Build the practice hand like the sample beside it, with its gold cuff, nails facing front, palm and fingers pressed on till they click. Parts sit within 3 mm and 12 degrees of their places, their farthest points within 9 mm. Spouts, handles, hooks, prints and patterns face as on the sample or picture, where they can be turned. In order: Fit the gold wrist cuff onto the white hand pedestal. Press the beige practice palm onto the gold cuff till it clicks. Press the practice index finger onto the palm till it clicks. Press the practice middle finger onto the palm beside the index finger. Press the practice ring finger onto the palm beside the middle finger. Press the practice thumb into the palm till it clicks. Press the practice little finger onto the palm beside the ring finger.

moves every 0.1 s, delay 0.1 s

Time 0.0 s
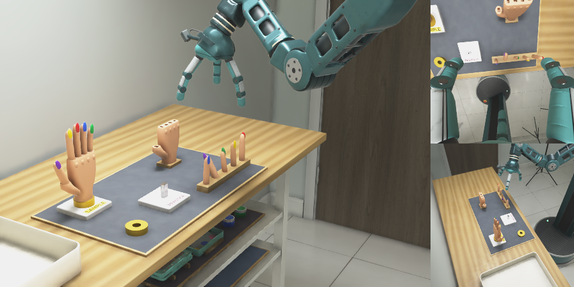C521 R498614627495599511592500540148t500416653i573542653m427542653e549587578

hold
B504500498
B515500492
B530500483
B544499475
B553499470
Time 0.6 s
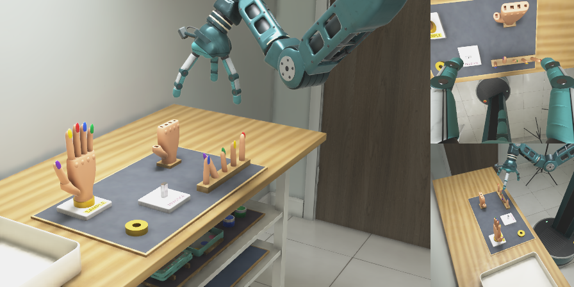C521 R494613631495599512593501537148t500416653i573542653m427542653e544587580

R495503502 B558498468
B558498468
B553498471
B545499477
B533499483
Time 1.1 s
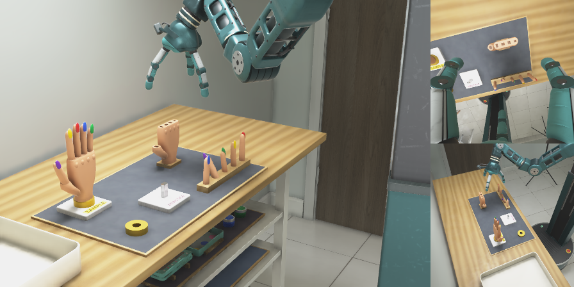C521 R476614651497599512597500526148t500416653i573542653m427542653e522587593

B519500490
hold
hold
hold
hold
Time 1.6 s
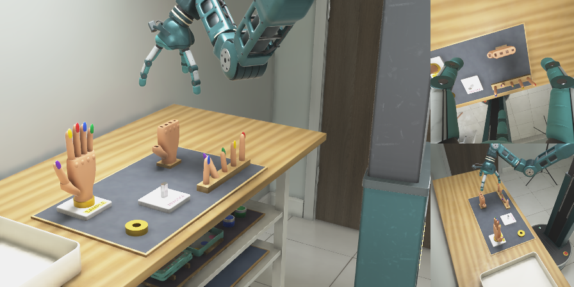C521 R473614655497599512597500523148t500416653i573542653m427542653e515587598

hold
hold
hold
hold
hold
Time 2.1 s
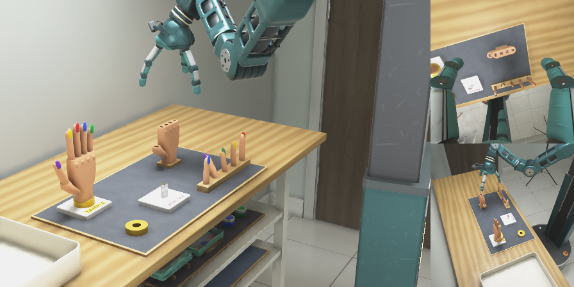C521 R473614655497599512597500523148t500416653i573542653m427542653e515587598

R499495490501498501500t500505500i496498500m504498500
R496492479502496503500t500510500i491495500m509495500
R494495465504494505500t500511500i490494500m510494500
R493501453505491506500t500510500i491495500m509495500
R493506447507487509500t500507500i491495500m509495500
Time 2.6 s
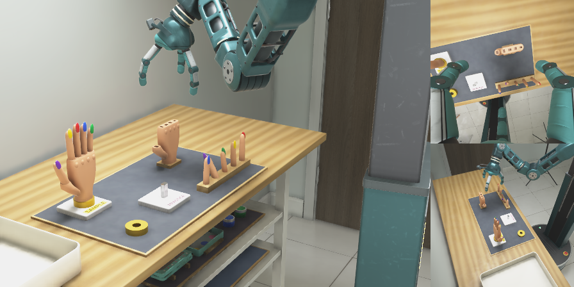C521 R472612644491598516595504530130t500426653i563537653m437537653e516592593

R493509448509484511500t500505500i491495500m509495500
R494510454511483512500t500505500i491495500m509495500
R495510460511482512500t500506500i491495500m509495500
R496511466512481512500t500507500i490494500m510494500
R496510470512480511500t500508500i490494500m510494500
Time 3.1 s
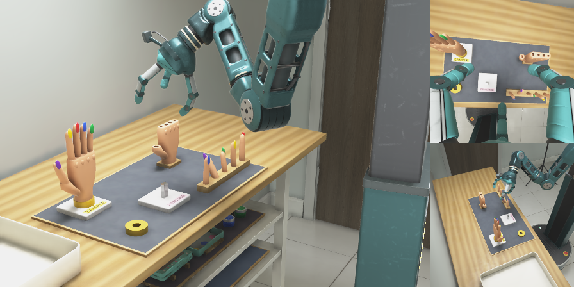C521 R467617618461588529577514563101t500437653i549528653m451528653e527608565

R497510472513480511500t500508500i490494500m510494500
R497510474514480510500t500508500i490494500m510494500
R497510476514481509500t500508500i496497500m504497500
R497511476514480509500t500508500i496498500m504498500
R497511477515480508500t500511500
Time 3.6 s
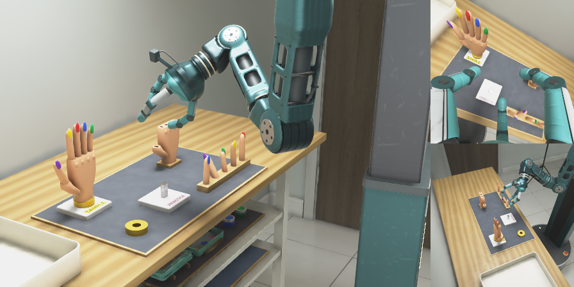C521 R465621605438572530550507586077t500448653i538522653m462522653e534611551

R496511477515480507500t500503500i494496499m506496499
R496512476515479506500t500510498i484491496m516491496
R496514474516479505500t500503500i500500499m500500499
R496516472515479503500i504502501m496502501
R495518470514479501500
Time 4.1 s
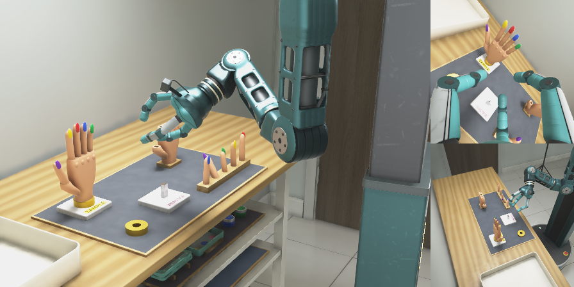C521 R462629589419555519510481598061t500459653i532519652m468519652e540612539

R494523467514479499500
R494529464513480498500
R494535466510484497500
R495538471507488496500
R497533482505492497500
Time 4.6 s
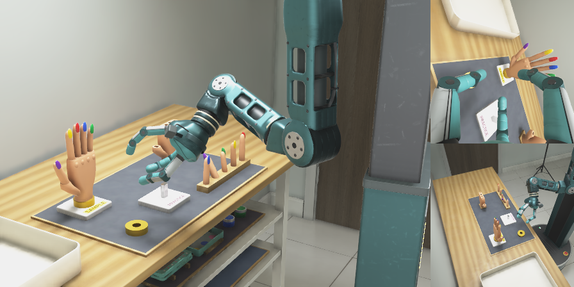C521 R459645571417556504478461590066t500458653i536521653m464521653e545611534

R499524492503495498500
R500513498
R499505500
R500501500
hold
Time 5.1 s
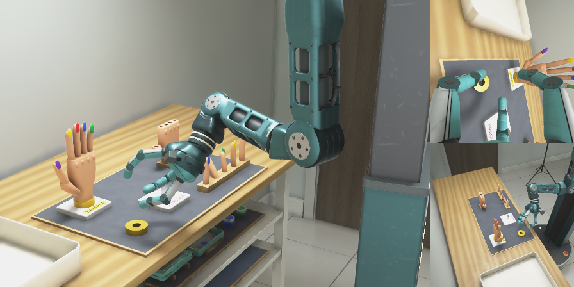C521 R459652569418557502474459588066t500458653i536521653m464521653e546611534

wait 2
R495511500
R491523500
R489532500
R490535500
R495529500
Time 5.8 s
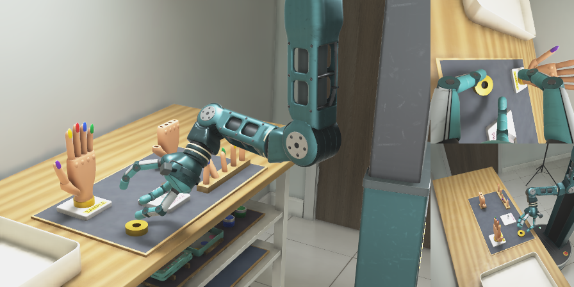C521 R456661569418557502474459588066t500458653i536521653m464521653e544612536

R499520500
R500510500
R500504499
hold
hold
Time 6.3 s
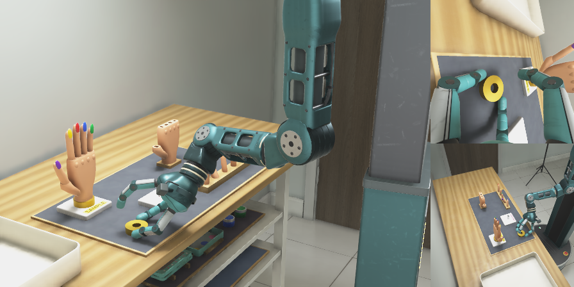C521 R454671569418557502474459588066t500458653i536521653m464521653e542612539

hold
Rt500509500m507496500
hold
hold
Rt500505499m507496499
Rt500507498m510494497
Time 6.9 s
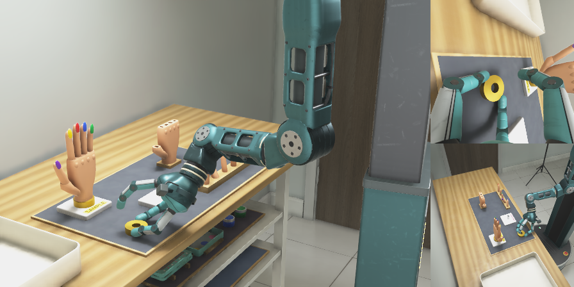C521 R454671569418557502474459588060t500464653i536521653m468519653e542612539

Rt500509497m513493496
Rt500511496m514492495
Rt500512496m514492495
Rt500513496
hold
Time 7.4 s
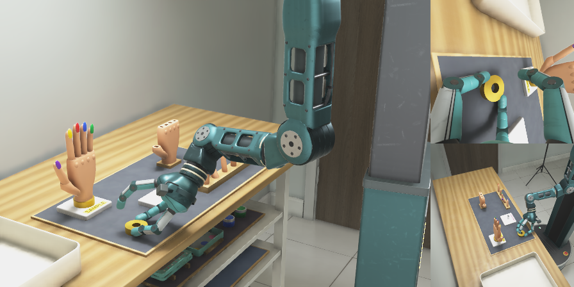C521 R454671569418557502474459588058t500466652i536521653m469518653e542612539

hold
R501489501
R502477504500501500500
R506470516500506499500
R510469528500511499500
R512474534500515499500
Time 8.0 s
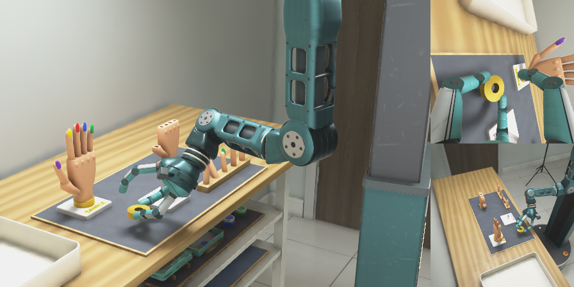C521 R456661573419558507479460589058t500466652i536521653m469518653e543612537

R513481535500517499500
R512487534501519500500
R512491534501519501500
R514494538500517501500
R514497541500515501500
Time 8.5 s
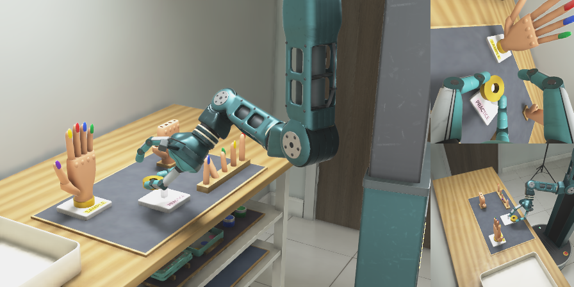C521 R464652595426558535511460591058t500466652i536521653m468518653e543612535

R511504533501511501500
R507509520501506500500
R503508509
R501503503500501500500
hold
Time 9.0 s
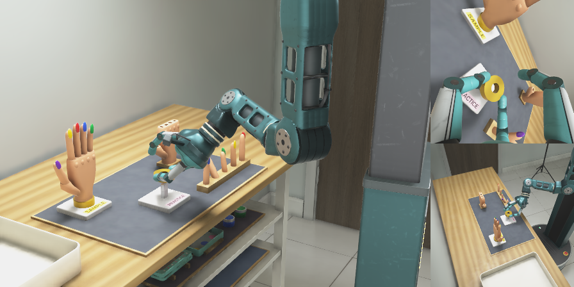C521 R467655606430558543521459589058t500466652i536521653m468518653e541612538

hold
R500504499
R499508499
R499510499
R500511500
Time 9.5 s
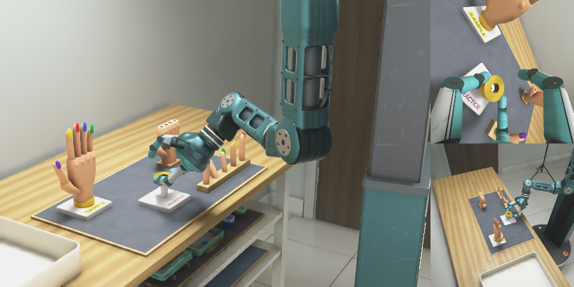C521 R467658606430557543521459589058t500466652i536521653m468518653e541612538

R501514500
R500516500
R500518500
R500517500
R500510500
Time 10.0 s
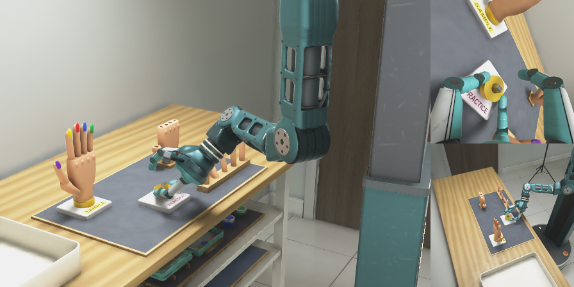C521 R467666606430557543521459589058t500466652i536521653m468518653e540612539

hold
hold
Rt500501500m502499500
Rt500501500m501500500
Rt500499500m499500500
Ri501501500
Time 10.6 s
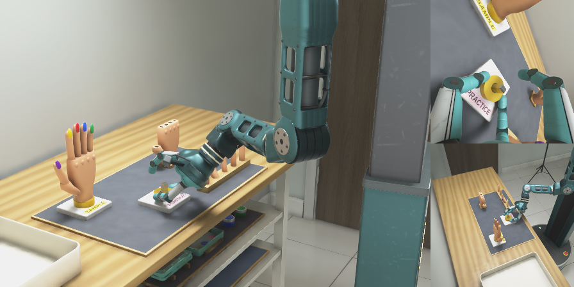C521 R467667606430557543521459589060t500464653i536521653m467519653e540612539

R500500500t500499500i502501500m499501500
R500498500t500498500i503502500m498501500
R500494500t500494500i504503500m495503500
R500490500t500493500i502501500
R500485500t500496500i500500499m497501500
R500482500i498499500
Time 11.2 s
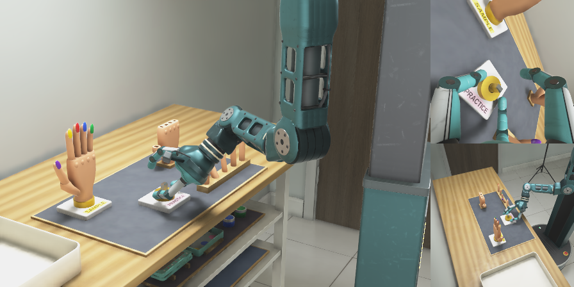C521 R467663606430558543521459589070t500458653i539523653m463521653e541612538

R500488500i498499500
R500496500i498499500m500500499
hold
hold
R500491502t500495500i504502500m496503500
R500481506t500489500i509505500m491505500
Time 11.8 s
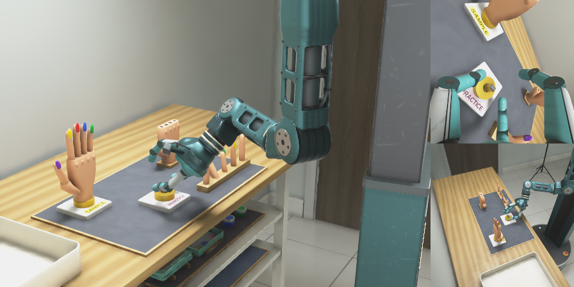C521 R467660606430558543521459589068t500458653i537521652m463521652e541612538

R502474518t500484500i514508500m487508500
R503473531t500482500i516509500m484509500
R503477541t500485500i514508500m486508500
R504482546
R505486548
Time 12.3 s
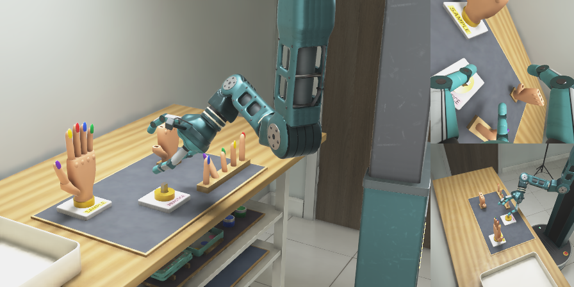C521 R469647620430557543521459589112t500435653i555532653m445532653e535611552

R504489548
R504491548
R504493549
R504495549
R503497548
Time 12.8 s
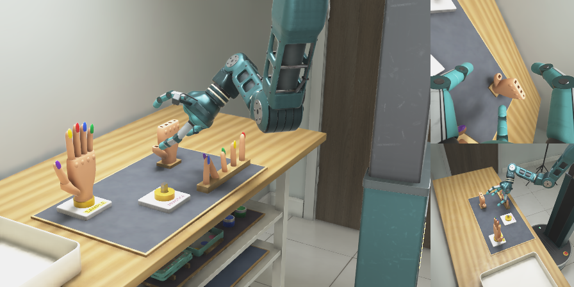C521 R471642644430557543521459589117t500433653i558533653m442533653e531607571

R501500544
R499504537
R493509525
R486512515
R484512509
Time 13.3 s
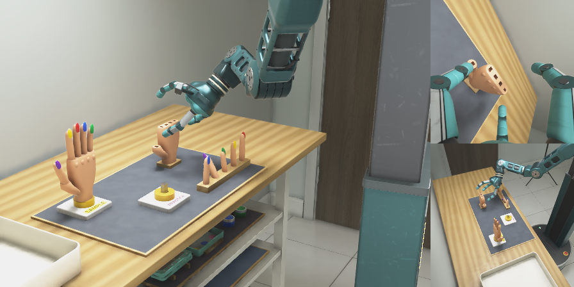C521 R470644666430557543521459589117t500433653i558533653m442533653e527593594

R488510506
R493506503
R497502502
hold
hold
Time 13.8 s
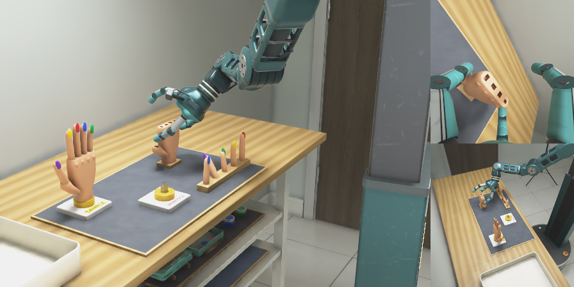C521 R465648669430557543521459589117t500433653i558533653m442533653e525590598

hold
Rt500511500m513492501
hold
Rm512493500
Rt500504499m506497499
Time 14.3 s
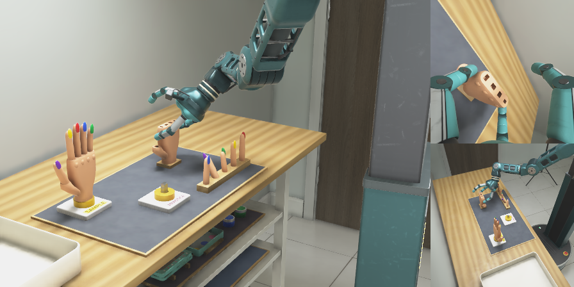C521 R465648669430558543521459589103t500442653i558533653m452528653e525590598

Rt500507499m508495499
Rm510494499
Rt500507499m512493499
Rm514492499
Rm515491498
Rm515491498
hold
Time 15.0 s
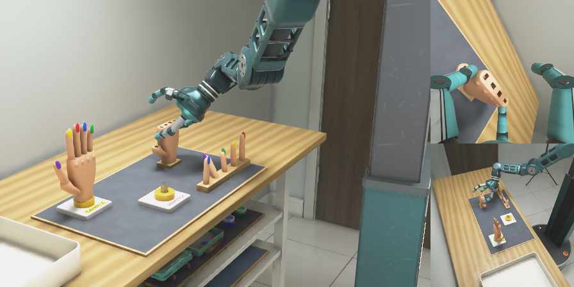C521 R465648669430558543521459589102t500441652i558533653m455526653e525590598

hold
R500490499
R500479498
R500472491
R501470480
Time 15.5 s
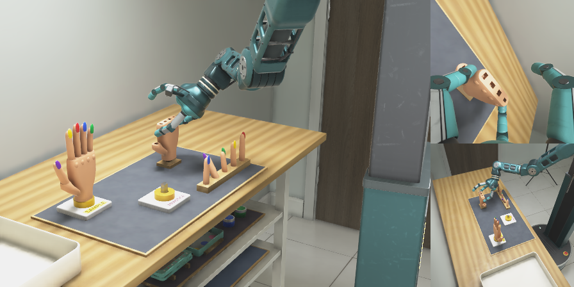C521 R465644668430558543521459589102t500440652i558533653m456525653e525591596

R501477464
R501483453
R501488448
R500491448
R500494449
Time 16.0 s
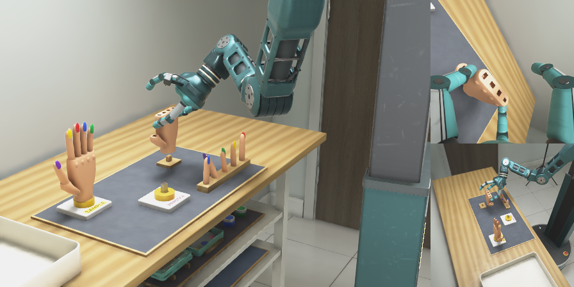C521 R466633649431558543521459589102t500440652i558533653m456525653e528604577

R501496449
R501498449
R501499448
R501501450500500500500
R501503456
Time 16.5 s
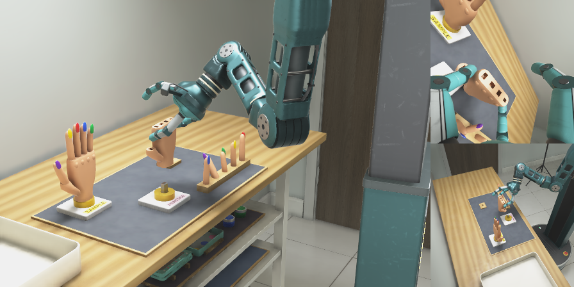C521 R466631621431558543521459589102t500440652i558533653m456525653e534611553

R500506472
R500508486
R500507496
hold
R500500500
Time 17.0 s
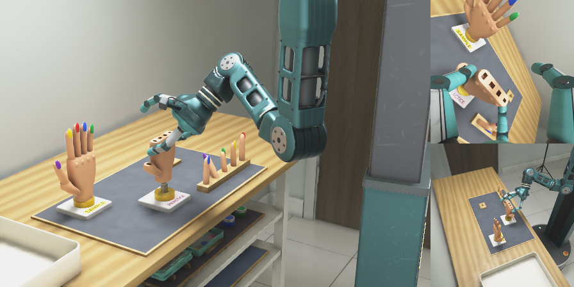C521 R466634607431558543521459589102t500440652i558533653m456525653e539612541

hold
hold
hold
R501503503497501500500
R501506505495502499500
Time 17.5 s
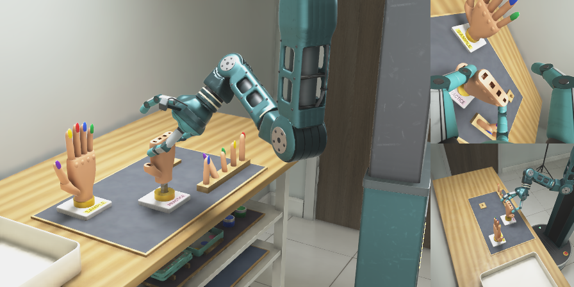C521 R466635607431558543521460589102t500440652i558533653m456525653e539612542

R501508504496501499500
R501508501498500499500
hold
hold
hold
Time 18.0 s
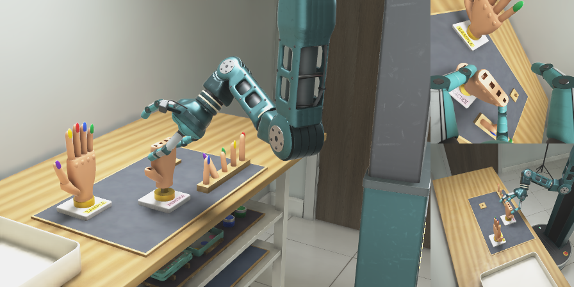C521 R466638608432561541522464591102t500440652i558533653m456525653e538612543

R500505499
R500511499
R500511500
R501509500
R501506500
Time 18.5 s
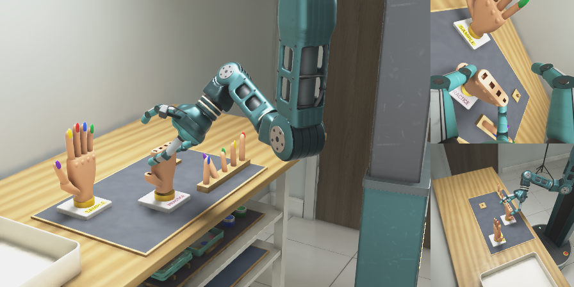C521 R466642608432561541522464591102t500440652i558533653m456525653e538612542

R501506499
hold
R500505500
R500505500m499501500
hold
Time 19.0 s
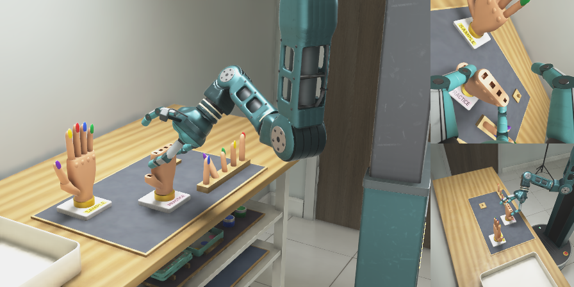C521 R466643608432560541522463590101t500440651i558533653m457525652e539612542

Rt500507500
R500502500t500501500m502499500
R500499500t500497500m503498500
Rt500496500i501501500m502499500
R501500500t500497500i502501500m501500500
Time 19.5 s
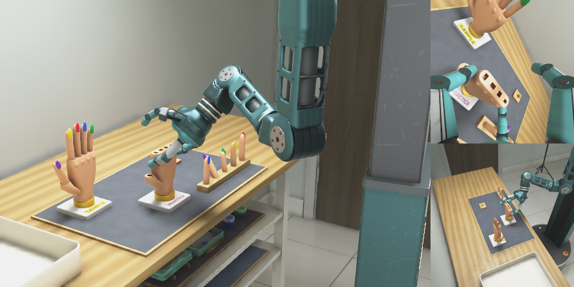C521 R466643608432561541522463590104t500439651i558533653m454526652e539612542

Rt500497500i503502500m499500500
R500499499t500496500i504502500m497501500
R500498499t500497500i502501500
R500496500i499500500
R500491501i497499500m496502500
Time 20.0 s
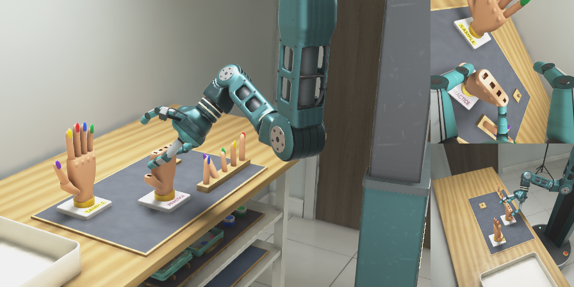C521 R466642608432561541522464591111t500434651i561535653m453527652e539612542

R500485501t500501501i497498500m492505500
R500483500i496498500
R500484500i496498500
R499488500t500501500
R499493500
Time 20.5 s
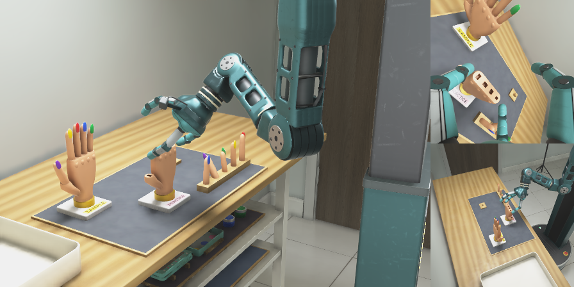C521 R467635608432561541522464590113t500435652i557533653m445532652e538612544

R500497500
hold
hold
hold
Rt500505500i496497500m505497500
Rt500511500i491495500m510494500
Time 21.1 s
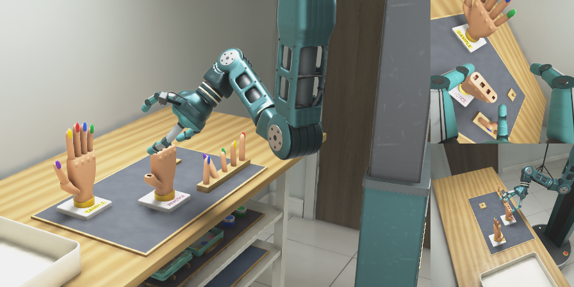C521 R466634608432561541522464591110t500437652i555532653m445532652e538612544

Rt500511500i490494500m511494500
Rt500508500i490494500m511494500
Rt500505500i490494500m511494500
Rt500504500i490494500m510494500
Rt500505500i491495500m504498500
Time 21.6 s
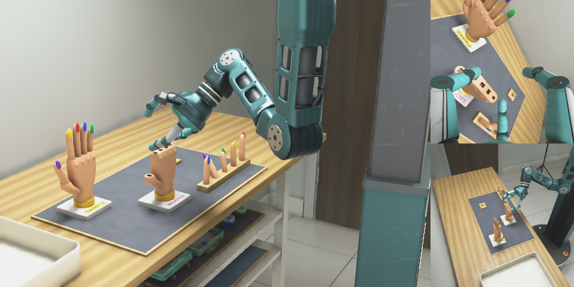C521 R466634608432561541522464591078t500449652i540523653m461522652e538612544

Rt500509500i495497500m504498500
Rt500503500i497498499m504498499
Rt500510498i487492496m515491496
Rt500503500i499499500m501499500
Rt500506499i494497499m505497499
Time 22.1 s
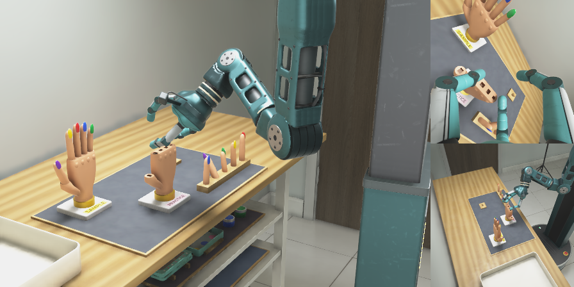C521 R466634608432561541522464591054t500460651i529517651m472516650e538612544

R500502498502500501500t500500501i506503502m493504502
R501505494505500502500
R502508493505499501500
R502511496
R501512499
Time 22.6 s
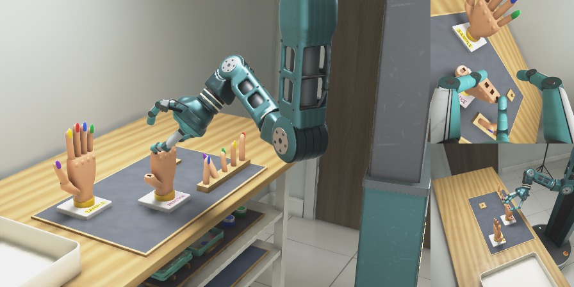C521 R467636606431557544522459589062t500461652i534520653m466520652e540612540

R501512500
R501514501
R501514501499501498500
Rt500497502
hold
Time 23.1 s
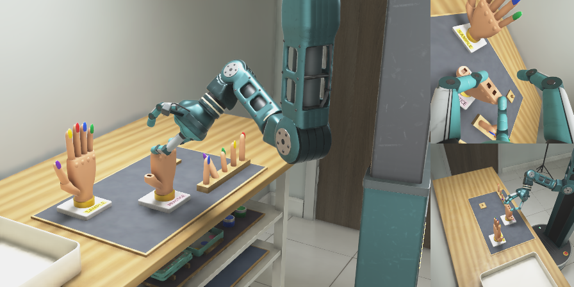C521 R467637606429555544522458588061t500462651i534520653m466520652e540612539

Rm499500501
R500515502t500495502
R500518503
R500519503t500494502m498501502
Rt500493502
hold
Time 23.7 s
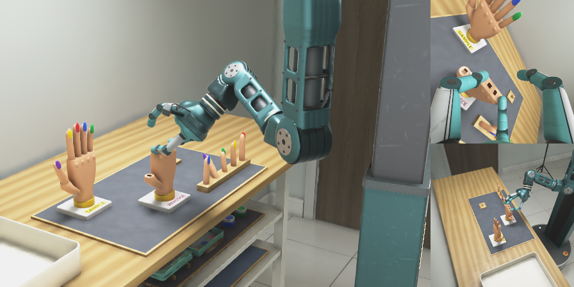C521 R467637606429554544523459588060t500463652i534520653m467519652e540612539

Rt500492502
Rm497502502
R500521502
R500524502t500491502m496502502
R500525503
Rt500490503m495503502
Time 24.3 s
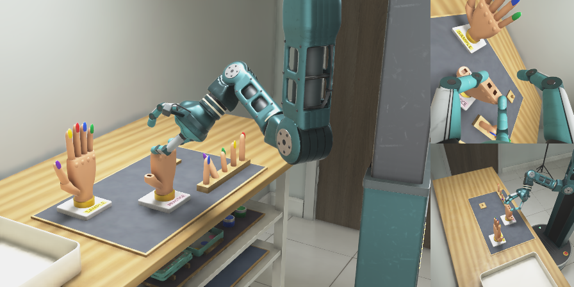C521 R467637606428554544524459588060t500463652i534520653m467519652e540612539

hold
Rt500489503
Rm494503502
R496503504500500499500t500490502i499500500m495503502
hold
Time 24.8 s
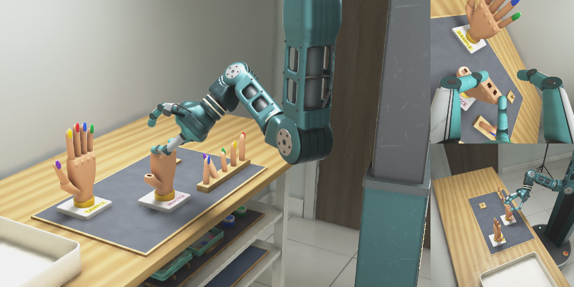C521 R467637606428554544523459588060t500462652i534520653m467519652e540612539

Rt500490502
R499505501500500499500t500495501
R500504500t500497501
R500502500t500504499i497498499m502499499
R499496500t500509497i492496498m507496497e501490498
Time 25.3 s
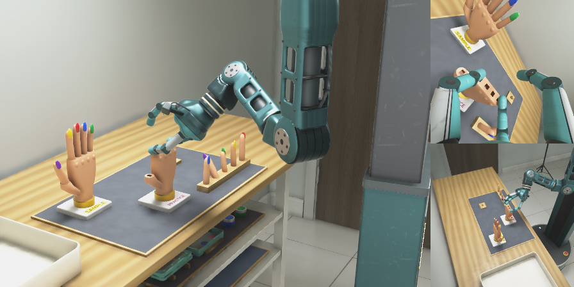C521 R466636607428554544523459588064t500457654i534519653m466519653e540612539

R500486500i494496498e501481498
R500477500t500501500i502501501m498501500e500477499
R501475500e500478500
R500478500t500497501e500478500
R500485500e501481499
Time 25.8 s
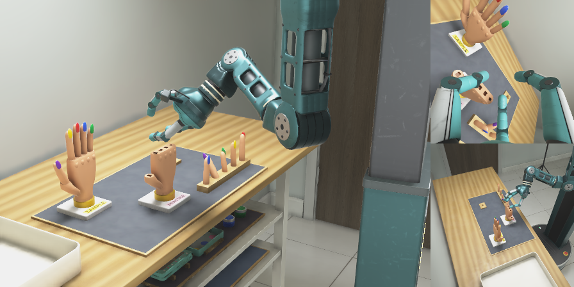C521 R466626607428554544523459588058t500462653i532518652m468519652e540601539

Ri501501500e501490499
hold
hold
R500499500
hold
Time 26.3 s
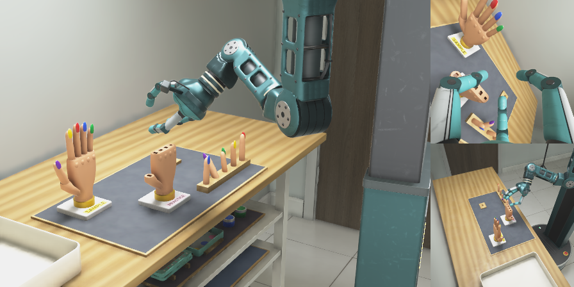C521 R466624607428554544523459588061t500461652i533519653m466519652e540598539

R501499501t500503500i497498500m502499500
R506496507499501500500t500508500i492496500m507496500
R514494515497503500500t500512500i489494500m510494500
R524498526494506500500t500512500i489494500m510494500
R532503533491508500500t500512500i490494500m510494500
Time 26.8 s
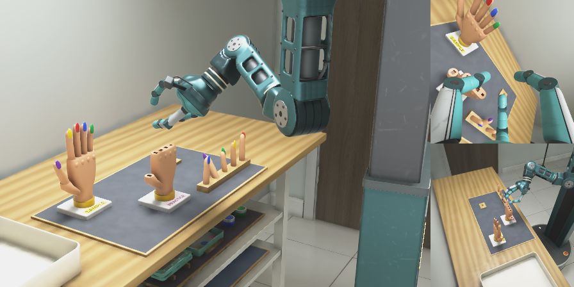C521 R470622611430555544526462589043t500471653i526515653m473515652e539599542

R533507536488512499500t500505500i495497500m504498500
R531509534485516498500t500504500i496498500m504498500
R527509529484518497500t500502499i497498498m503498499
R522508524484518495500t500508497i490494495m509495496
R518508520484518494500t500501500i499499500m501500500
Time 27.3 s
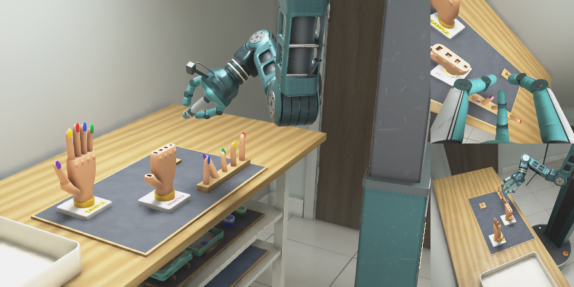C521 R486626627441567545546481587026t500479652i518510653m480511652e537598552

R517508518484518494500t500504499i494497498m505497498
R516508518484518493500t500497501i504502502m498501502
R515508518484518492500t500498501
R514509517484517492500
R514510517484517491500
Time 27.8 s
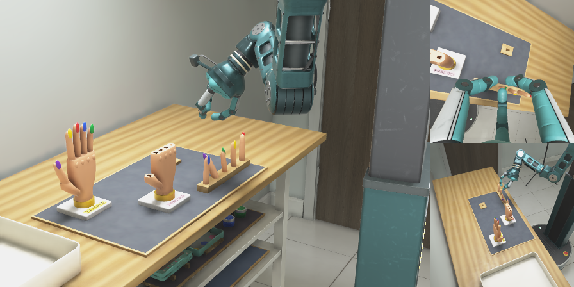C521 R497632638467587536573499568020t500481652i515509652m484509652e536595567

R515512519485517490500
R516514520485516490500
R519520522485516489500
R520526524486515489500
R517531520489513491500
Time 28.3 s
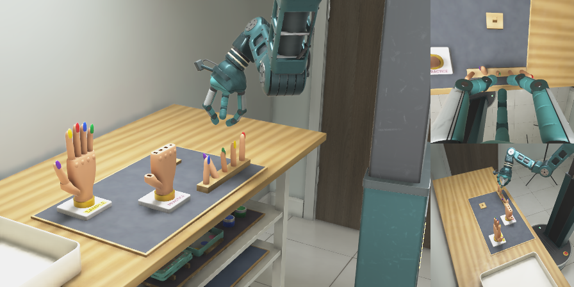C521 R507641649493599515591500542022t500480652i516509652m483510652e534587584

R512534514492509493500
R506533507495505496500
R502528502
R501524500
R501520500
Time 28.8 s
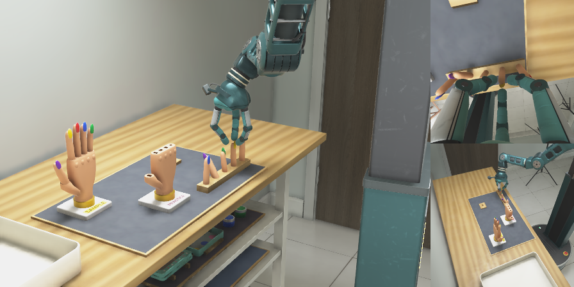C521 R511657654503600504595496532022t500480652i516509652m483510652e533580594

R500512500
R500505500
hold
hold
hold
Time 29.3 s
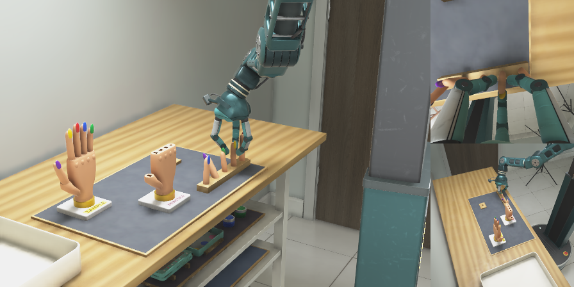C521 R512662654503600504595496532022t500480652i516509652m483510652e533579596

Rt500505500i497498500m504498500
hold
Rt500505500
Rt500505500i497498500m504498500
Rt500505500i497498500m504498500
Rt500500499m501500500
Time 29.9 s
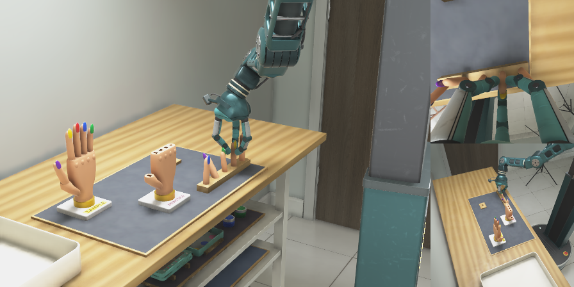C521 R512662654503600504595496532013t500486653i513508652m487508653e533579596

Rt500504498i495497498m506497497
Rt500512494i486492492m515492491
Rt500519489i479488485m522487484
Rt500519489i478487484m523487483
Rm523487484
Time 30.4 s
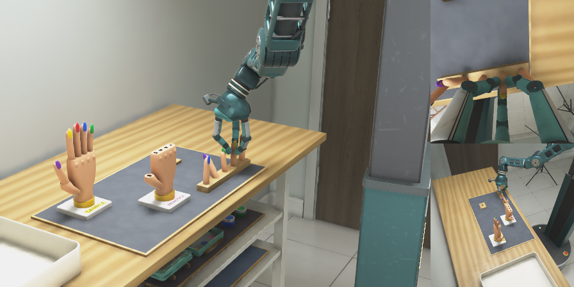C521 R512662654503600504595496532009t500488652i511507652m489507652e533579596

hold
hold
R500490500
R500479500
R500472499
R499468498
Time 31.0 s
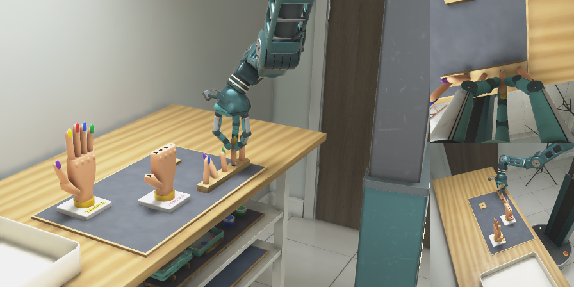C521 R512656654503600504595496532009t500488652i511507651m489507652e533582593

R494463493
R488461486
R480464477
R474468470
R470473466
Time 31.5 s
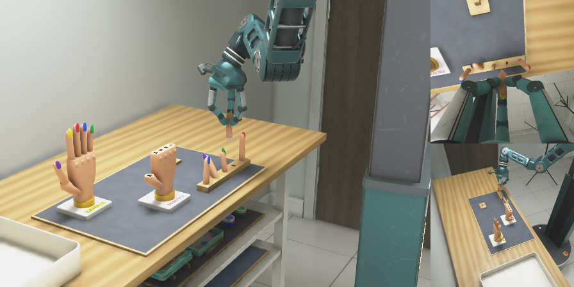C521 R505636647503600505595496532009t500488652i511507651m489507652e531587584

R469477464
R468481463
R468485463
R467487462
R467488462499501500500
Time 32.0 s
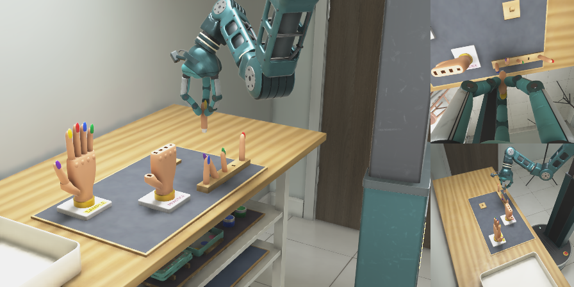C521 R488625627503600505595496532009t500488652i511507651m489507652e526592572

R467490461
R467492461
R466495461
R468497463500501501500
R475502471
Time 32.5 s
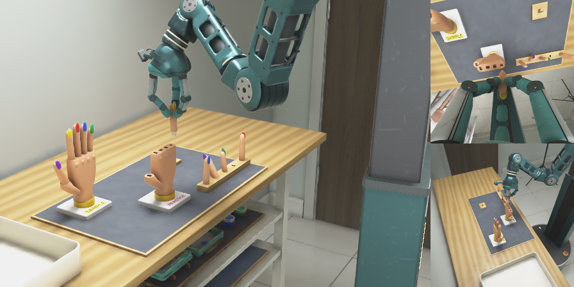C521 R472621608503600504595496531009t500488652i511507651m489507652e522594564

R483506480
R491510490
R497511497
R500508500
hold
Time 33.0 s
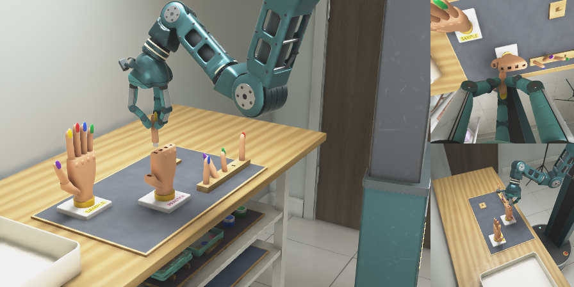C521 R464625598503600504595496530009t500488652i511507651m489507652e521595559

hold
R500500500
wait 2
R501503500
R501507500
R501508500
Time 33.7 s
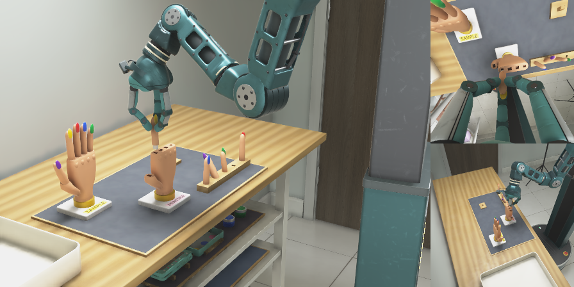C521 R464626598503600504595496530009t500488652i511507651m489507652e522595558

R500507500
R500505500
hold
hold
hold
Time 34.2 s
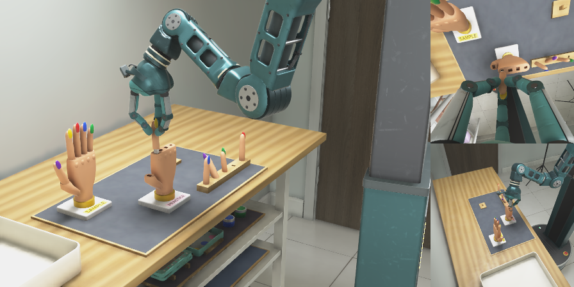C521 R464628598502600505595497530008t500488652i511506651m489507651e523595558

R500504500
R500503500
R502502500
hold
R500501499
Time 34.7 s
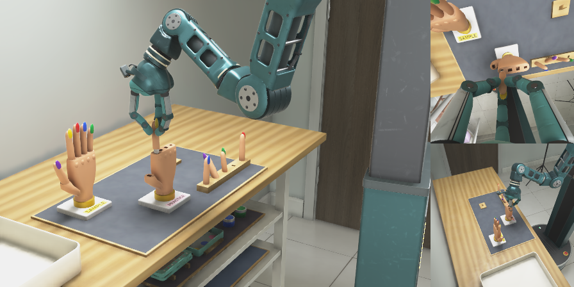C521 R464628598502600504595497530008t500488652i511506651m489507651e523595558

R499501498
R499501499
R499500501
Rt500517490m521487485
R499501501
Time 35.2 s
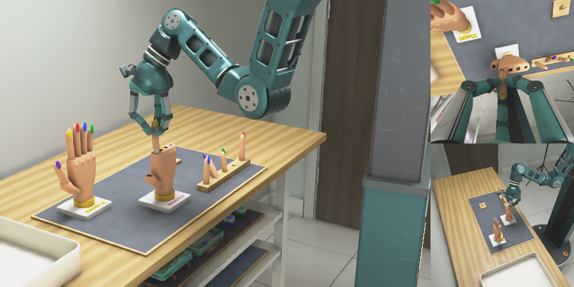C521 R464628598503600504595496530009t500488652i511506651m489507651e522595558

R499502500
R500503500
hold
hold
R500502500
R501501501
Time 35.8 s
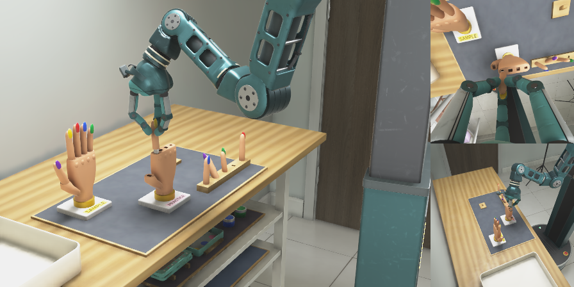C521 R464628598502600504595496530009t500488652i511506651m489506651e522595558

hold
R501501501
R502500501
R502501500
R500502500
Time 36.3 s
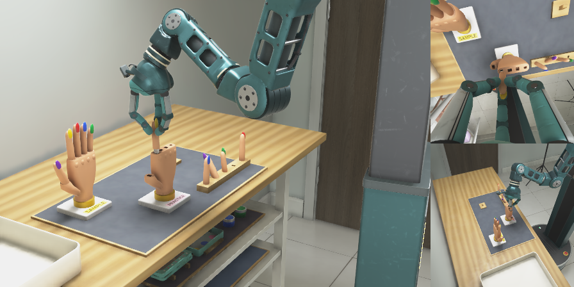C521 R464628599502600504595496530009t500488652i511506651m489507651e522595558

R500503500
R500503500
hold
R500502499
R501501499
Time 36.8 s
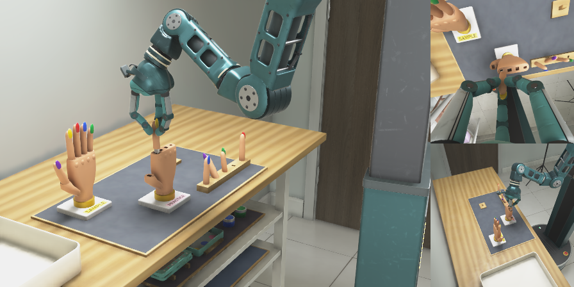C521 R464628598502600504595497530009t500488652i511506651m489507651e523595558

hold
R500500498
R500500497
R500502498
hold
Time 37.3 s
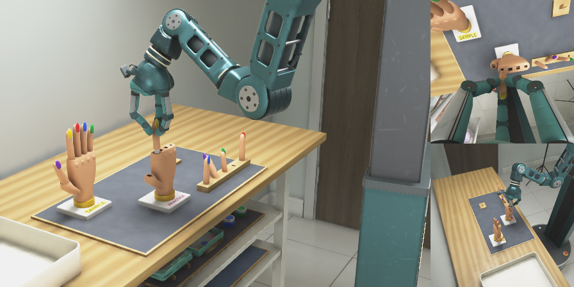C521 R464628598502600504595496530009t500488652i511506651m489507651e523596558

R501503500
R500503500
R500504501
R499503500
R499502499i478487484m521487486
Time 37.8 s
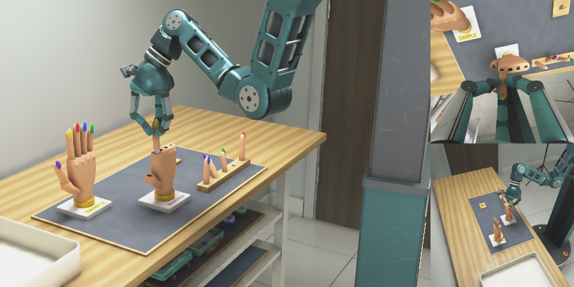C521 R464628598502600505595497530008t500488652i511506651m489506651e523596558

hold
R499501500
R498500501
R498501500
R498500500m521486485
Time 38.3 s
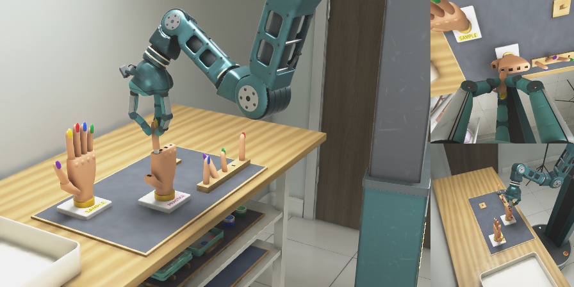C521 R464628598503600504595496530009t500488652i511506651m489507652e522596558

R498499501m521486485
R499501501m521486485
R500502501m521486485
R501503500m521486485
R501504500m521486485
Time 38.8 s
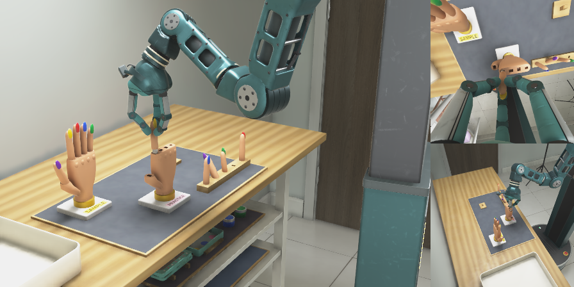C521 R463628598502600504595496530009t500488652i511506651m489507651e522595558

Rm521486485
R501502500m521486485
R500501502m521486485
R500502502m521486485
R501501501m521486485
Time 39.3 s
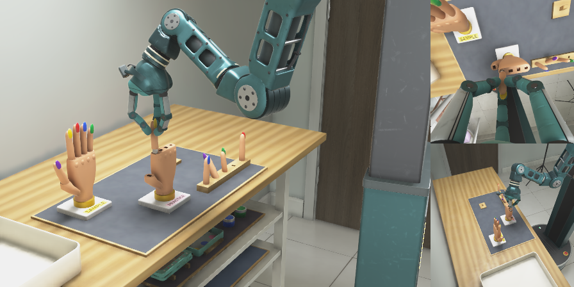C521 R463628598502600504595496530009t500488652i511506651m489507651e522595558

R502500502m521486485
Rm521486485
R501499501m521486485
R500499500m521486485
R499501500m521486485
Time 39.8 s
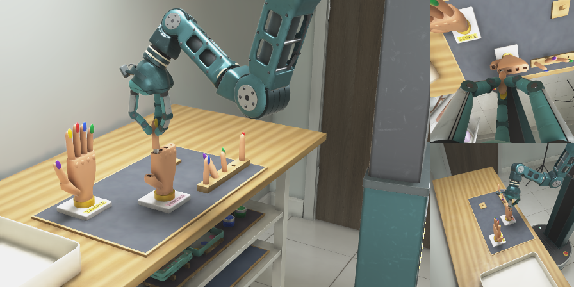C521 R464628599502600504595496530009t500488652i511506651m489507652e522595559

R499503500m521486485
R500504500m521486485
Rm521486485
Rm520486486
R502503501m521486485
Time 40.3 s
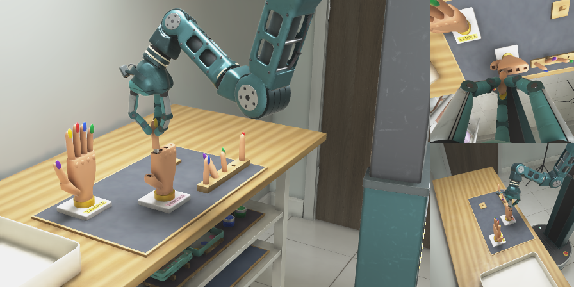C521 R464628599502600505595497530008t500488652i511506651m489507651e522595559

R503503500m520486486
R502502500m520486485
R502501499m520486485
R503501499m520486485
R502501499m520486485
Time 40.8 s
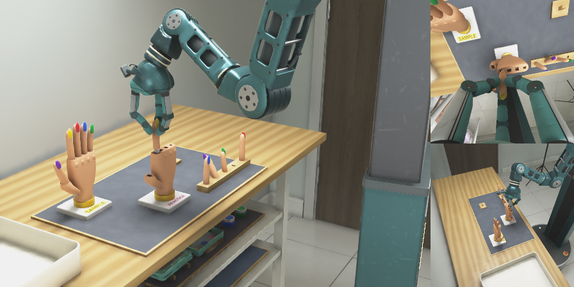C521 R465628599502600504595497530009t500488652i511506651m489507651e523596558

R501500498m520486485
R501501498m520486485
R501502499t500515492i481489487m518487488
R500503499t500513493i484490489m515489490
R500503500t500515492i482489487m517487488
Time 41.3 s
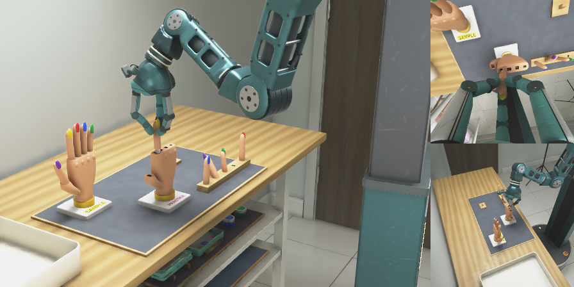C521 R465628598502600505595497530009t500488652i511507651m489507652e523596558

R500503501t500517491i479488486m519486487
Rt500517490i478487484m520486485
R499501499m520486485
R500502498i478487485m520486486
R500501499m520486486
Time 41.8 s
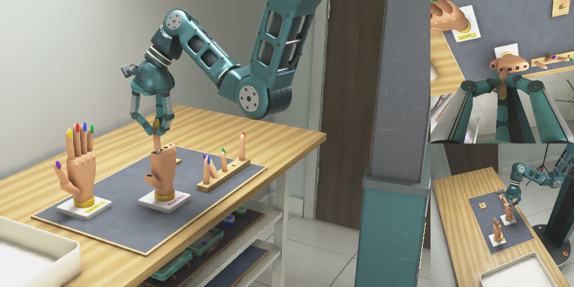C521 R465628598502600504595496530009t500488652i511506651m489507651e523596558

R500500498m520486486
Rm520486486
R499500499m520486486
R498499500m520486486
R498501500m520485486
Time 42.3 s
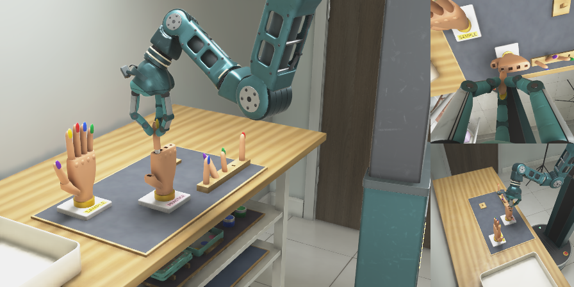C521 R464628597503600504595496530009t500488652i511506651m489507652e523596558

R499502500m520485486
R500503500m520485486
R501504500m520485486
Rm520485486
R501503500m520485486
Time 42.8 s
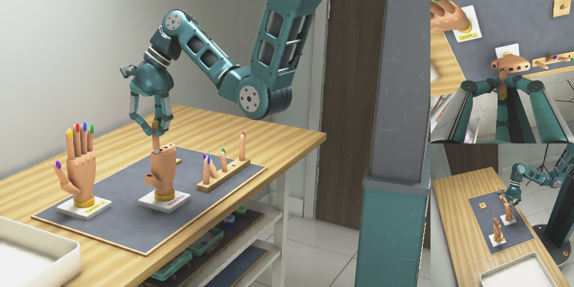C521 R464628597502600505595497530009t500488652i511506651m489507651e523596558

R500502500m520485486
R499502500m520485486
Rm520485486
R498500500m520485486
R499501500m520485486
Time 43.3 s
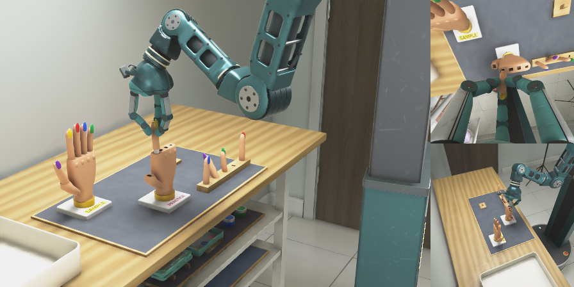C521 R464628597502600504595496530009t500488652i511506651m489507652e523596558

R499501501m520485486
R498500502m520485486
R499501501m520485485
Rm520485485
R500502500m520485485
R500503500m520485486
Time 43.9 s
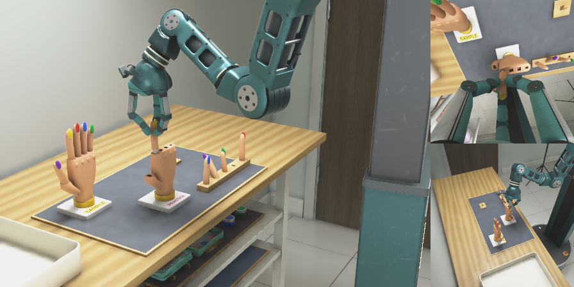C521 R463628598502600504595496530009t500488652i511506651m489507651e522595558

Rm520485486
Rm520485486
R500502501m520485486
R500501502m520485486
Rm520485486
R500500502m520485486
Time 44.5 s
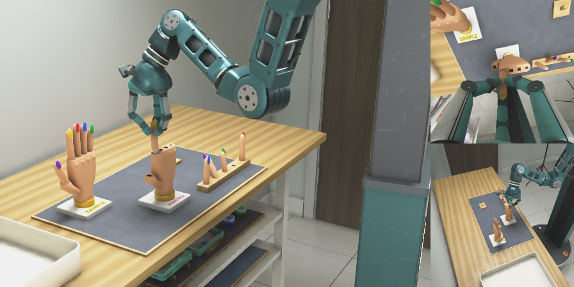C521 R463628598502600504595496530009t500488652i511506651m489507651e522595558

Rm520485486
Rm520485485
R500499502m520485485
R500499501i479487485m520485485
R500501499m520485485
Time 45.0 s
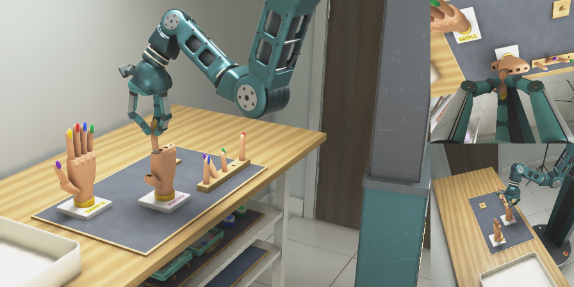C521 R463628599503600504595496530009t500488652i511506651m489507652e522595559

R500503499m520485485
R500504500m520485485
R500505500m520485485
Rm520485485
R502503501m520485485
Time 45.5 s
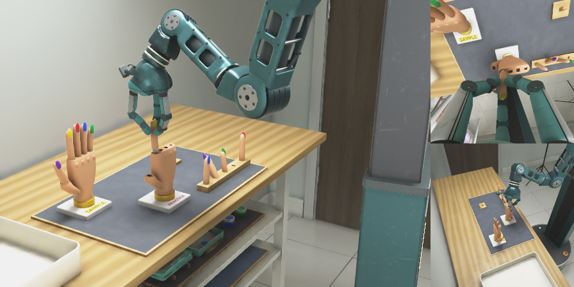C521 R463628599502600505595497530009t500488652i511506651m489507651e522595559

R501503500m520485485
Rm520485485
Rm520485485
Rm520485485
Rm520485485
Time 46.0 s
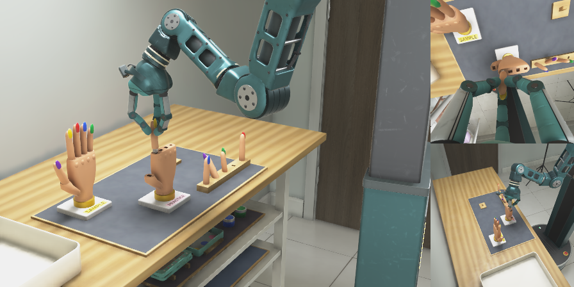C521 R463628599502600505595497530009t500488652i511506651m489507651e522595558

R501503500m520485485
R503502501m520485485
R504502501t499517490m520485485
Rm520485485
R503501500m520485485
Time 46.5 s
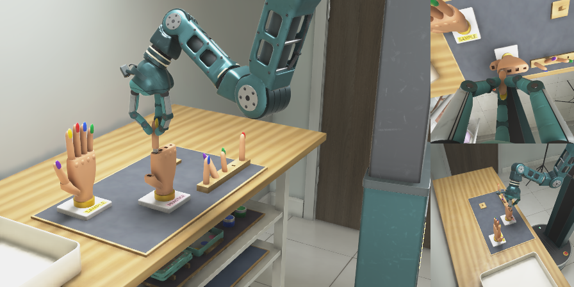C521 R464628599502600505595497530009t500488651i511506651m489507651e523595558

R503501499m520485485
Rm520485485
R501500498m520485485
R500501498m520485485
R499502499m520485485
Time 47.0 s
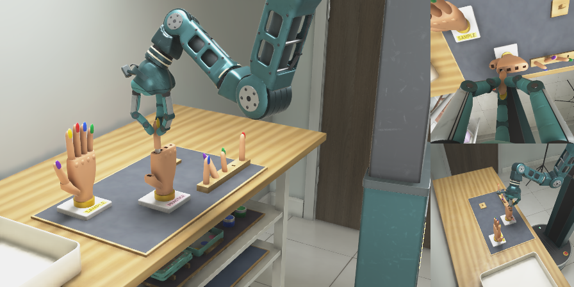C521 R465628598502600504595496530009t500488651i511506651m489507651e523596558

R499502500m520485485
R500503501m520485485
Rm520485485
R499503500m520485485
R500501499m520485485
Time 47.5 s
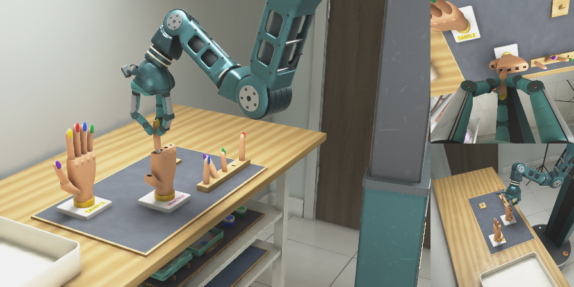C521 R465628598502600504595496530009t500488651i511506651m489507651e523596558

Rm520485485
R500501499m520485485
R500500498m520485485
R500501498m520485485
R499502499m520485485
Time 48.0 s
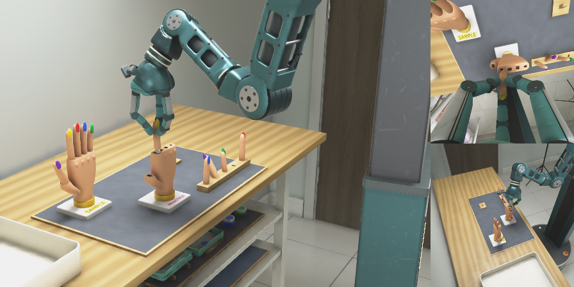C521 R465628598502600504595496530009t500488651i511506651m489507651e523596558

R500503500m520485485
R500503501m520484485
Rm520484485
R500502500m520484485
R499501499m520484485
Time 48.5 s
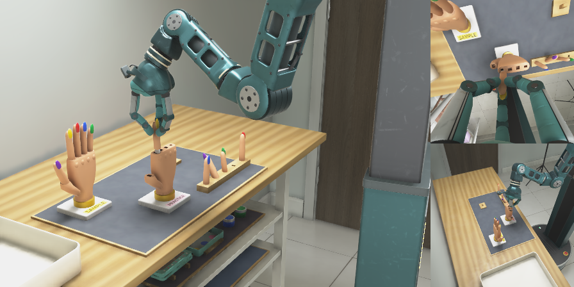C521 R465628598502600505595496530009t500488651i511506651m489506651e523596558

Rm520484485
R498500500m520484485
R498500500m520484485
R498501500t499517490m520484485
R499502500t499517490m520484485
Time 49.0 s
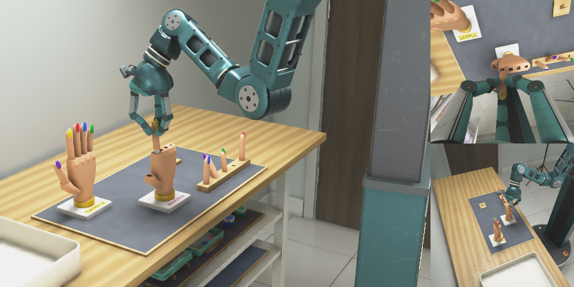C521 R464628598503600504595496530009t500488651i511506651m489507651e523596558

R500503500t499517490m520484485
Rt499517490m520484485
R501503501m520484485
R500502501m520484485
R498501501m520484485
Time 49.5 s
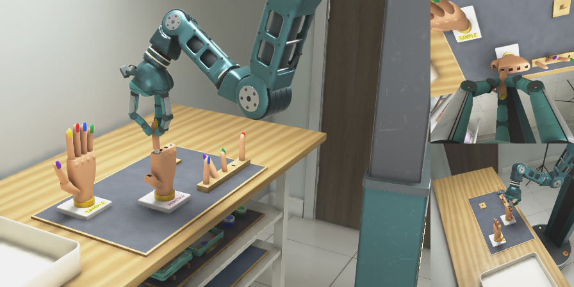C521 R464628598502600504595496530009t500488651i511506651m489506651e523596558

R498502501t499517490m520484485
R500501502t499517490m520484485
R501500502t499517490m520484485
Rt499517490m520484485
R500500501t499517490m520484485
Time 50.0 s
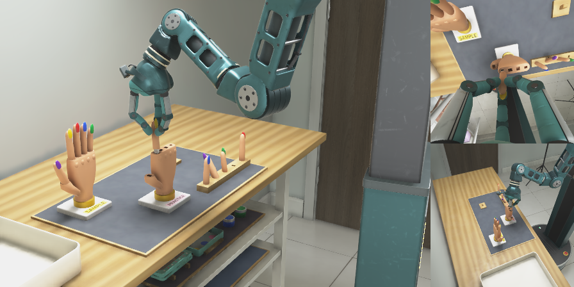C521 R464628598503600504595496530009t500488651i511506651m489506651e522595558

Rt499517490m520484485
R500501500t499517490m520484485
R500502500t499517490m520484485
Rt499517490m520484485
Rt499517490m520484485
R500502500t499517490m520484485
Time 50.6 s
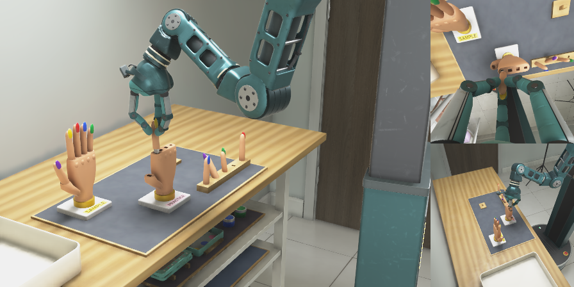C521 R464628598502600504595496530009t500488651i511506651m489506651e522595558

Rt499517490m520484485
Rt499517490m520484485
R500501500t499517490m520484485
R500499500t499517490m520484485
R499498500t499517490m520484485
R498498501t499517490m520484485
Rt499517490m520484485
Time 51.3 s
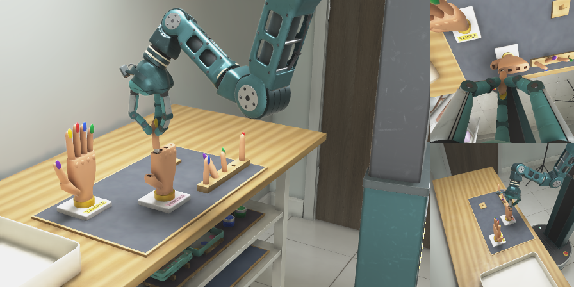C521 R464628598503600504595496530009t500488651i511506651m489506651e522595558

Rt499517490m520484485
Rt499517490m520484485
Rt499517490m520484485
Rt499517490m520484485
Rt499517490m520484485
R499500499t499517490m520484485
R499502499t499517490m520484485
R500505500t499517490m520484485
R500505500t499517490m520484485
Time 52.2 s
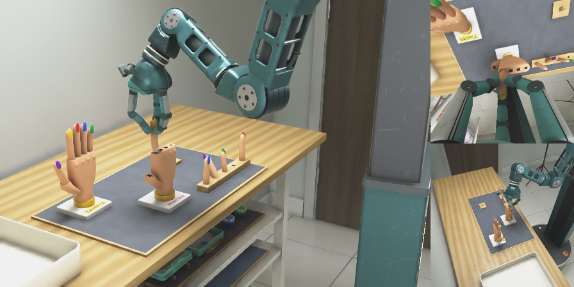C521 R463628598503600504595496530009t500488651i511506651m489506651e522595558

Rt499517490m520484485
Rt499517490m520484485
Rt499517490m520484485
Rt499517491i479487486m520484485
R500503500t499517491i479487486m520484485
R500510500t499517490m520484485
R500512500t499518490i479487485m520484485
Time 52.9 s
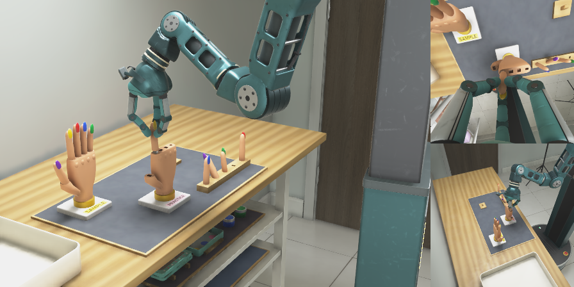C521 R463630598502600504595496530009t500488652i511507651m489506651e523596558

R500508500t499518490i479487485m520484485
R500506500t499517490m520484485
R500503500t499517491i479487486m520484486
R500502500t499517491i479487486m520484486
Rt499517490m520484485
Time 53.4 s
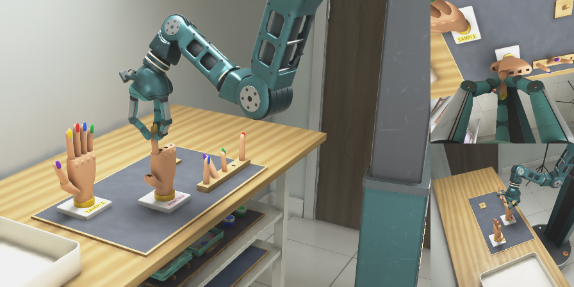C521 R463631598502600504595497530009t500488652i511506651m489507651e523596558

Rt499517490i479487486m520484485
Ri479487486m520484485
Ri479487486m520484485
Rt500492500i505503500m495503500
Rt500494498
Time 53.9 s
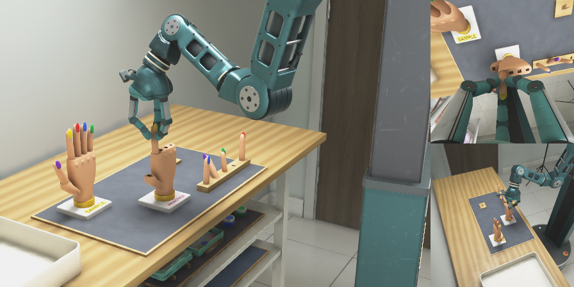C521 R463631598502600504595497530009t500488651i511507651m489507651e523596558

Rt500493498m495503499
Rt500495500i505503499m495503499
Rt500498502i504502501m496502501
Ri502501501m498501501
Ri500500502m500500502
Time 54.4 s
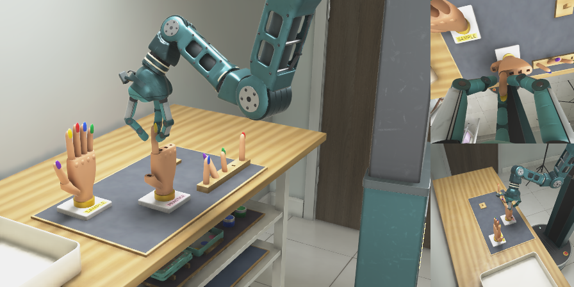C521 R463632598503600504595496530024t500480651i518510651m482510651e523596558

Rt500500501
hold
hold
hold
R499490499
R499479499
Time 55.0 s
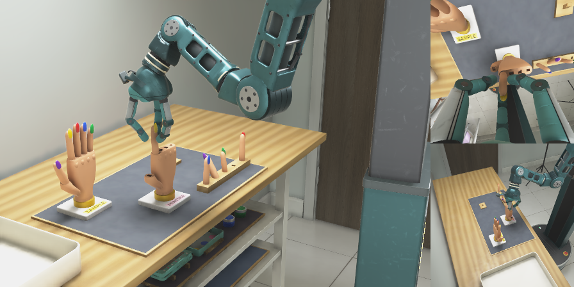C521 R463631598503600504595496530024t500480652i517510652m482510652e523596557

R499472499
R501470502
R511476514499502500500
R523486528499504500500
R530496536500505500500
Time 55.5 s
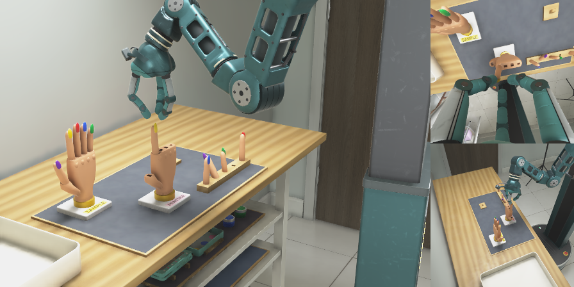C521 R466618602502600504596497528024t500480652i517510652m482510652e520594562

R533502540500506500500
R534506540500507500500
R533508540500509500500
R532510540500511500500
R532512539500513500500
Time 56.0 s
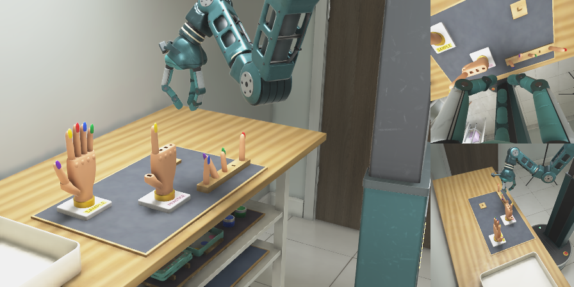C521 R484620623502600503599498515024t500480652i517510652m482510652e525593570

R532514539500515501500
R532514539500516501500
R532516538499515500500
R531518538500514500500
R530521537500513500500
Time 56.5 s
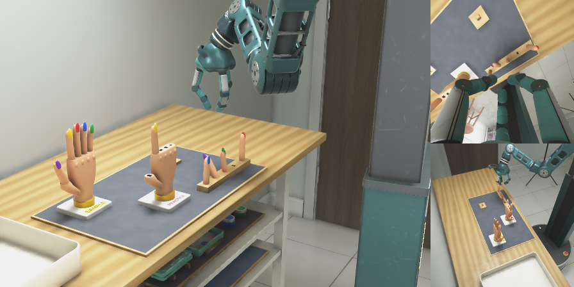C521 R503629646501600500599499485024t500480652i517510652m482510652e531589581

R530524536500512500500
R528528534501509500500
R525531530501507500500
R518534522501505500500
R511535514501504500500
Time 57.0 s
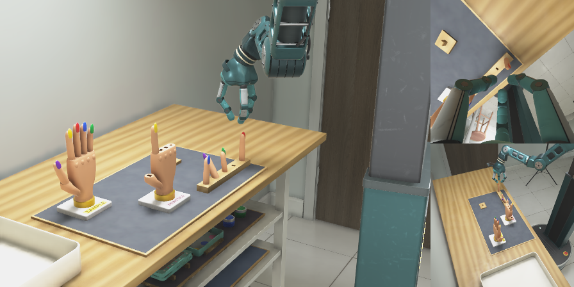C521 R516643662500600499595499469024t500480652i517510652m482510652e536584590

R504532506
R500528501
R499523500
R500518499
R500511500
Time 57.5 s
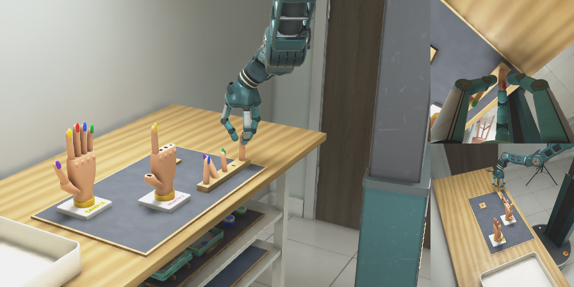C521 R518658665501600500594499467024t500480652i517510652m482510652e537579596

hold
hold
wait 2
Rt500505500i496498500m504498500
hold
Rt500505500i496498500m504498500
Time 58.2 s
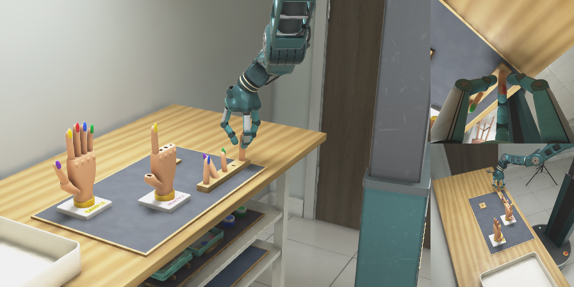C521 R518660665500600500594500467022t500481652i517510652m483510652e537578597

Rt500505500i496498500m504497500
Rt500505500i496498500m504498500
Rt500501500i496498500m501500500
Rt500504498i495497497m506497497
Rt500511494i486492492m515491491
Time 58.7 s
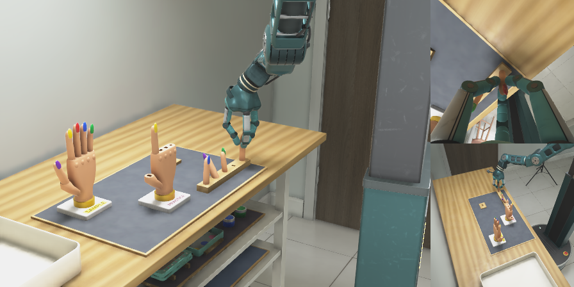C521 R518660665500600500594500467013t500486653i512507653m486508653e537578597

R500501500t500518490i480488486m522487485
Rt500514492i484491489m517490489
Rt500513493i484491490
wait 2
R500489500
R500478500
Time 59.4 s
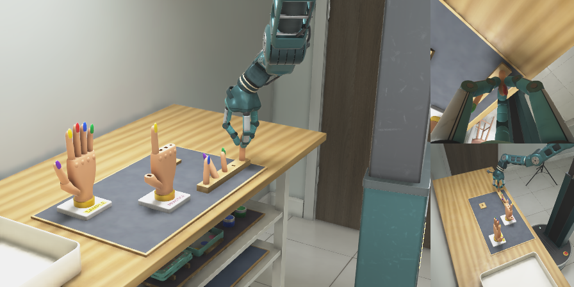C521 R518660665500600500594500467009t500488652i511507652m488507652e537579596

R500472499501499500500
R499469498502496500500
R496466493508487501500t500514493i483490490m517490489
R491465487515477501500t500516491i481489487m520488487
R486469479521468499500t500517490i479488485m522487485
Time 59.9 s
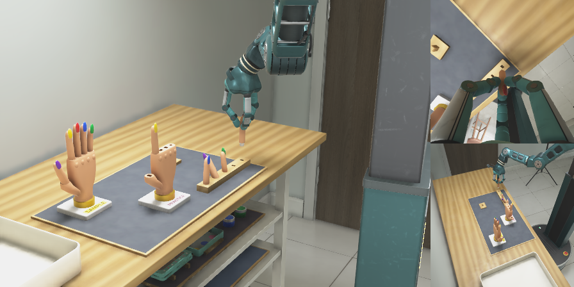C521 R517643663499600509598503480009t500488652i511507652m488507652e537586586

R482473475525462497500t500518489i478487484m523486484
R481480475527460494500
R482486477527459491500
R485490480526460488500
R486492482526461485500
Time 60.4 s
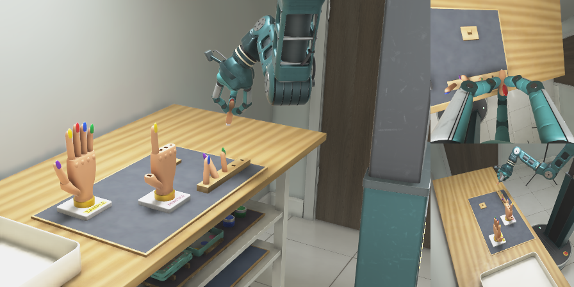C521 R509632653489588547590489541009t500488652i511506652m488507652e536594569

R487493484526462481500
R488494484525463477500
R488494485524465475500
R488495485523466473500
R489495486521467470500
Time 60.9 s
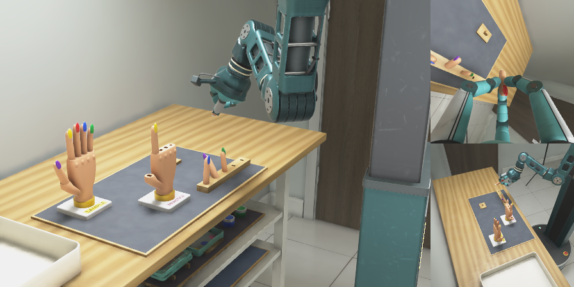C521 R502627645475566571533436570009t500488652i511506652m488507652e536598554

R489495486520468468500
R489495487519468467500
R489496487517468465500
R489496487515469464500
R489495487513469465500
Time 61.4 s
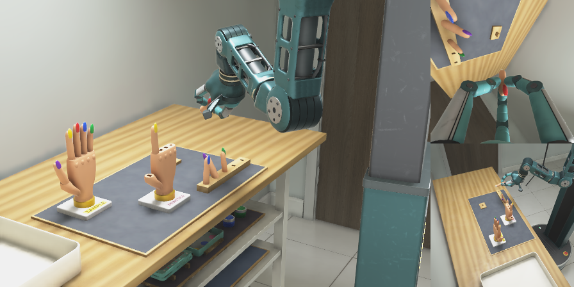C521 R495625637465557575451421537009t500488652i511506652m488507652e537598545

R488495486509467465500
R487495485506466464500
R486494485503466465500
R485494484499465466500
R483495482494463468500
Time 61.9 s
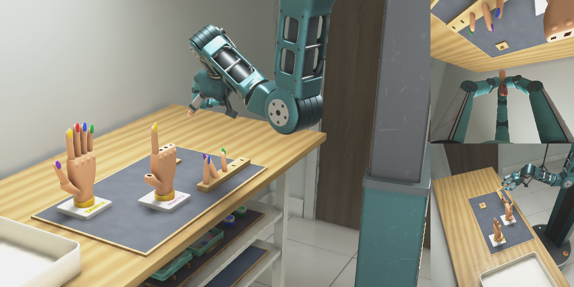C521 R488622629463570561407469479009t500488652i511506652m488507652e536598545

R481495480490463469500t500513494i485491491m516490490
R477495476486462471500t500512494m516490490
R474495473483463474500m516490490
R472496469482468477500t500513493m516490490
R471498468484473481500
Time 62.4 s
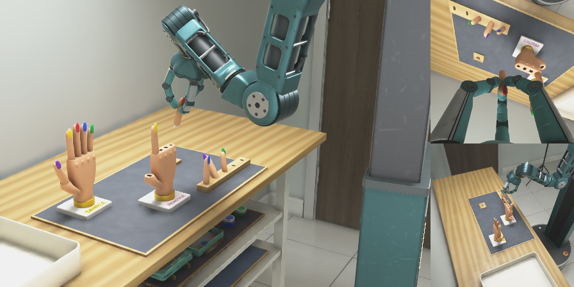C521 R476620614483597518442505419009t500488652i511507652m488507652e520595555

R476503474488481487500
R484507481492488492500m516490489
R493510490496495496500m516490489
R498511497m516490490
R500508500m516490490
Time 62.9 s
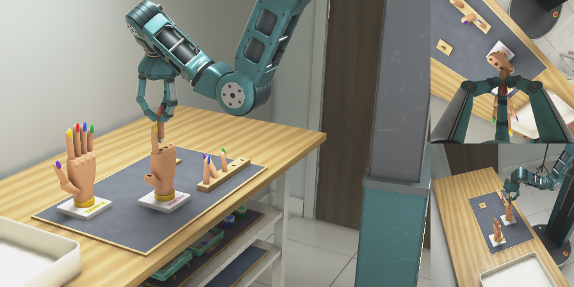C521 R467623603499600500465499406009t500488652i511507652m488507652e513593557

Rm516490490
hold
hold
R501503501500499500500
R501507502m516489490
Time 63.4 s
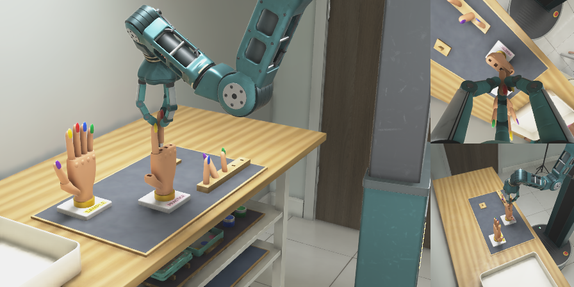C521 R467624603499600500465499407009t500488652i511507652m488507652e513593557

R501508502500499500500m516489490
R501507501m516489490
R500504501m516489490
R500502500m516489490
Rm516489490
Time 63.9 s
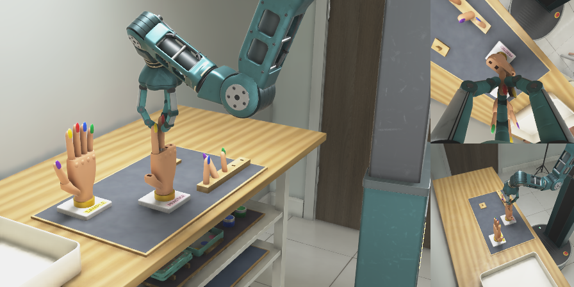C521 R467628604499600499466499406009t500488652i511507652m488507652e515594556

Rm516489490
R500501500m516489490
R500506500m516489490
R500511500m515489490
R500510500m515489490
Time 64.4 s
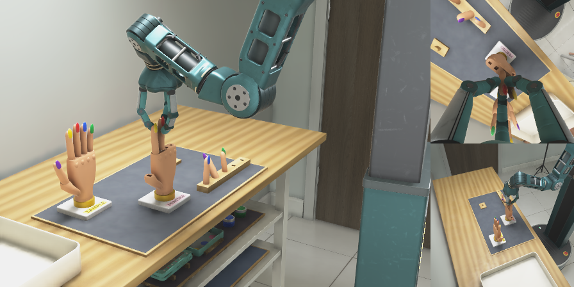C521 R467629604499600499466499406009t500488652i511507652m488507652e515594556

R501508500t500513493i484490490m517489490
R501505500t500515492i482489488m519487488
R501502500t500517490i480488486m521486486
Rt500518489i479487485m522485484
Rt500518490m522485485
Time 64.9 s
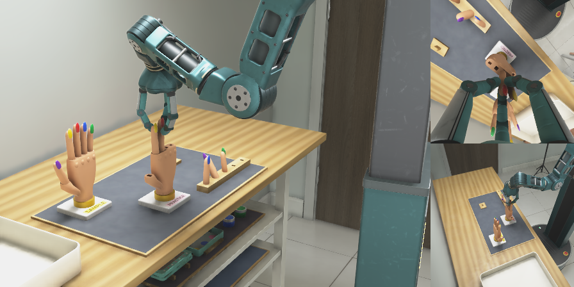C521 R467630604499600500466499406009t500488652i511506651m488507652e515594556

R501502500m522485485
Rm522485485
Rt500500498i496498496m505497496
Rt500493499i505503500m495503500
hold
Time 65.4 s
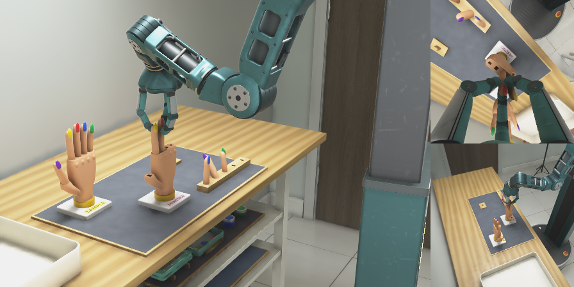C521 R467630604499600500466499406012t500486651i512507651m487507651e515594556

Rt500493498i505503499m495503499
Rt500497501i506504500m494503500
Ri503502501m498501501
Ri501500502
Rt500501501m502499501
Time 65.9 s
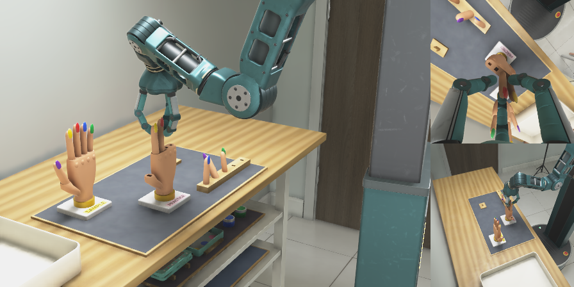C521 R468630604499600499466499406025t500480652i518511652m481511652e516594556

hold
Rt500500501
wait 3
R500490500
R500480500
R500473500
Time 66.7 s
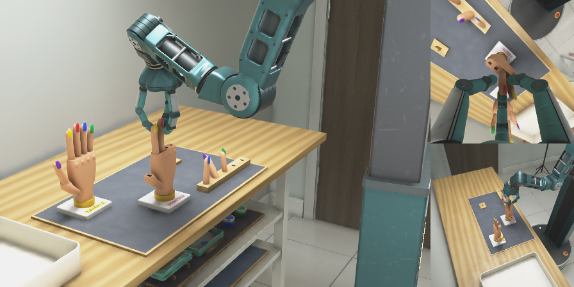C521 R467627604499600500466499406023t500480653i518510652m483510652e515594556

R502472501501502501500
R510482507505510507500
R519496514510520513500
R524506515513529519500
R523510514513535523500
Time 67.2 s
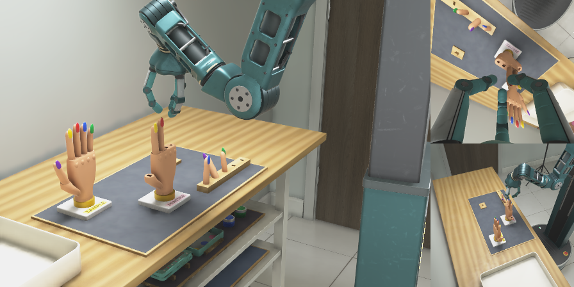C521 R474619609483597515442502419023t500480653i518510652m483510652e521596554

R519511511511538526500
R514511509508538527500
R511511508503539527500
R509510508498539528500
R509508507494538529500
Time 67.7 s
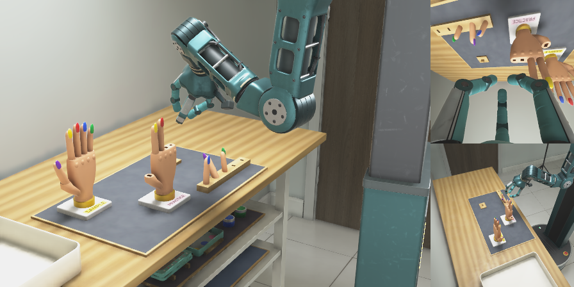C521 R480624614462581544409474469023t500480653i518510652m483510652e533598546

R509508506491537530500
R508507505487537529500
R507507505484536528500
R506507506482536527500
R506507506480535526500
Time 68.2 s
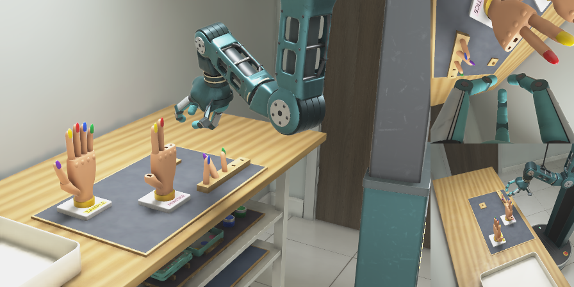C521 R485629618457570557444430544023t500480653i518510652m483510652e537599544

R505506505478535525500
R505507505477535523500
R505507505476536521500
R505507505475536519500
R505508505474537516500
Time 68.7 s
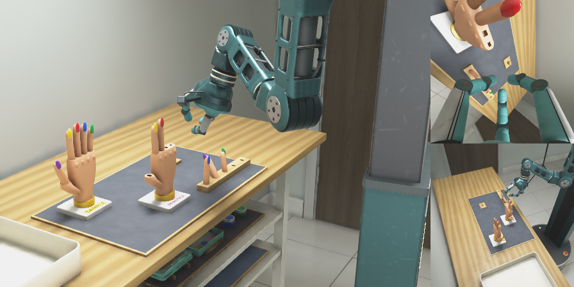C521 R488632620463576553511446584023t500480653i518510652m483510652e537598546

R505509506473538514500
R505510506473538511500
R506511506473539508500
R506512506474540504500
R506515506474540501500
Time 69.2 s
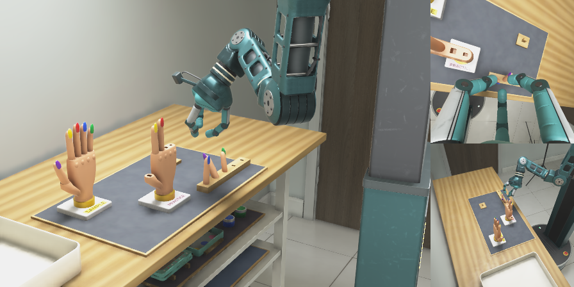C521 R491639623480593530580498559023t500480653i518510652m483510652e535598555

R505519506475539497500
R505523506476537495500
R503524505481531494500
R502524503486523494500
R501525500493512496500
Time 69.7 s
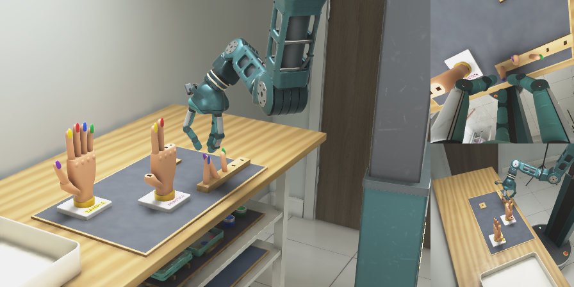C521 R494650625496600500600504504023t500480653i518510652m483510652e533596562

R500525498
R499522498
R499518499
R500511500
R500504500
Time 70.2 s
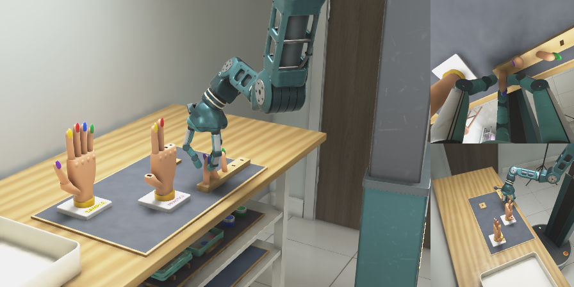C521 R494661625498600496600501498023t500480653i518510652m483510652e532595564

hold
hold
Rt500503500i498499500m501499500
Rt500505500i496498500m503498500
Rt500505500
Rt500505500i496498500m503498500
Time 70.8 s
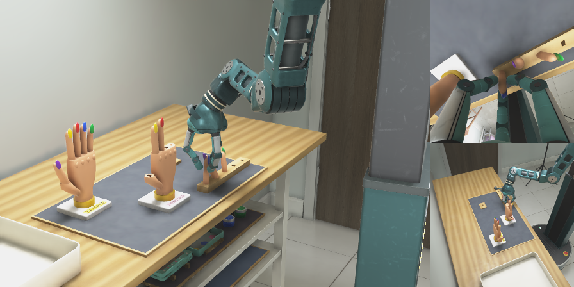C521 R494662625498600496600502498018t500484653i515509652m485509652e532595564

Rt500505500i496498500m504498500
Rt500505500i496498500
Rt500500499i501500500m504498501
Rt500505497i494496496m505497497
Rt500513493i485491491m514492491
Rt500518490i478487486m519489486
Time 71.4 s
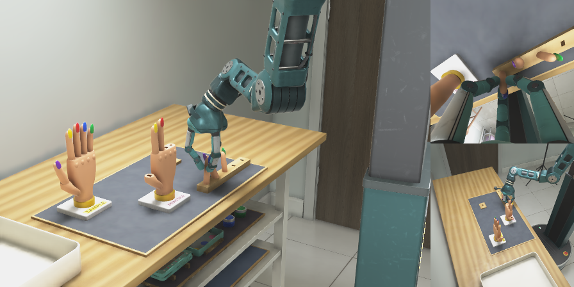C521 R494661625498600496600502498012t500487653i514508653m488507653e532595564

Rt500514493i482490490m515491490
hold
hold
R500491500
R500481500
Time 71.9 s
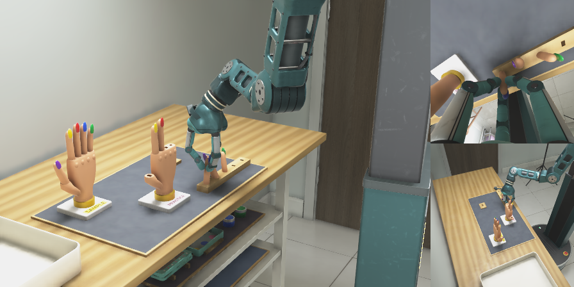C521 R494660625498600496600502498009t500489652i512507652m489506652e532595564

R500474500
R500471499
R497466497
R493461495
R486459491t500514492i480488487m517491488
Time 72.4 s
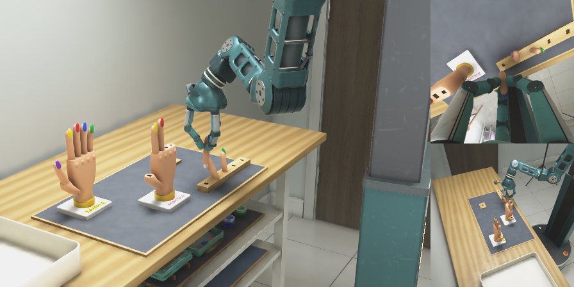C521 R492643624498600497600502498009t500489652i512507652m489506652e532596563

R480461486t500516491i478487485m520489487
R474465482t500518490i476486483m522488485
R469469479m522488485
R467475477500501499500t500515492i479488486m519490488
R468481477t500512494i483490490m515492491
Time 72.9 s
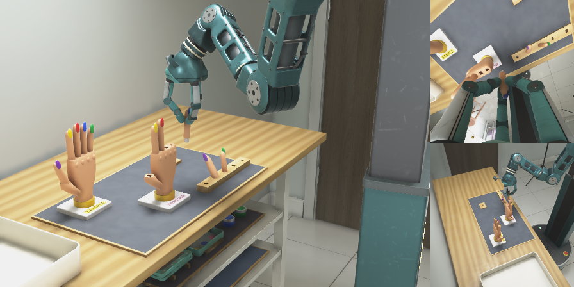C521 R478625614499600497600501497009t500489652i512507652m489506651e526595563

R474490482m515492491
R482499488m515492491
R491506494499501501500m515492491
R498510498
R501507500
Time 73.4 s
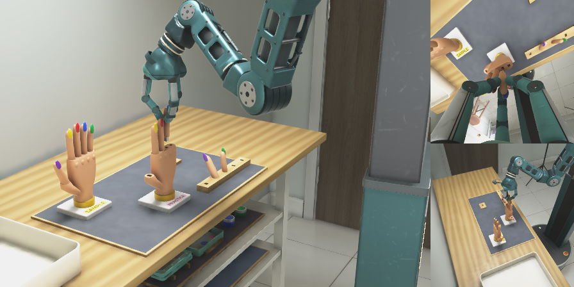C521 R470625608499600496600501496009t500489652i512507652m489506651e524595562

R501503500
R500501500
hold
Ri483489489m515493491
Rm515493491
R500500501m516493491
R499503502m516493491
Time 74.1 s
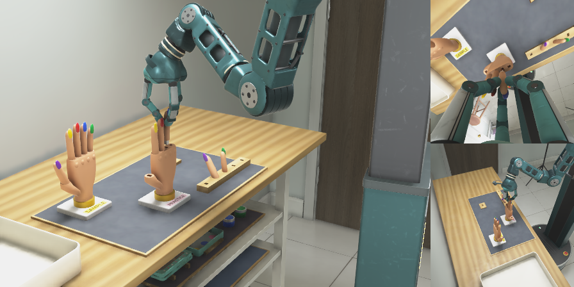C521 R470626608499600496600501496009t500489652i512507652m489506651e524595561

R498506502m516493491
R499508501m516493491
R500507500m516493491
R500504500m516493491
Rm516493491
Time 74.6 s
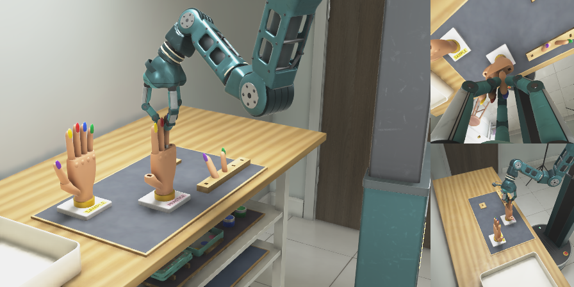C521 R469629609499600496600501496009t500489652i512507652m489507651e525595561

Rm516493491
R500500500m516493491
R500501500m516493491
R500507500m516493491
R500512500t501512494m516493491
R500510500t501512494m516493491
Rt501513493i482489488m517492489
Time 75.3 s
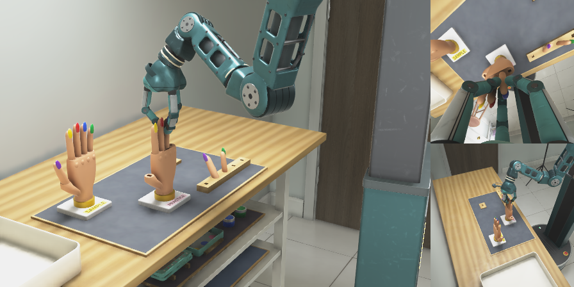C521 R469631609498600496600501496009t500489652i512507652m488507651e525595560

R500505501t501515492i480488487m520491488
R500502501500500499500t501517491i478486485m521490486
R500501501t501517490i477486484m522489485
Rt501517490i477486484m523489485
Rt501517490i477486484m523489485
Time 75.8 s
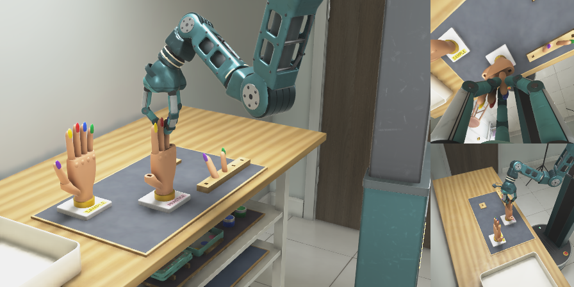C521 R469631608499600497600501496008t500489652i512507652m489506651e525596560

Rm522490486
Rt500500498i494496496m504498497
Rt500494498i505503499m495503499
Rt500494498
Rt500493498i505503499m495503499
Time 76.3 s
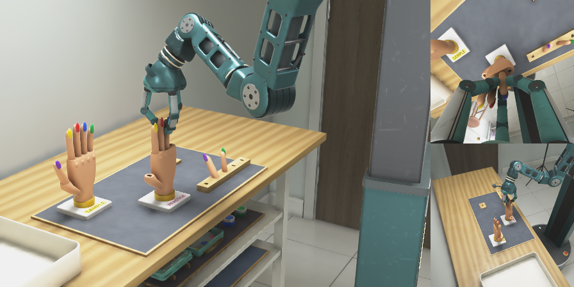C521 R470631609499600497600501496016t500485650i515508650m486508650e525596560

Rt500494501i505503501m494503499
Rt500498502i502501501m496502501
Ri500500502m499501502
Rt500501502m502499502
Rt500500501m502499502
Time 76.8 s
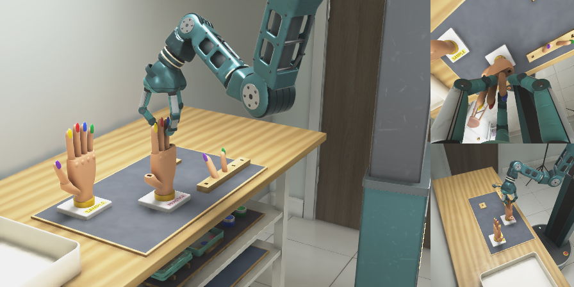C521 R470631609499600497600501496025t500481652i518510652m481511651e525596560

hold
hold
hold
R500491500t500498500i501501500m499501500
R500481500
R500473501
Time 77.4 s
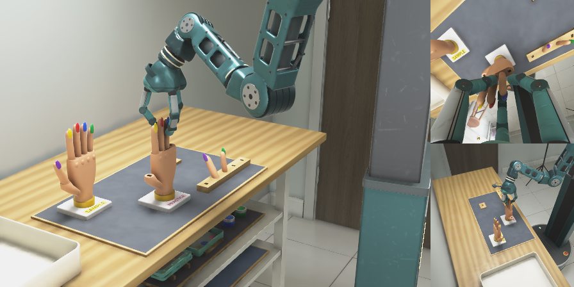C521 R470629609499600497600501496025t500480652i518510652m482510653e524595561

R501472504
R507481516499503498500
R512493530498506496500
R516507537496509493500
R517515538496512491500
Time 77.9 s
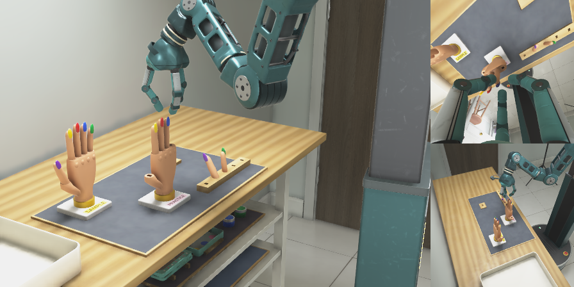C521 R473620617502600495599497490026t500479652i519511652m481511653e521592571

R515519533497513489500
R513520526497513489500
R512521522498513488500
R512522520498512488500
R512527518498511487500
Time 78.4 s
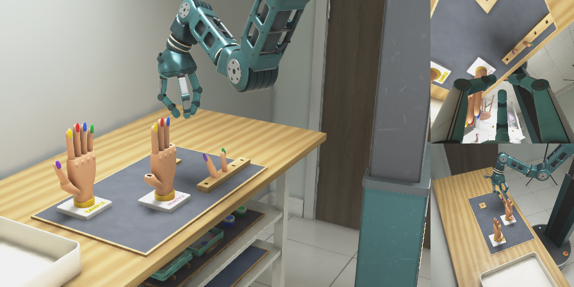C521 R481629632519597486593478470026t500479652i519511652m481511653e518587579

R513532518498511487500
R514539514499509488500
R515543510499506490500
R513541503499504493500
R511536498500502495500
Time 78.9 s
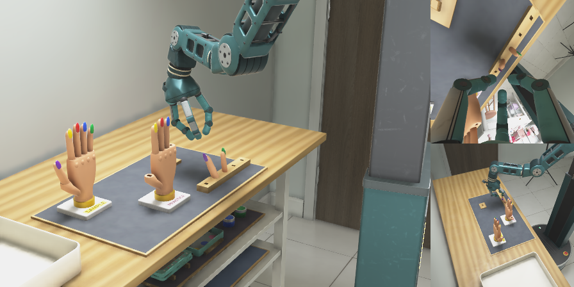C521 R489650640538589476577455455026t500479652i519511652m481511653e513579589

R510530495
R510524494
R509520494
R507516495
R504509497
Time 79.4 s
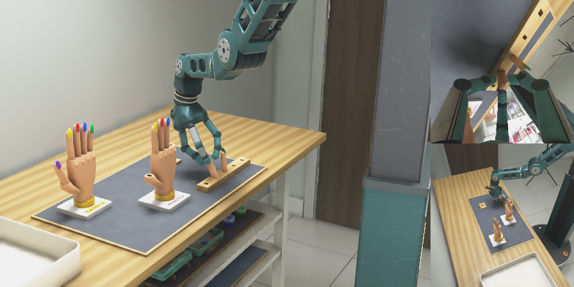C521 R494663638541588476575453455026t500479652i519511652m481511653e513579590

R502504499
hold
hold
hold
Rt500505500i496498500m505497500
hold
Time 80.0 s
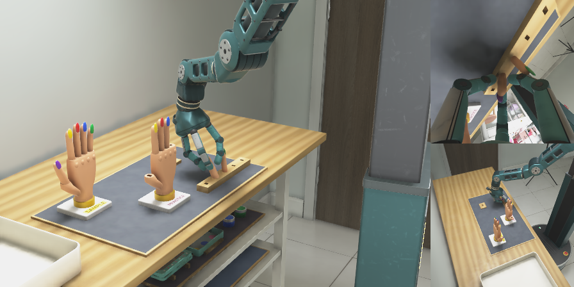C521 R496666637540588476576453454025t500479652i518511652m482510653e514580589

Rt500505500i496498500
Rt500505500i495497500m505497500
Rt500505500m505497500
Rt500501500i499499500m502499500
Rt500507496i490495494m510494494
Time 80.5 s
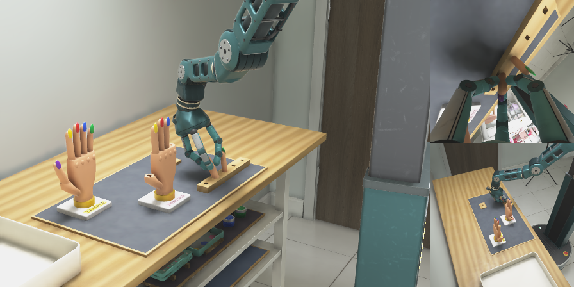C521 R496665637540588476576453454015t500485653i514508653m486508654e514580589

Rt500514492i482489488m519489487
Rt500519489i476486483m525486482
Ri477487484
Rm523487484
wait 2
R500490500
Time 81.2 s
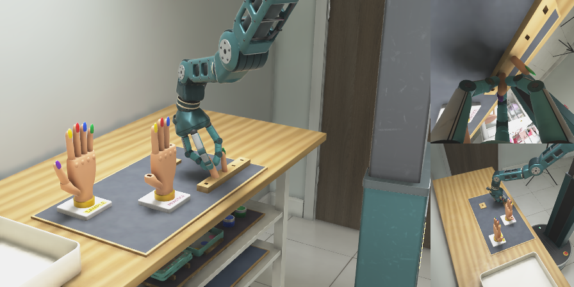C521 R496666637540588476576453454012t500486652i513507652m488507652e514580589

R499480500
R499473500
R496470501
R484470505500496501500
R471471508500492503500
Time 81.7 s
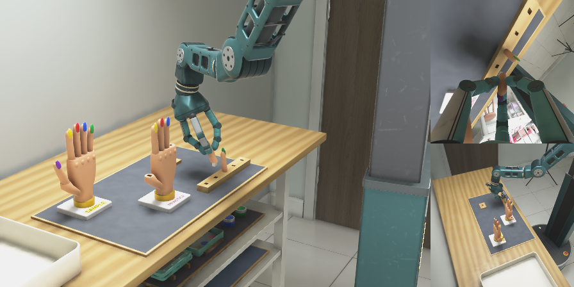C521 R493652638540589477577454456012t500486652i513507652m488507652e514582586

R463470504500488504500
R460471496500484504500
R462473490500480505500
R466476485500478505500
R470480483500478505500
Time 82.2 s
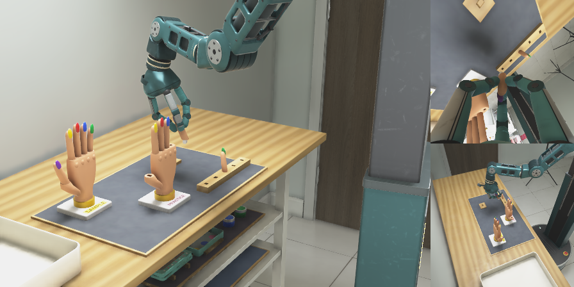C521 R474638637538592489589461479012t500486652i513507652m488507652e507579587

R474484483500478504500
R477487483500477503500
R478488481501476502500
R479489480501477502500
R481490478501477501500
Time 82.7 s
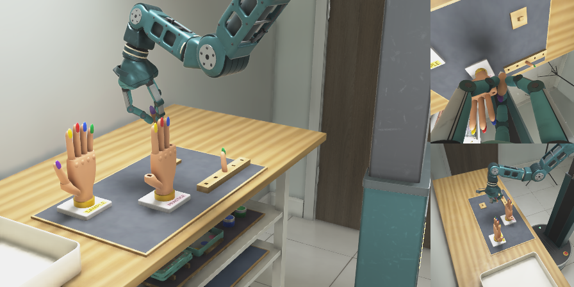C521 R459630627533594508591466523012t500486652i513507652m488507652e502581580

R482491476501477500500
R483493474501477499500
R485496470501477498500
R488500465502477498500
R494505460502478498500
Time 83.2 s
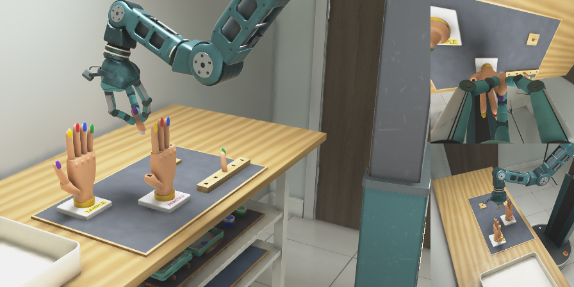C521 R451627614528593522575464555012t500486652i513507652m488507652e499582573

R501512456502479497500
R511519458502483497500
R518523464502487497500
R519521475501491498500
R515518484500494499500
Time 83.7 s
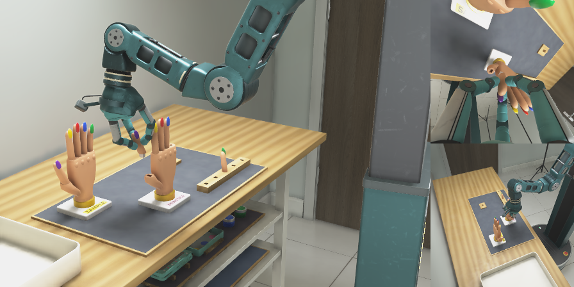C521 R456636592523591535550458575012t500486652i513507652m488507652e509592557

R508515493
R502513498
R500508500
R500504500
hold
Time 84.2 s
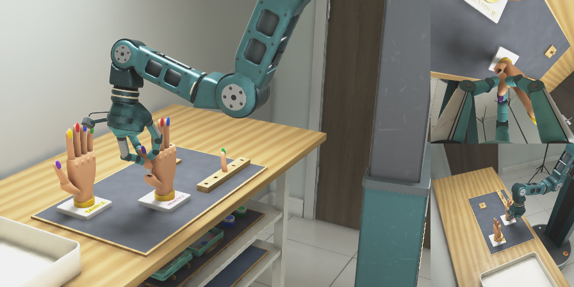C521 R458641590522591536549458577012t500486652i513507652m488507652e512593555

hold
hold
R500503500
R499506500500499500500
R500507500m523486484
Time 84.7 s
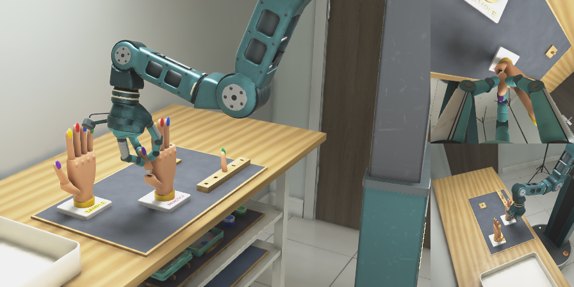C521 R458643590522591536548458577012t500486652i513507652m488507652e513593555

R500507500i478487486m523486484
hold
R500502500
hold
hold
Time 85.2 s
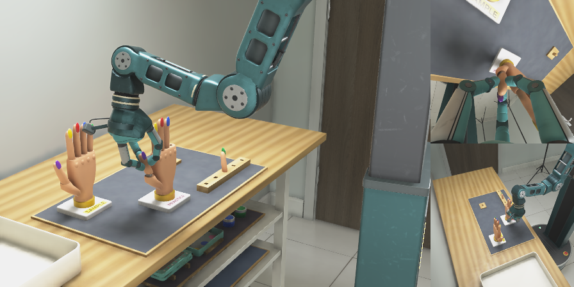C521 R458645590522591536548458577012t500486652i513507652m488507652e513594554

R500506500
R500511500
R501510501
R501508501i478486485m523486484
R501505501
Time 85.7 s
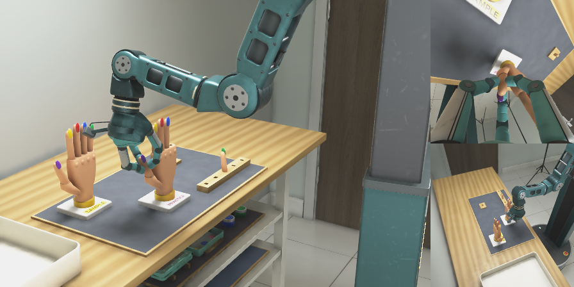C521 R458647590522591536548458577012t500486652i513508652m488507652e513594554

R500502501
R500502501
hold
hold
R500504500
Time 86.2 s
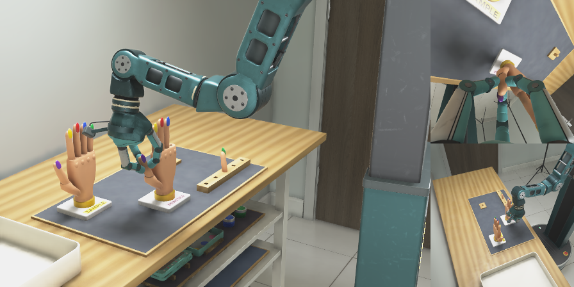C521 R458647590522591536548458577012t500486652i513507652m488507652e513594554

R500505501
R501508501
R501511502
R502512502i479486485m523486484
R502512502
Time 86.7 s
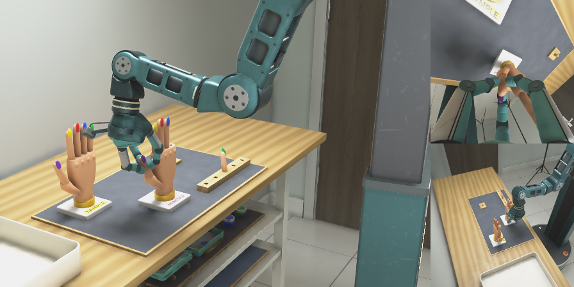C521 R458647590522591537548457577012t500487651i513507651m487507652e513594554

R501508501
R500503500
R500503500
hold
R500503500
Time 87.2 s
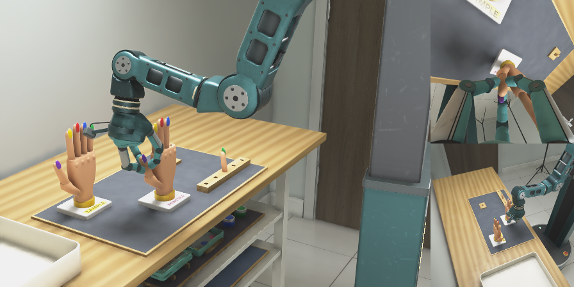C521 R458647590522591536548458577012t500487651i513508651m487507652e513594554

hold
Rt500499499i495497497m506497496
Rt500493499i505503500m495503500
Rt500494498i505503499
Rt500493498i505503499m495503499
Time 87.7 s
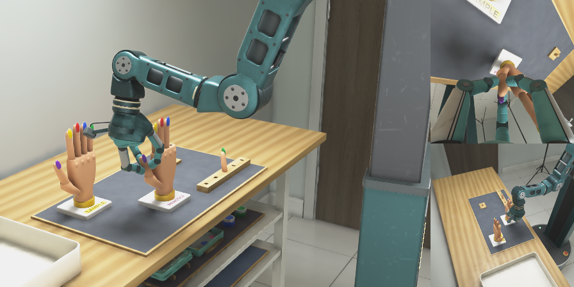C521 R458648590522591536548458577020t500482650i516509651m484509651e513594554

Rt500497500i505503500m495503499
Rt500499502i502501501m497502500
Rt500500503i500500502m499501502
hold
hold
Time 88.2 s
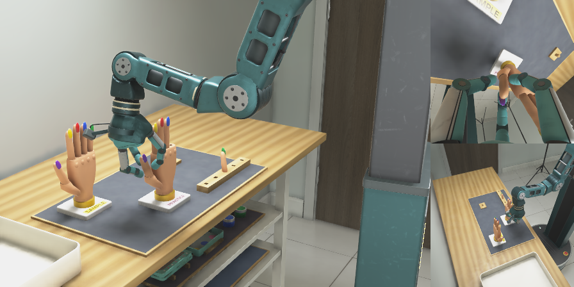C521 R458648590522591536548458577028t500479652i520511652m480511652e513594554

hold
hold
R498491496t500502500i498499500m502499500
R495480492t500502500i497498499m504498499
R493473490501500501500t500508497i489494495m511493495
R494470490502501503500t500501499i498499499m502499499
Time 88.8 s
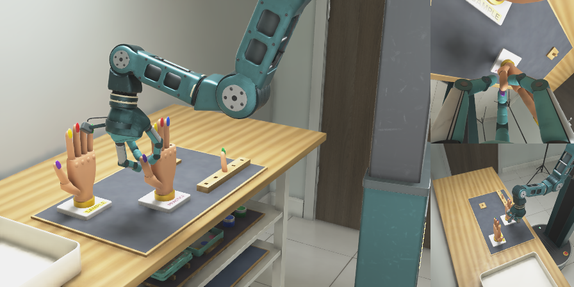C521 R456641587521591536548458577020t500482652i515509651m484509651e512593554

R497465493504503509500t500507497i492495496m509495496
R502460498505506515500t500510496i489493494m513493493
R511457509506508518500t500510496m512493493
R519459522507510519500t500493504i508505505m492505505
R526469532507513519500m490506506
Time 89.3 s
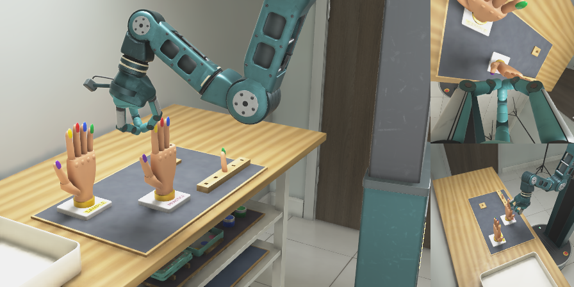C521 R458622588504590543564465568000t500491648i506504647m494504647e518595551

R530480538506516518500t500491504
R531490541503519516500
R530496541501520514500
R529501539497521512500
R527505537494522509500
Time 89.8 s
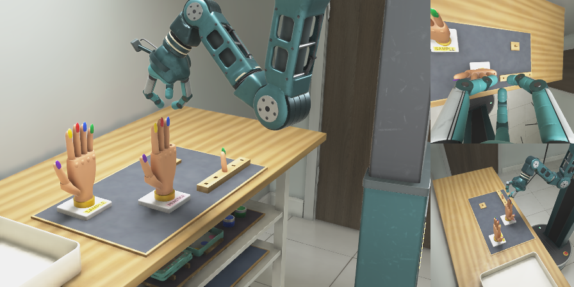C521 R475614611492588548592488538021t500481653i516510653m484509653e532598549

R525509535491522506500
R524511533489522504500
R523513531488522502500
R521515530487521501500
R521519530487520501500
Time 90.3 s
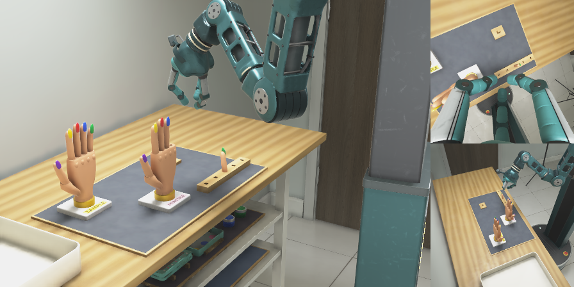C521 R488621628502596529600499499021t500481653i517510653m484509653e530596559

R522523530487520500500
R522529529487520499500
R522535528487519498500
R520541524489516498500
R517545519491513498500
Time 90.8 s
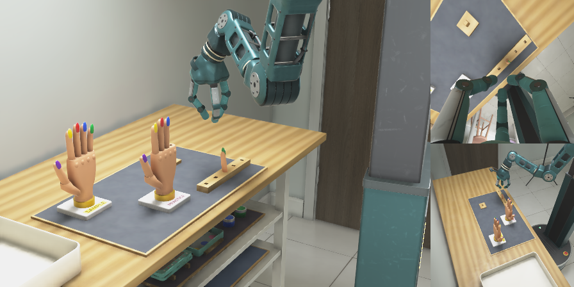C521 R500638643509600503593492465021t500481653i517510653m484509653e530592573

R512545512493510499500
R508542506496508499500
R505536501498504499500
R503530498
R502524498501500500500
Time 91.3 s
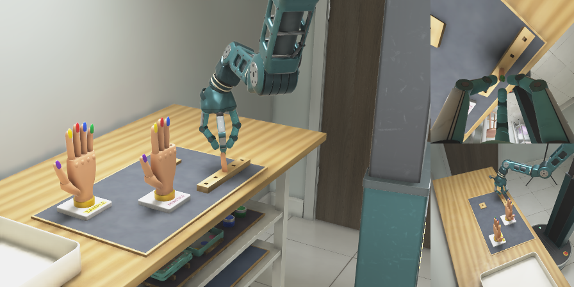C521 R504659646511599493588487455021t500481653i517510653m484509653e530590578

R502519498
R501511499
R500505499
hold
hold
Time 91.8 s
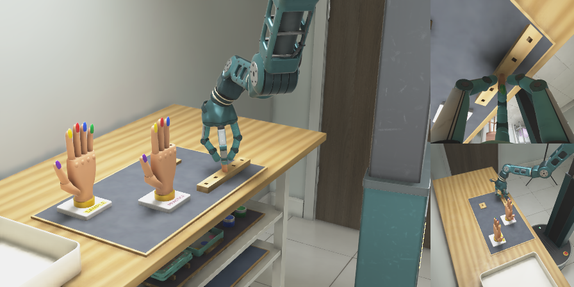C521 R505665645511599494588488454021t500481653i517510653m484509653e530590578

hold
Rt500503500i497498500m503498500
Rt500505500i495497500m505497500
Rt500505500
Rt500505500i495497500m505497500
Rt500506500i495497500m505497500
Rt500505497i494496496m507496496
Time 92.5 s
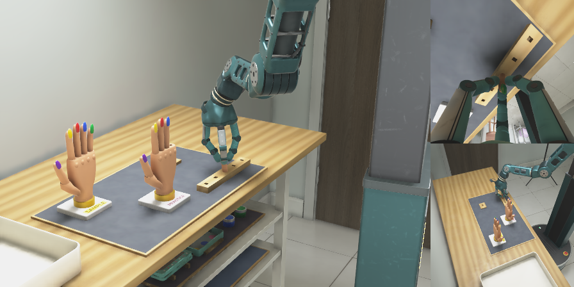C521 R505665645511599494588488454012t500485653i512507653m488507653e530590578

Rt500514492i483490488m518490488
Rt500522486i473484478m528484478
Rt500523485i471483477m529483476
Ri472484478
Rm528484477
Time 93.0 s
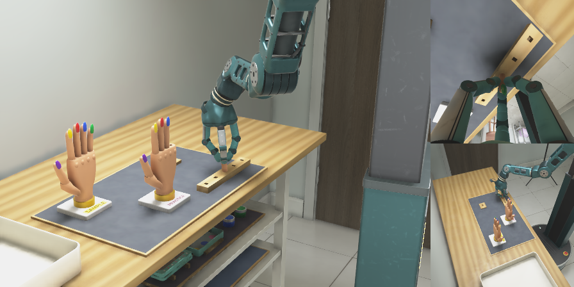C521 R505665645511599494588488454007t500488652i510506652m490506652e530590578

hold
hold
R500490500
R500479500
R500472500501499501500
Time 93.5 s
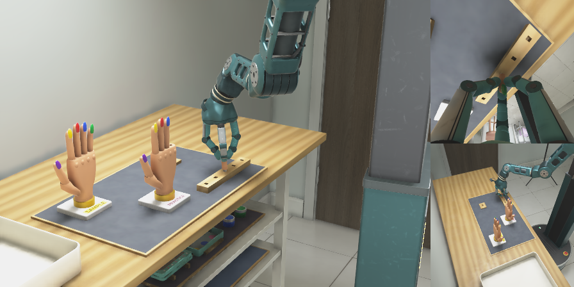C521 R505662645511599494588488454007t500488651i510506652m490506652e530590578

R500470499502496501500
R498469497508486503500
R496471493515475506500
R494475490521467506500
R492478488524462504500
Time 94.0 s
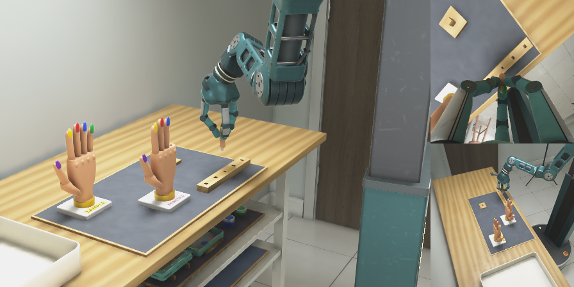C521 R503645643502599517599501485007t500488651i510506652m490506652e533595567

R492482487525459500500
R492487489525459497500
R492491490525460493500
R492492491525460489500
R493493492525460485500
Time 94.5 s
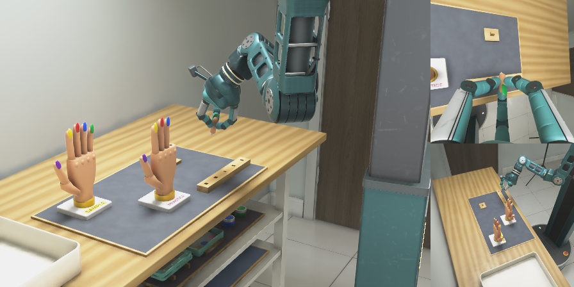C521 R498637638481582554582482555007t500488651i510506652m490506652e536598553

R493494492524462482500
R493494492523463479500
R493494493522464477500
R494494494521465474500
R494495493520466472500
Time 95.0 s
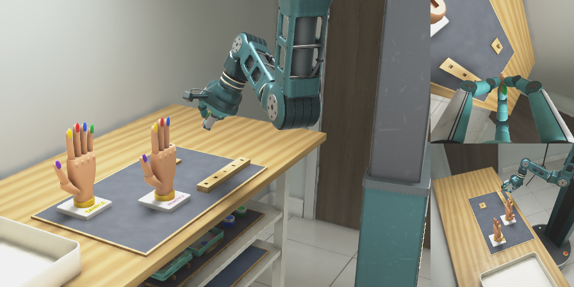C521 R494633635468566568516433572007t500488651i510506652m490506652e537598547

R493495493519466471500
R493495493518466470500
R493495493516466469500
R493495493514466469500
R493495494512466469500
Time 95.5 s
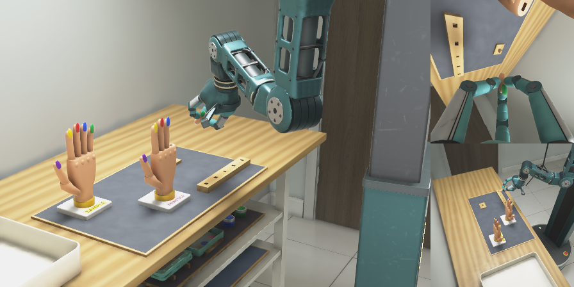C521 R491631631461564566444427538007t500488651i510506652m490506652e537598545

R492494494509465468500
R491494493506464468500
R490494492502463470500
R489494491498461471500
R488493490494461472500
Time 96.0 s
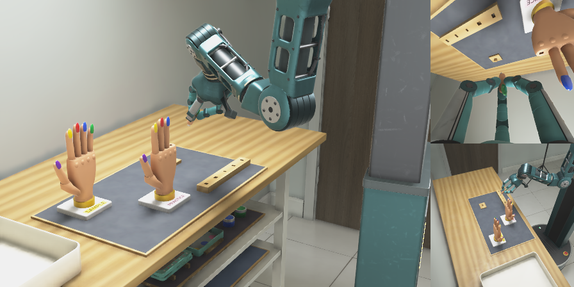C521 R486628626463583543408475470007t500488651i510506652m490506652e532598550

R486494488490461475500
R483494486486461477500
R480493483483464480500
R478494481483468483500
R481498483486476488500
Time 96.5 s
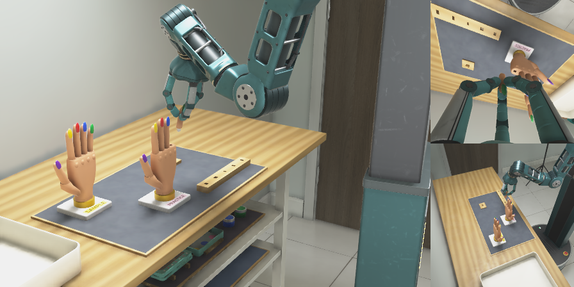C521 R477625617486599501442492419007t500488651i510506652m490506652e518594561

R487503487490485492500
R494508493
R498510497499498500500
R500508499
hold
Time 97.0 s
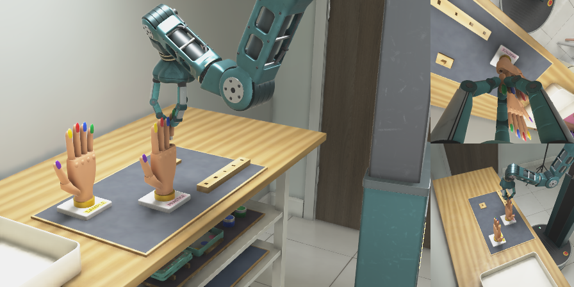C521 R473628613493599490453488413007t500488651i510506652m490506652e515593563

R500501501
hold
hold
hold
R500503501
R500506501
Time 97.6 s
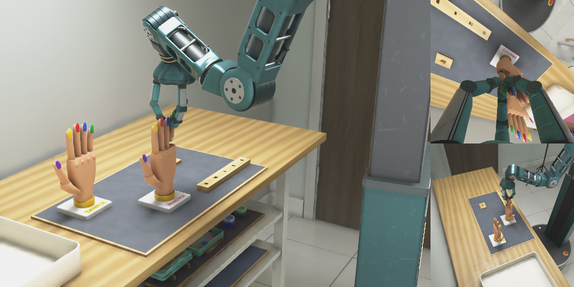C521 R473629613493599490453488413007t500488651i510506652m490506652e515593562

R500507501
R500507500
R500505500
Rt500521487i472484478m529484477
hold
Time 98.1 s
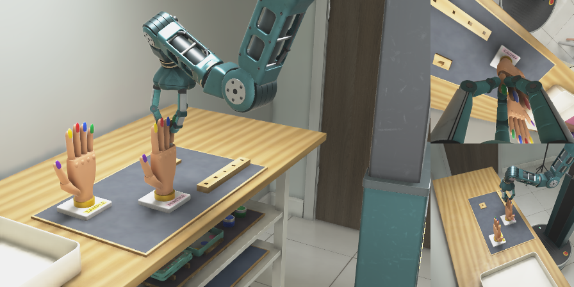C521 R473632613493599490453488413007t500488651i510506652m490506652e516593562

hold
R500507500
R500514500
R500512500
R500508500
R500505500499500499500
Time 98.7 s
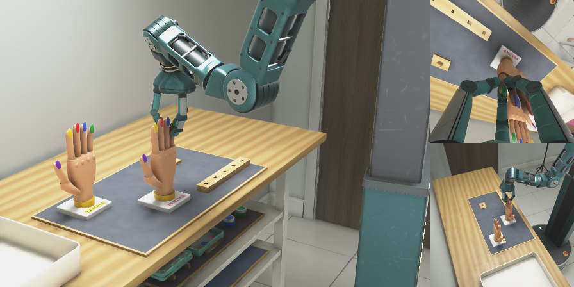C521 R473634613492599491453488413007t500488651i510506651m490506652e516593562

R500502500
R500501500t500522487m528484478
hold
hold
Rt500490500i506504500m494504500
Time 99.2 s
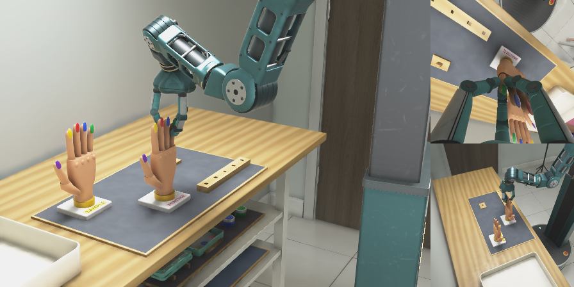C521 R473634613493599490453488413007t500488651i510506651m490506652e516593562

Rt500492498
Rt500492497i506504499m494504499
Rt500495499i507504499m493504499
Rt500499502i504502501m496502501
Rt500501503i501501501m499501501
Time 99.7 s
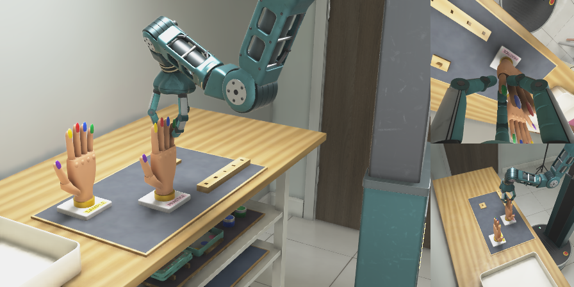C521 R473634613493599490453488413024t500479649i517510650m483510651e516593562

Ri499499502m501500502
Rt500501501
hold
hold
hold
R501491501
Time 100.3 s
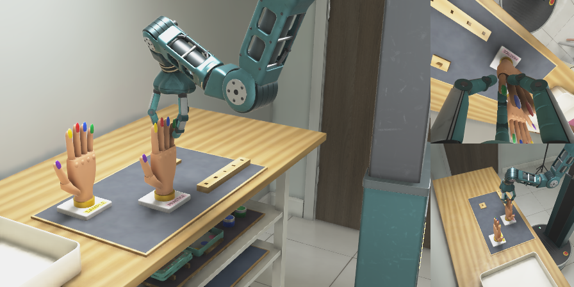C521 R473634613493599490453488413023t500480652i517510652m483510653e516593562

R501481502
R503474501501500501500
R506471498502500502500
R515473487506500505500
R523478475510500509500
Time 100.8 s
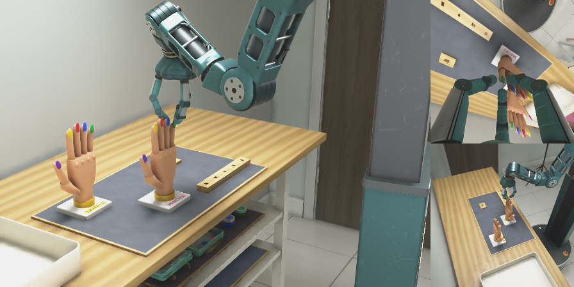C521 R475622613491599493453489412023t500480652i517510652m483510653e518594561

R528481469513500511500
R528482469513500511500
R522486474510499509500
R515491482507499507500
R507496492503500504500
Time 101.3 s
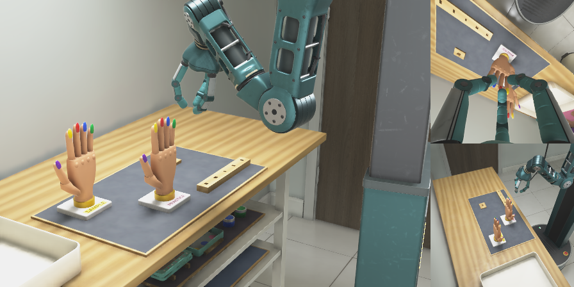C521 R488613599473595514455500411023t500480652i517510652m483510653e538599543

hold
hold
R500501500
hold
hold
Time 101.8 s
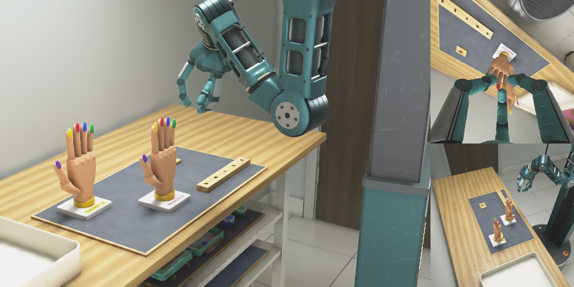C521 R489612598470594515454500411023t500480652i517510652m483510653e539599542

hold
hold
hold
hold
hold
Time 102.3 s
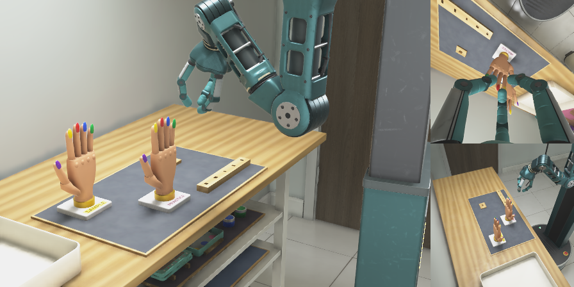C521 R489612598470594515454500411023t500480652i517510652m483510653e539599542

hold
hold
hold
hold
hold
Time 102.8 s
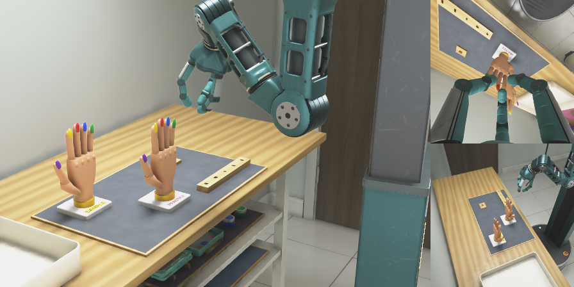C521 R489612598470594515454500411023t500480652i517510652m483510653e539599542

hold
hold
hold
hold
hold
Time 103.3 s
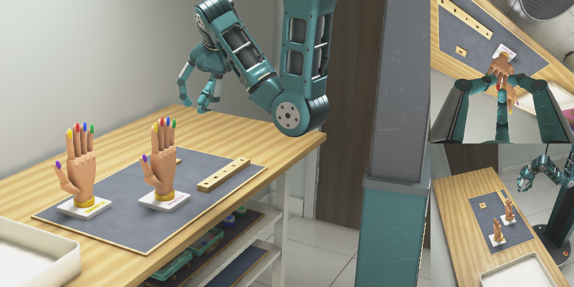C521 R489612598470594515454500411023t500480652i517510652m483510653e539599542

done
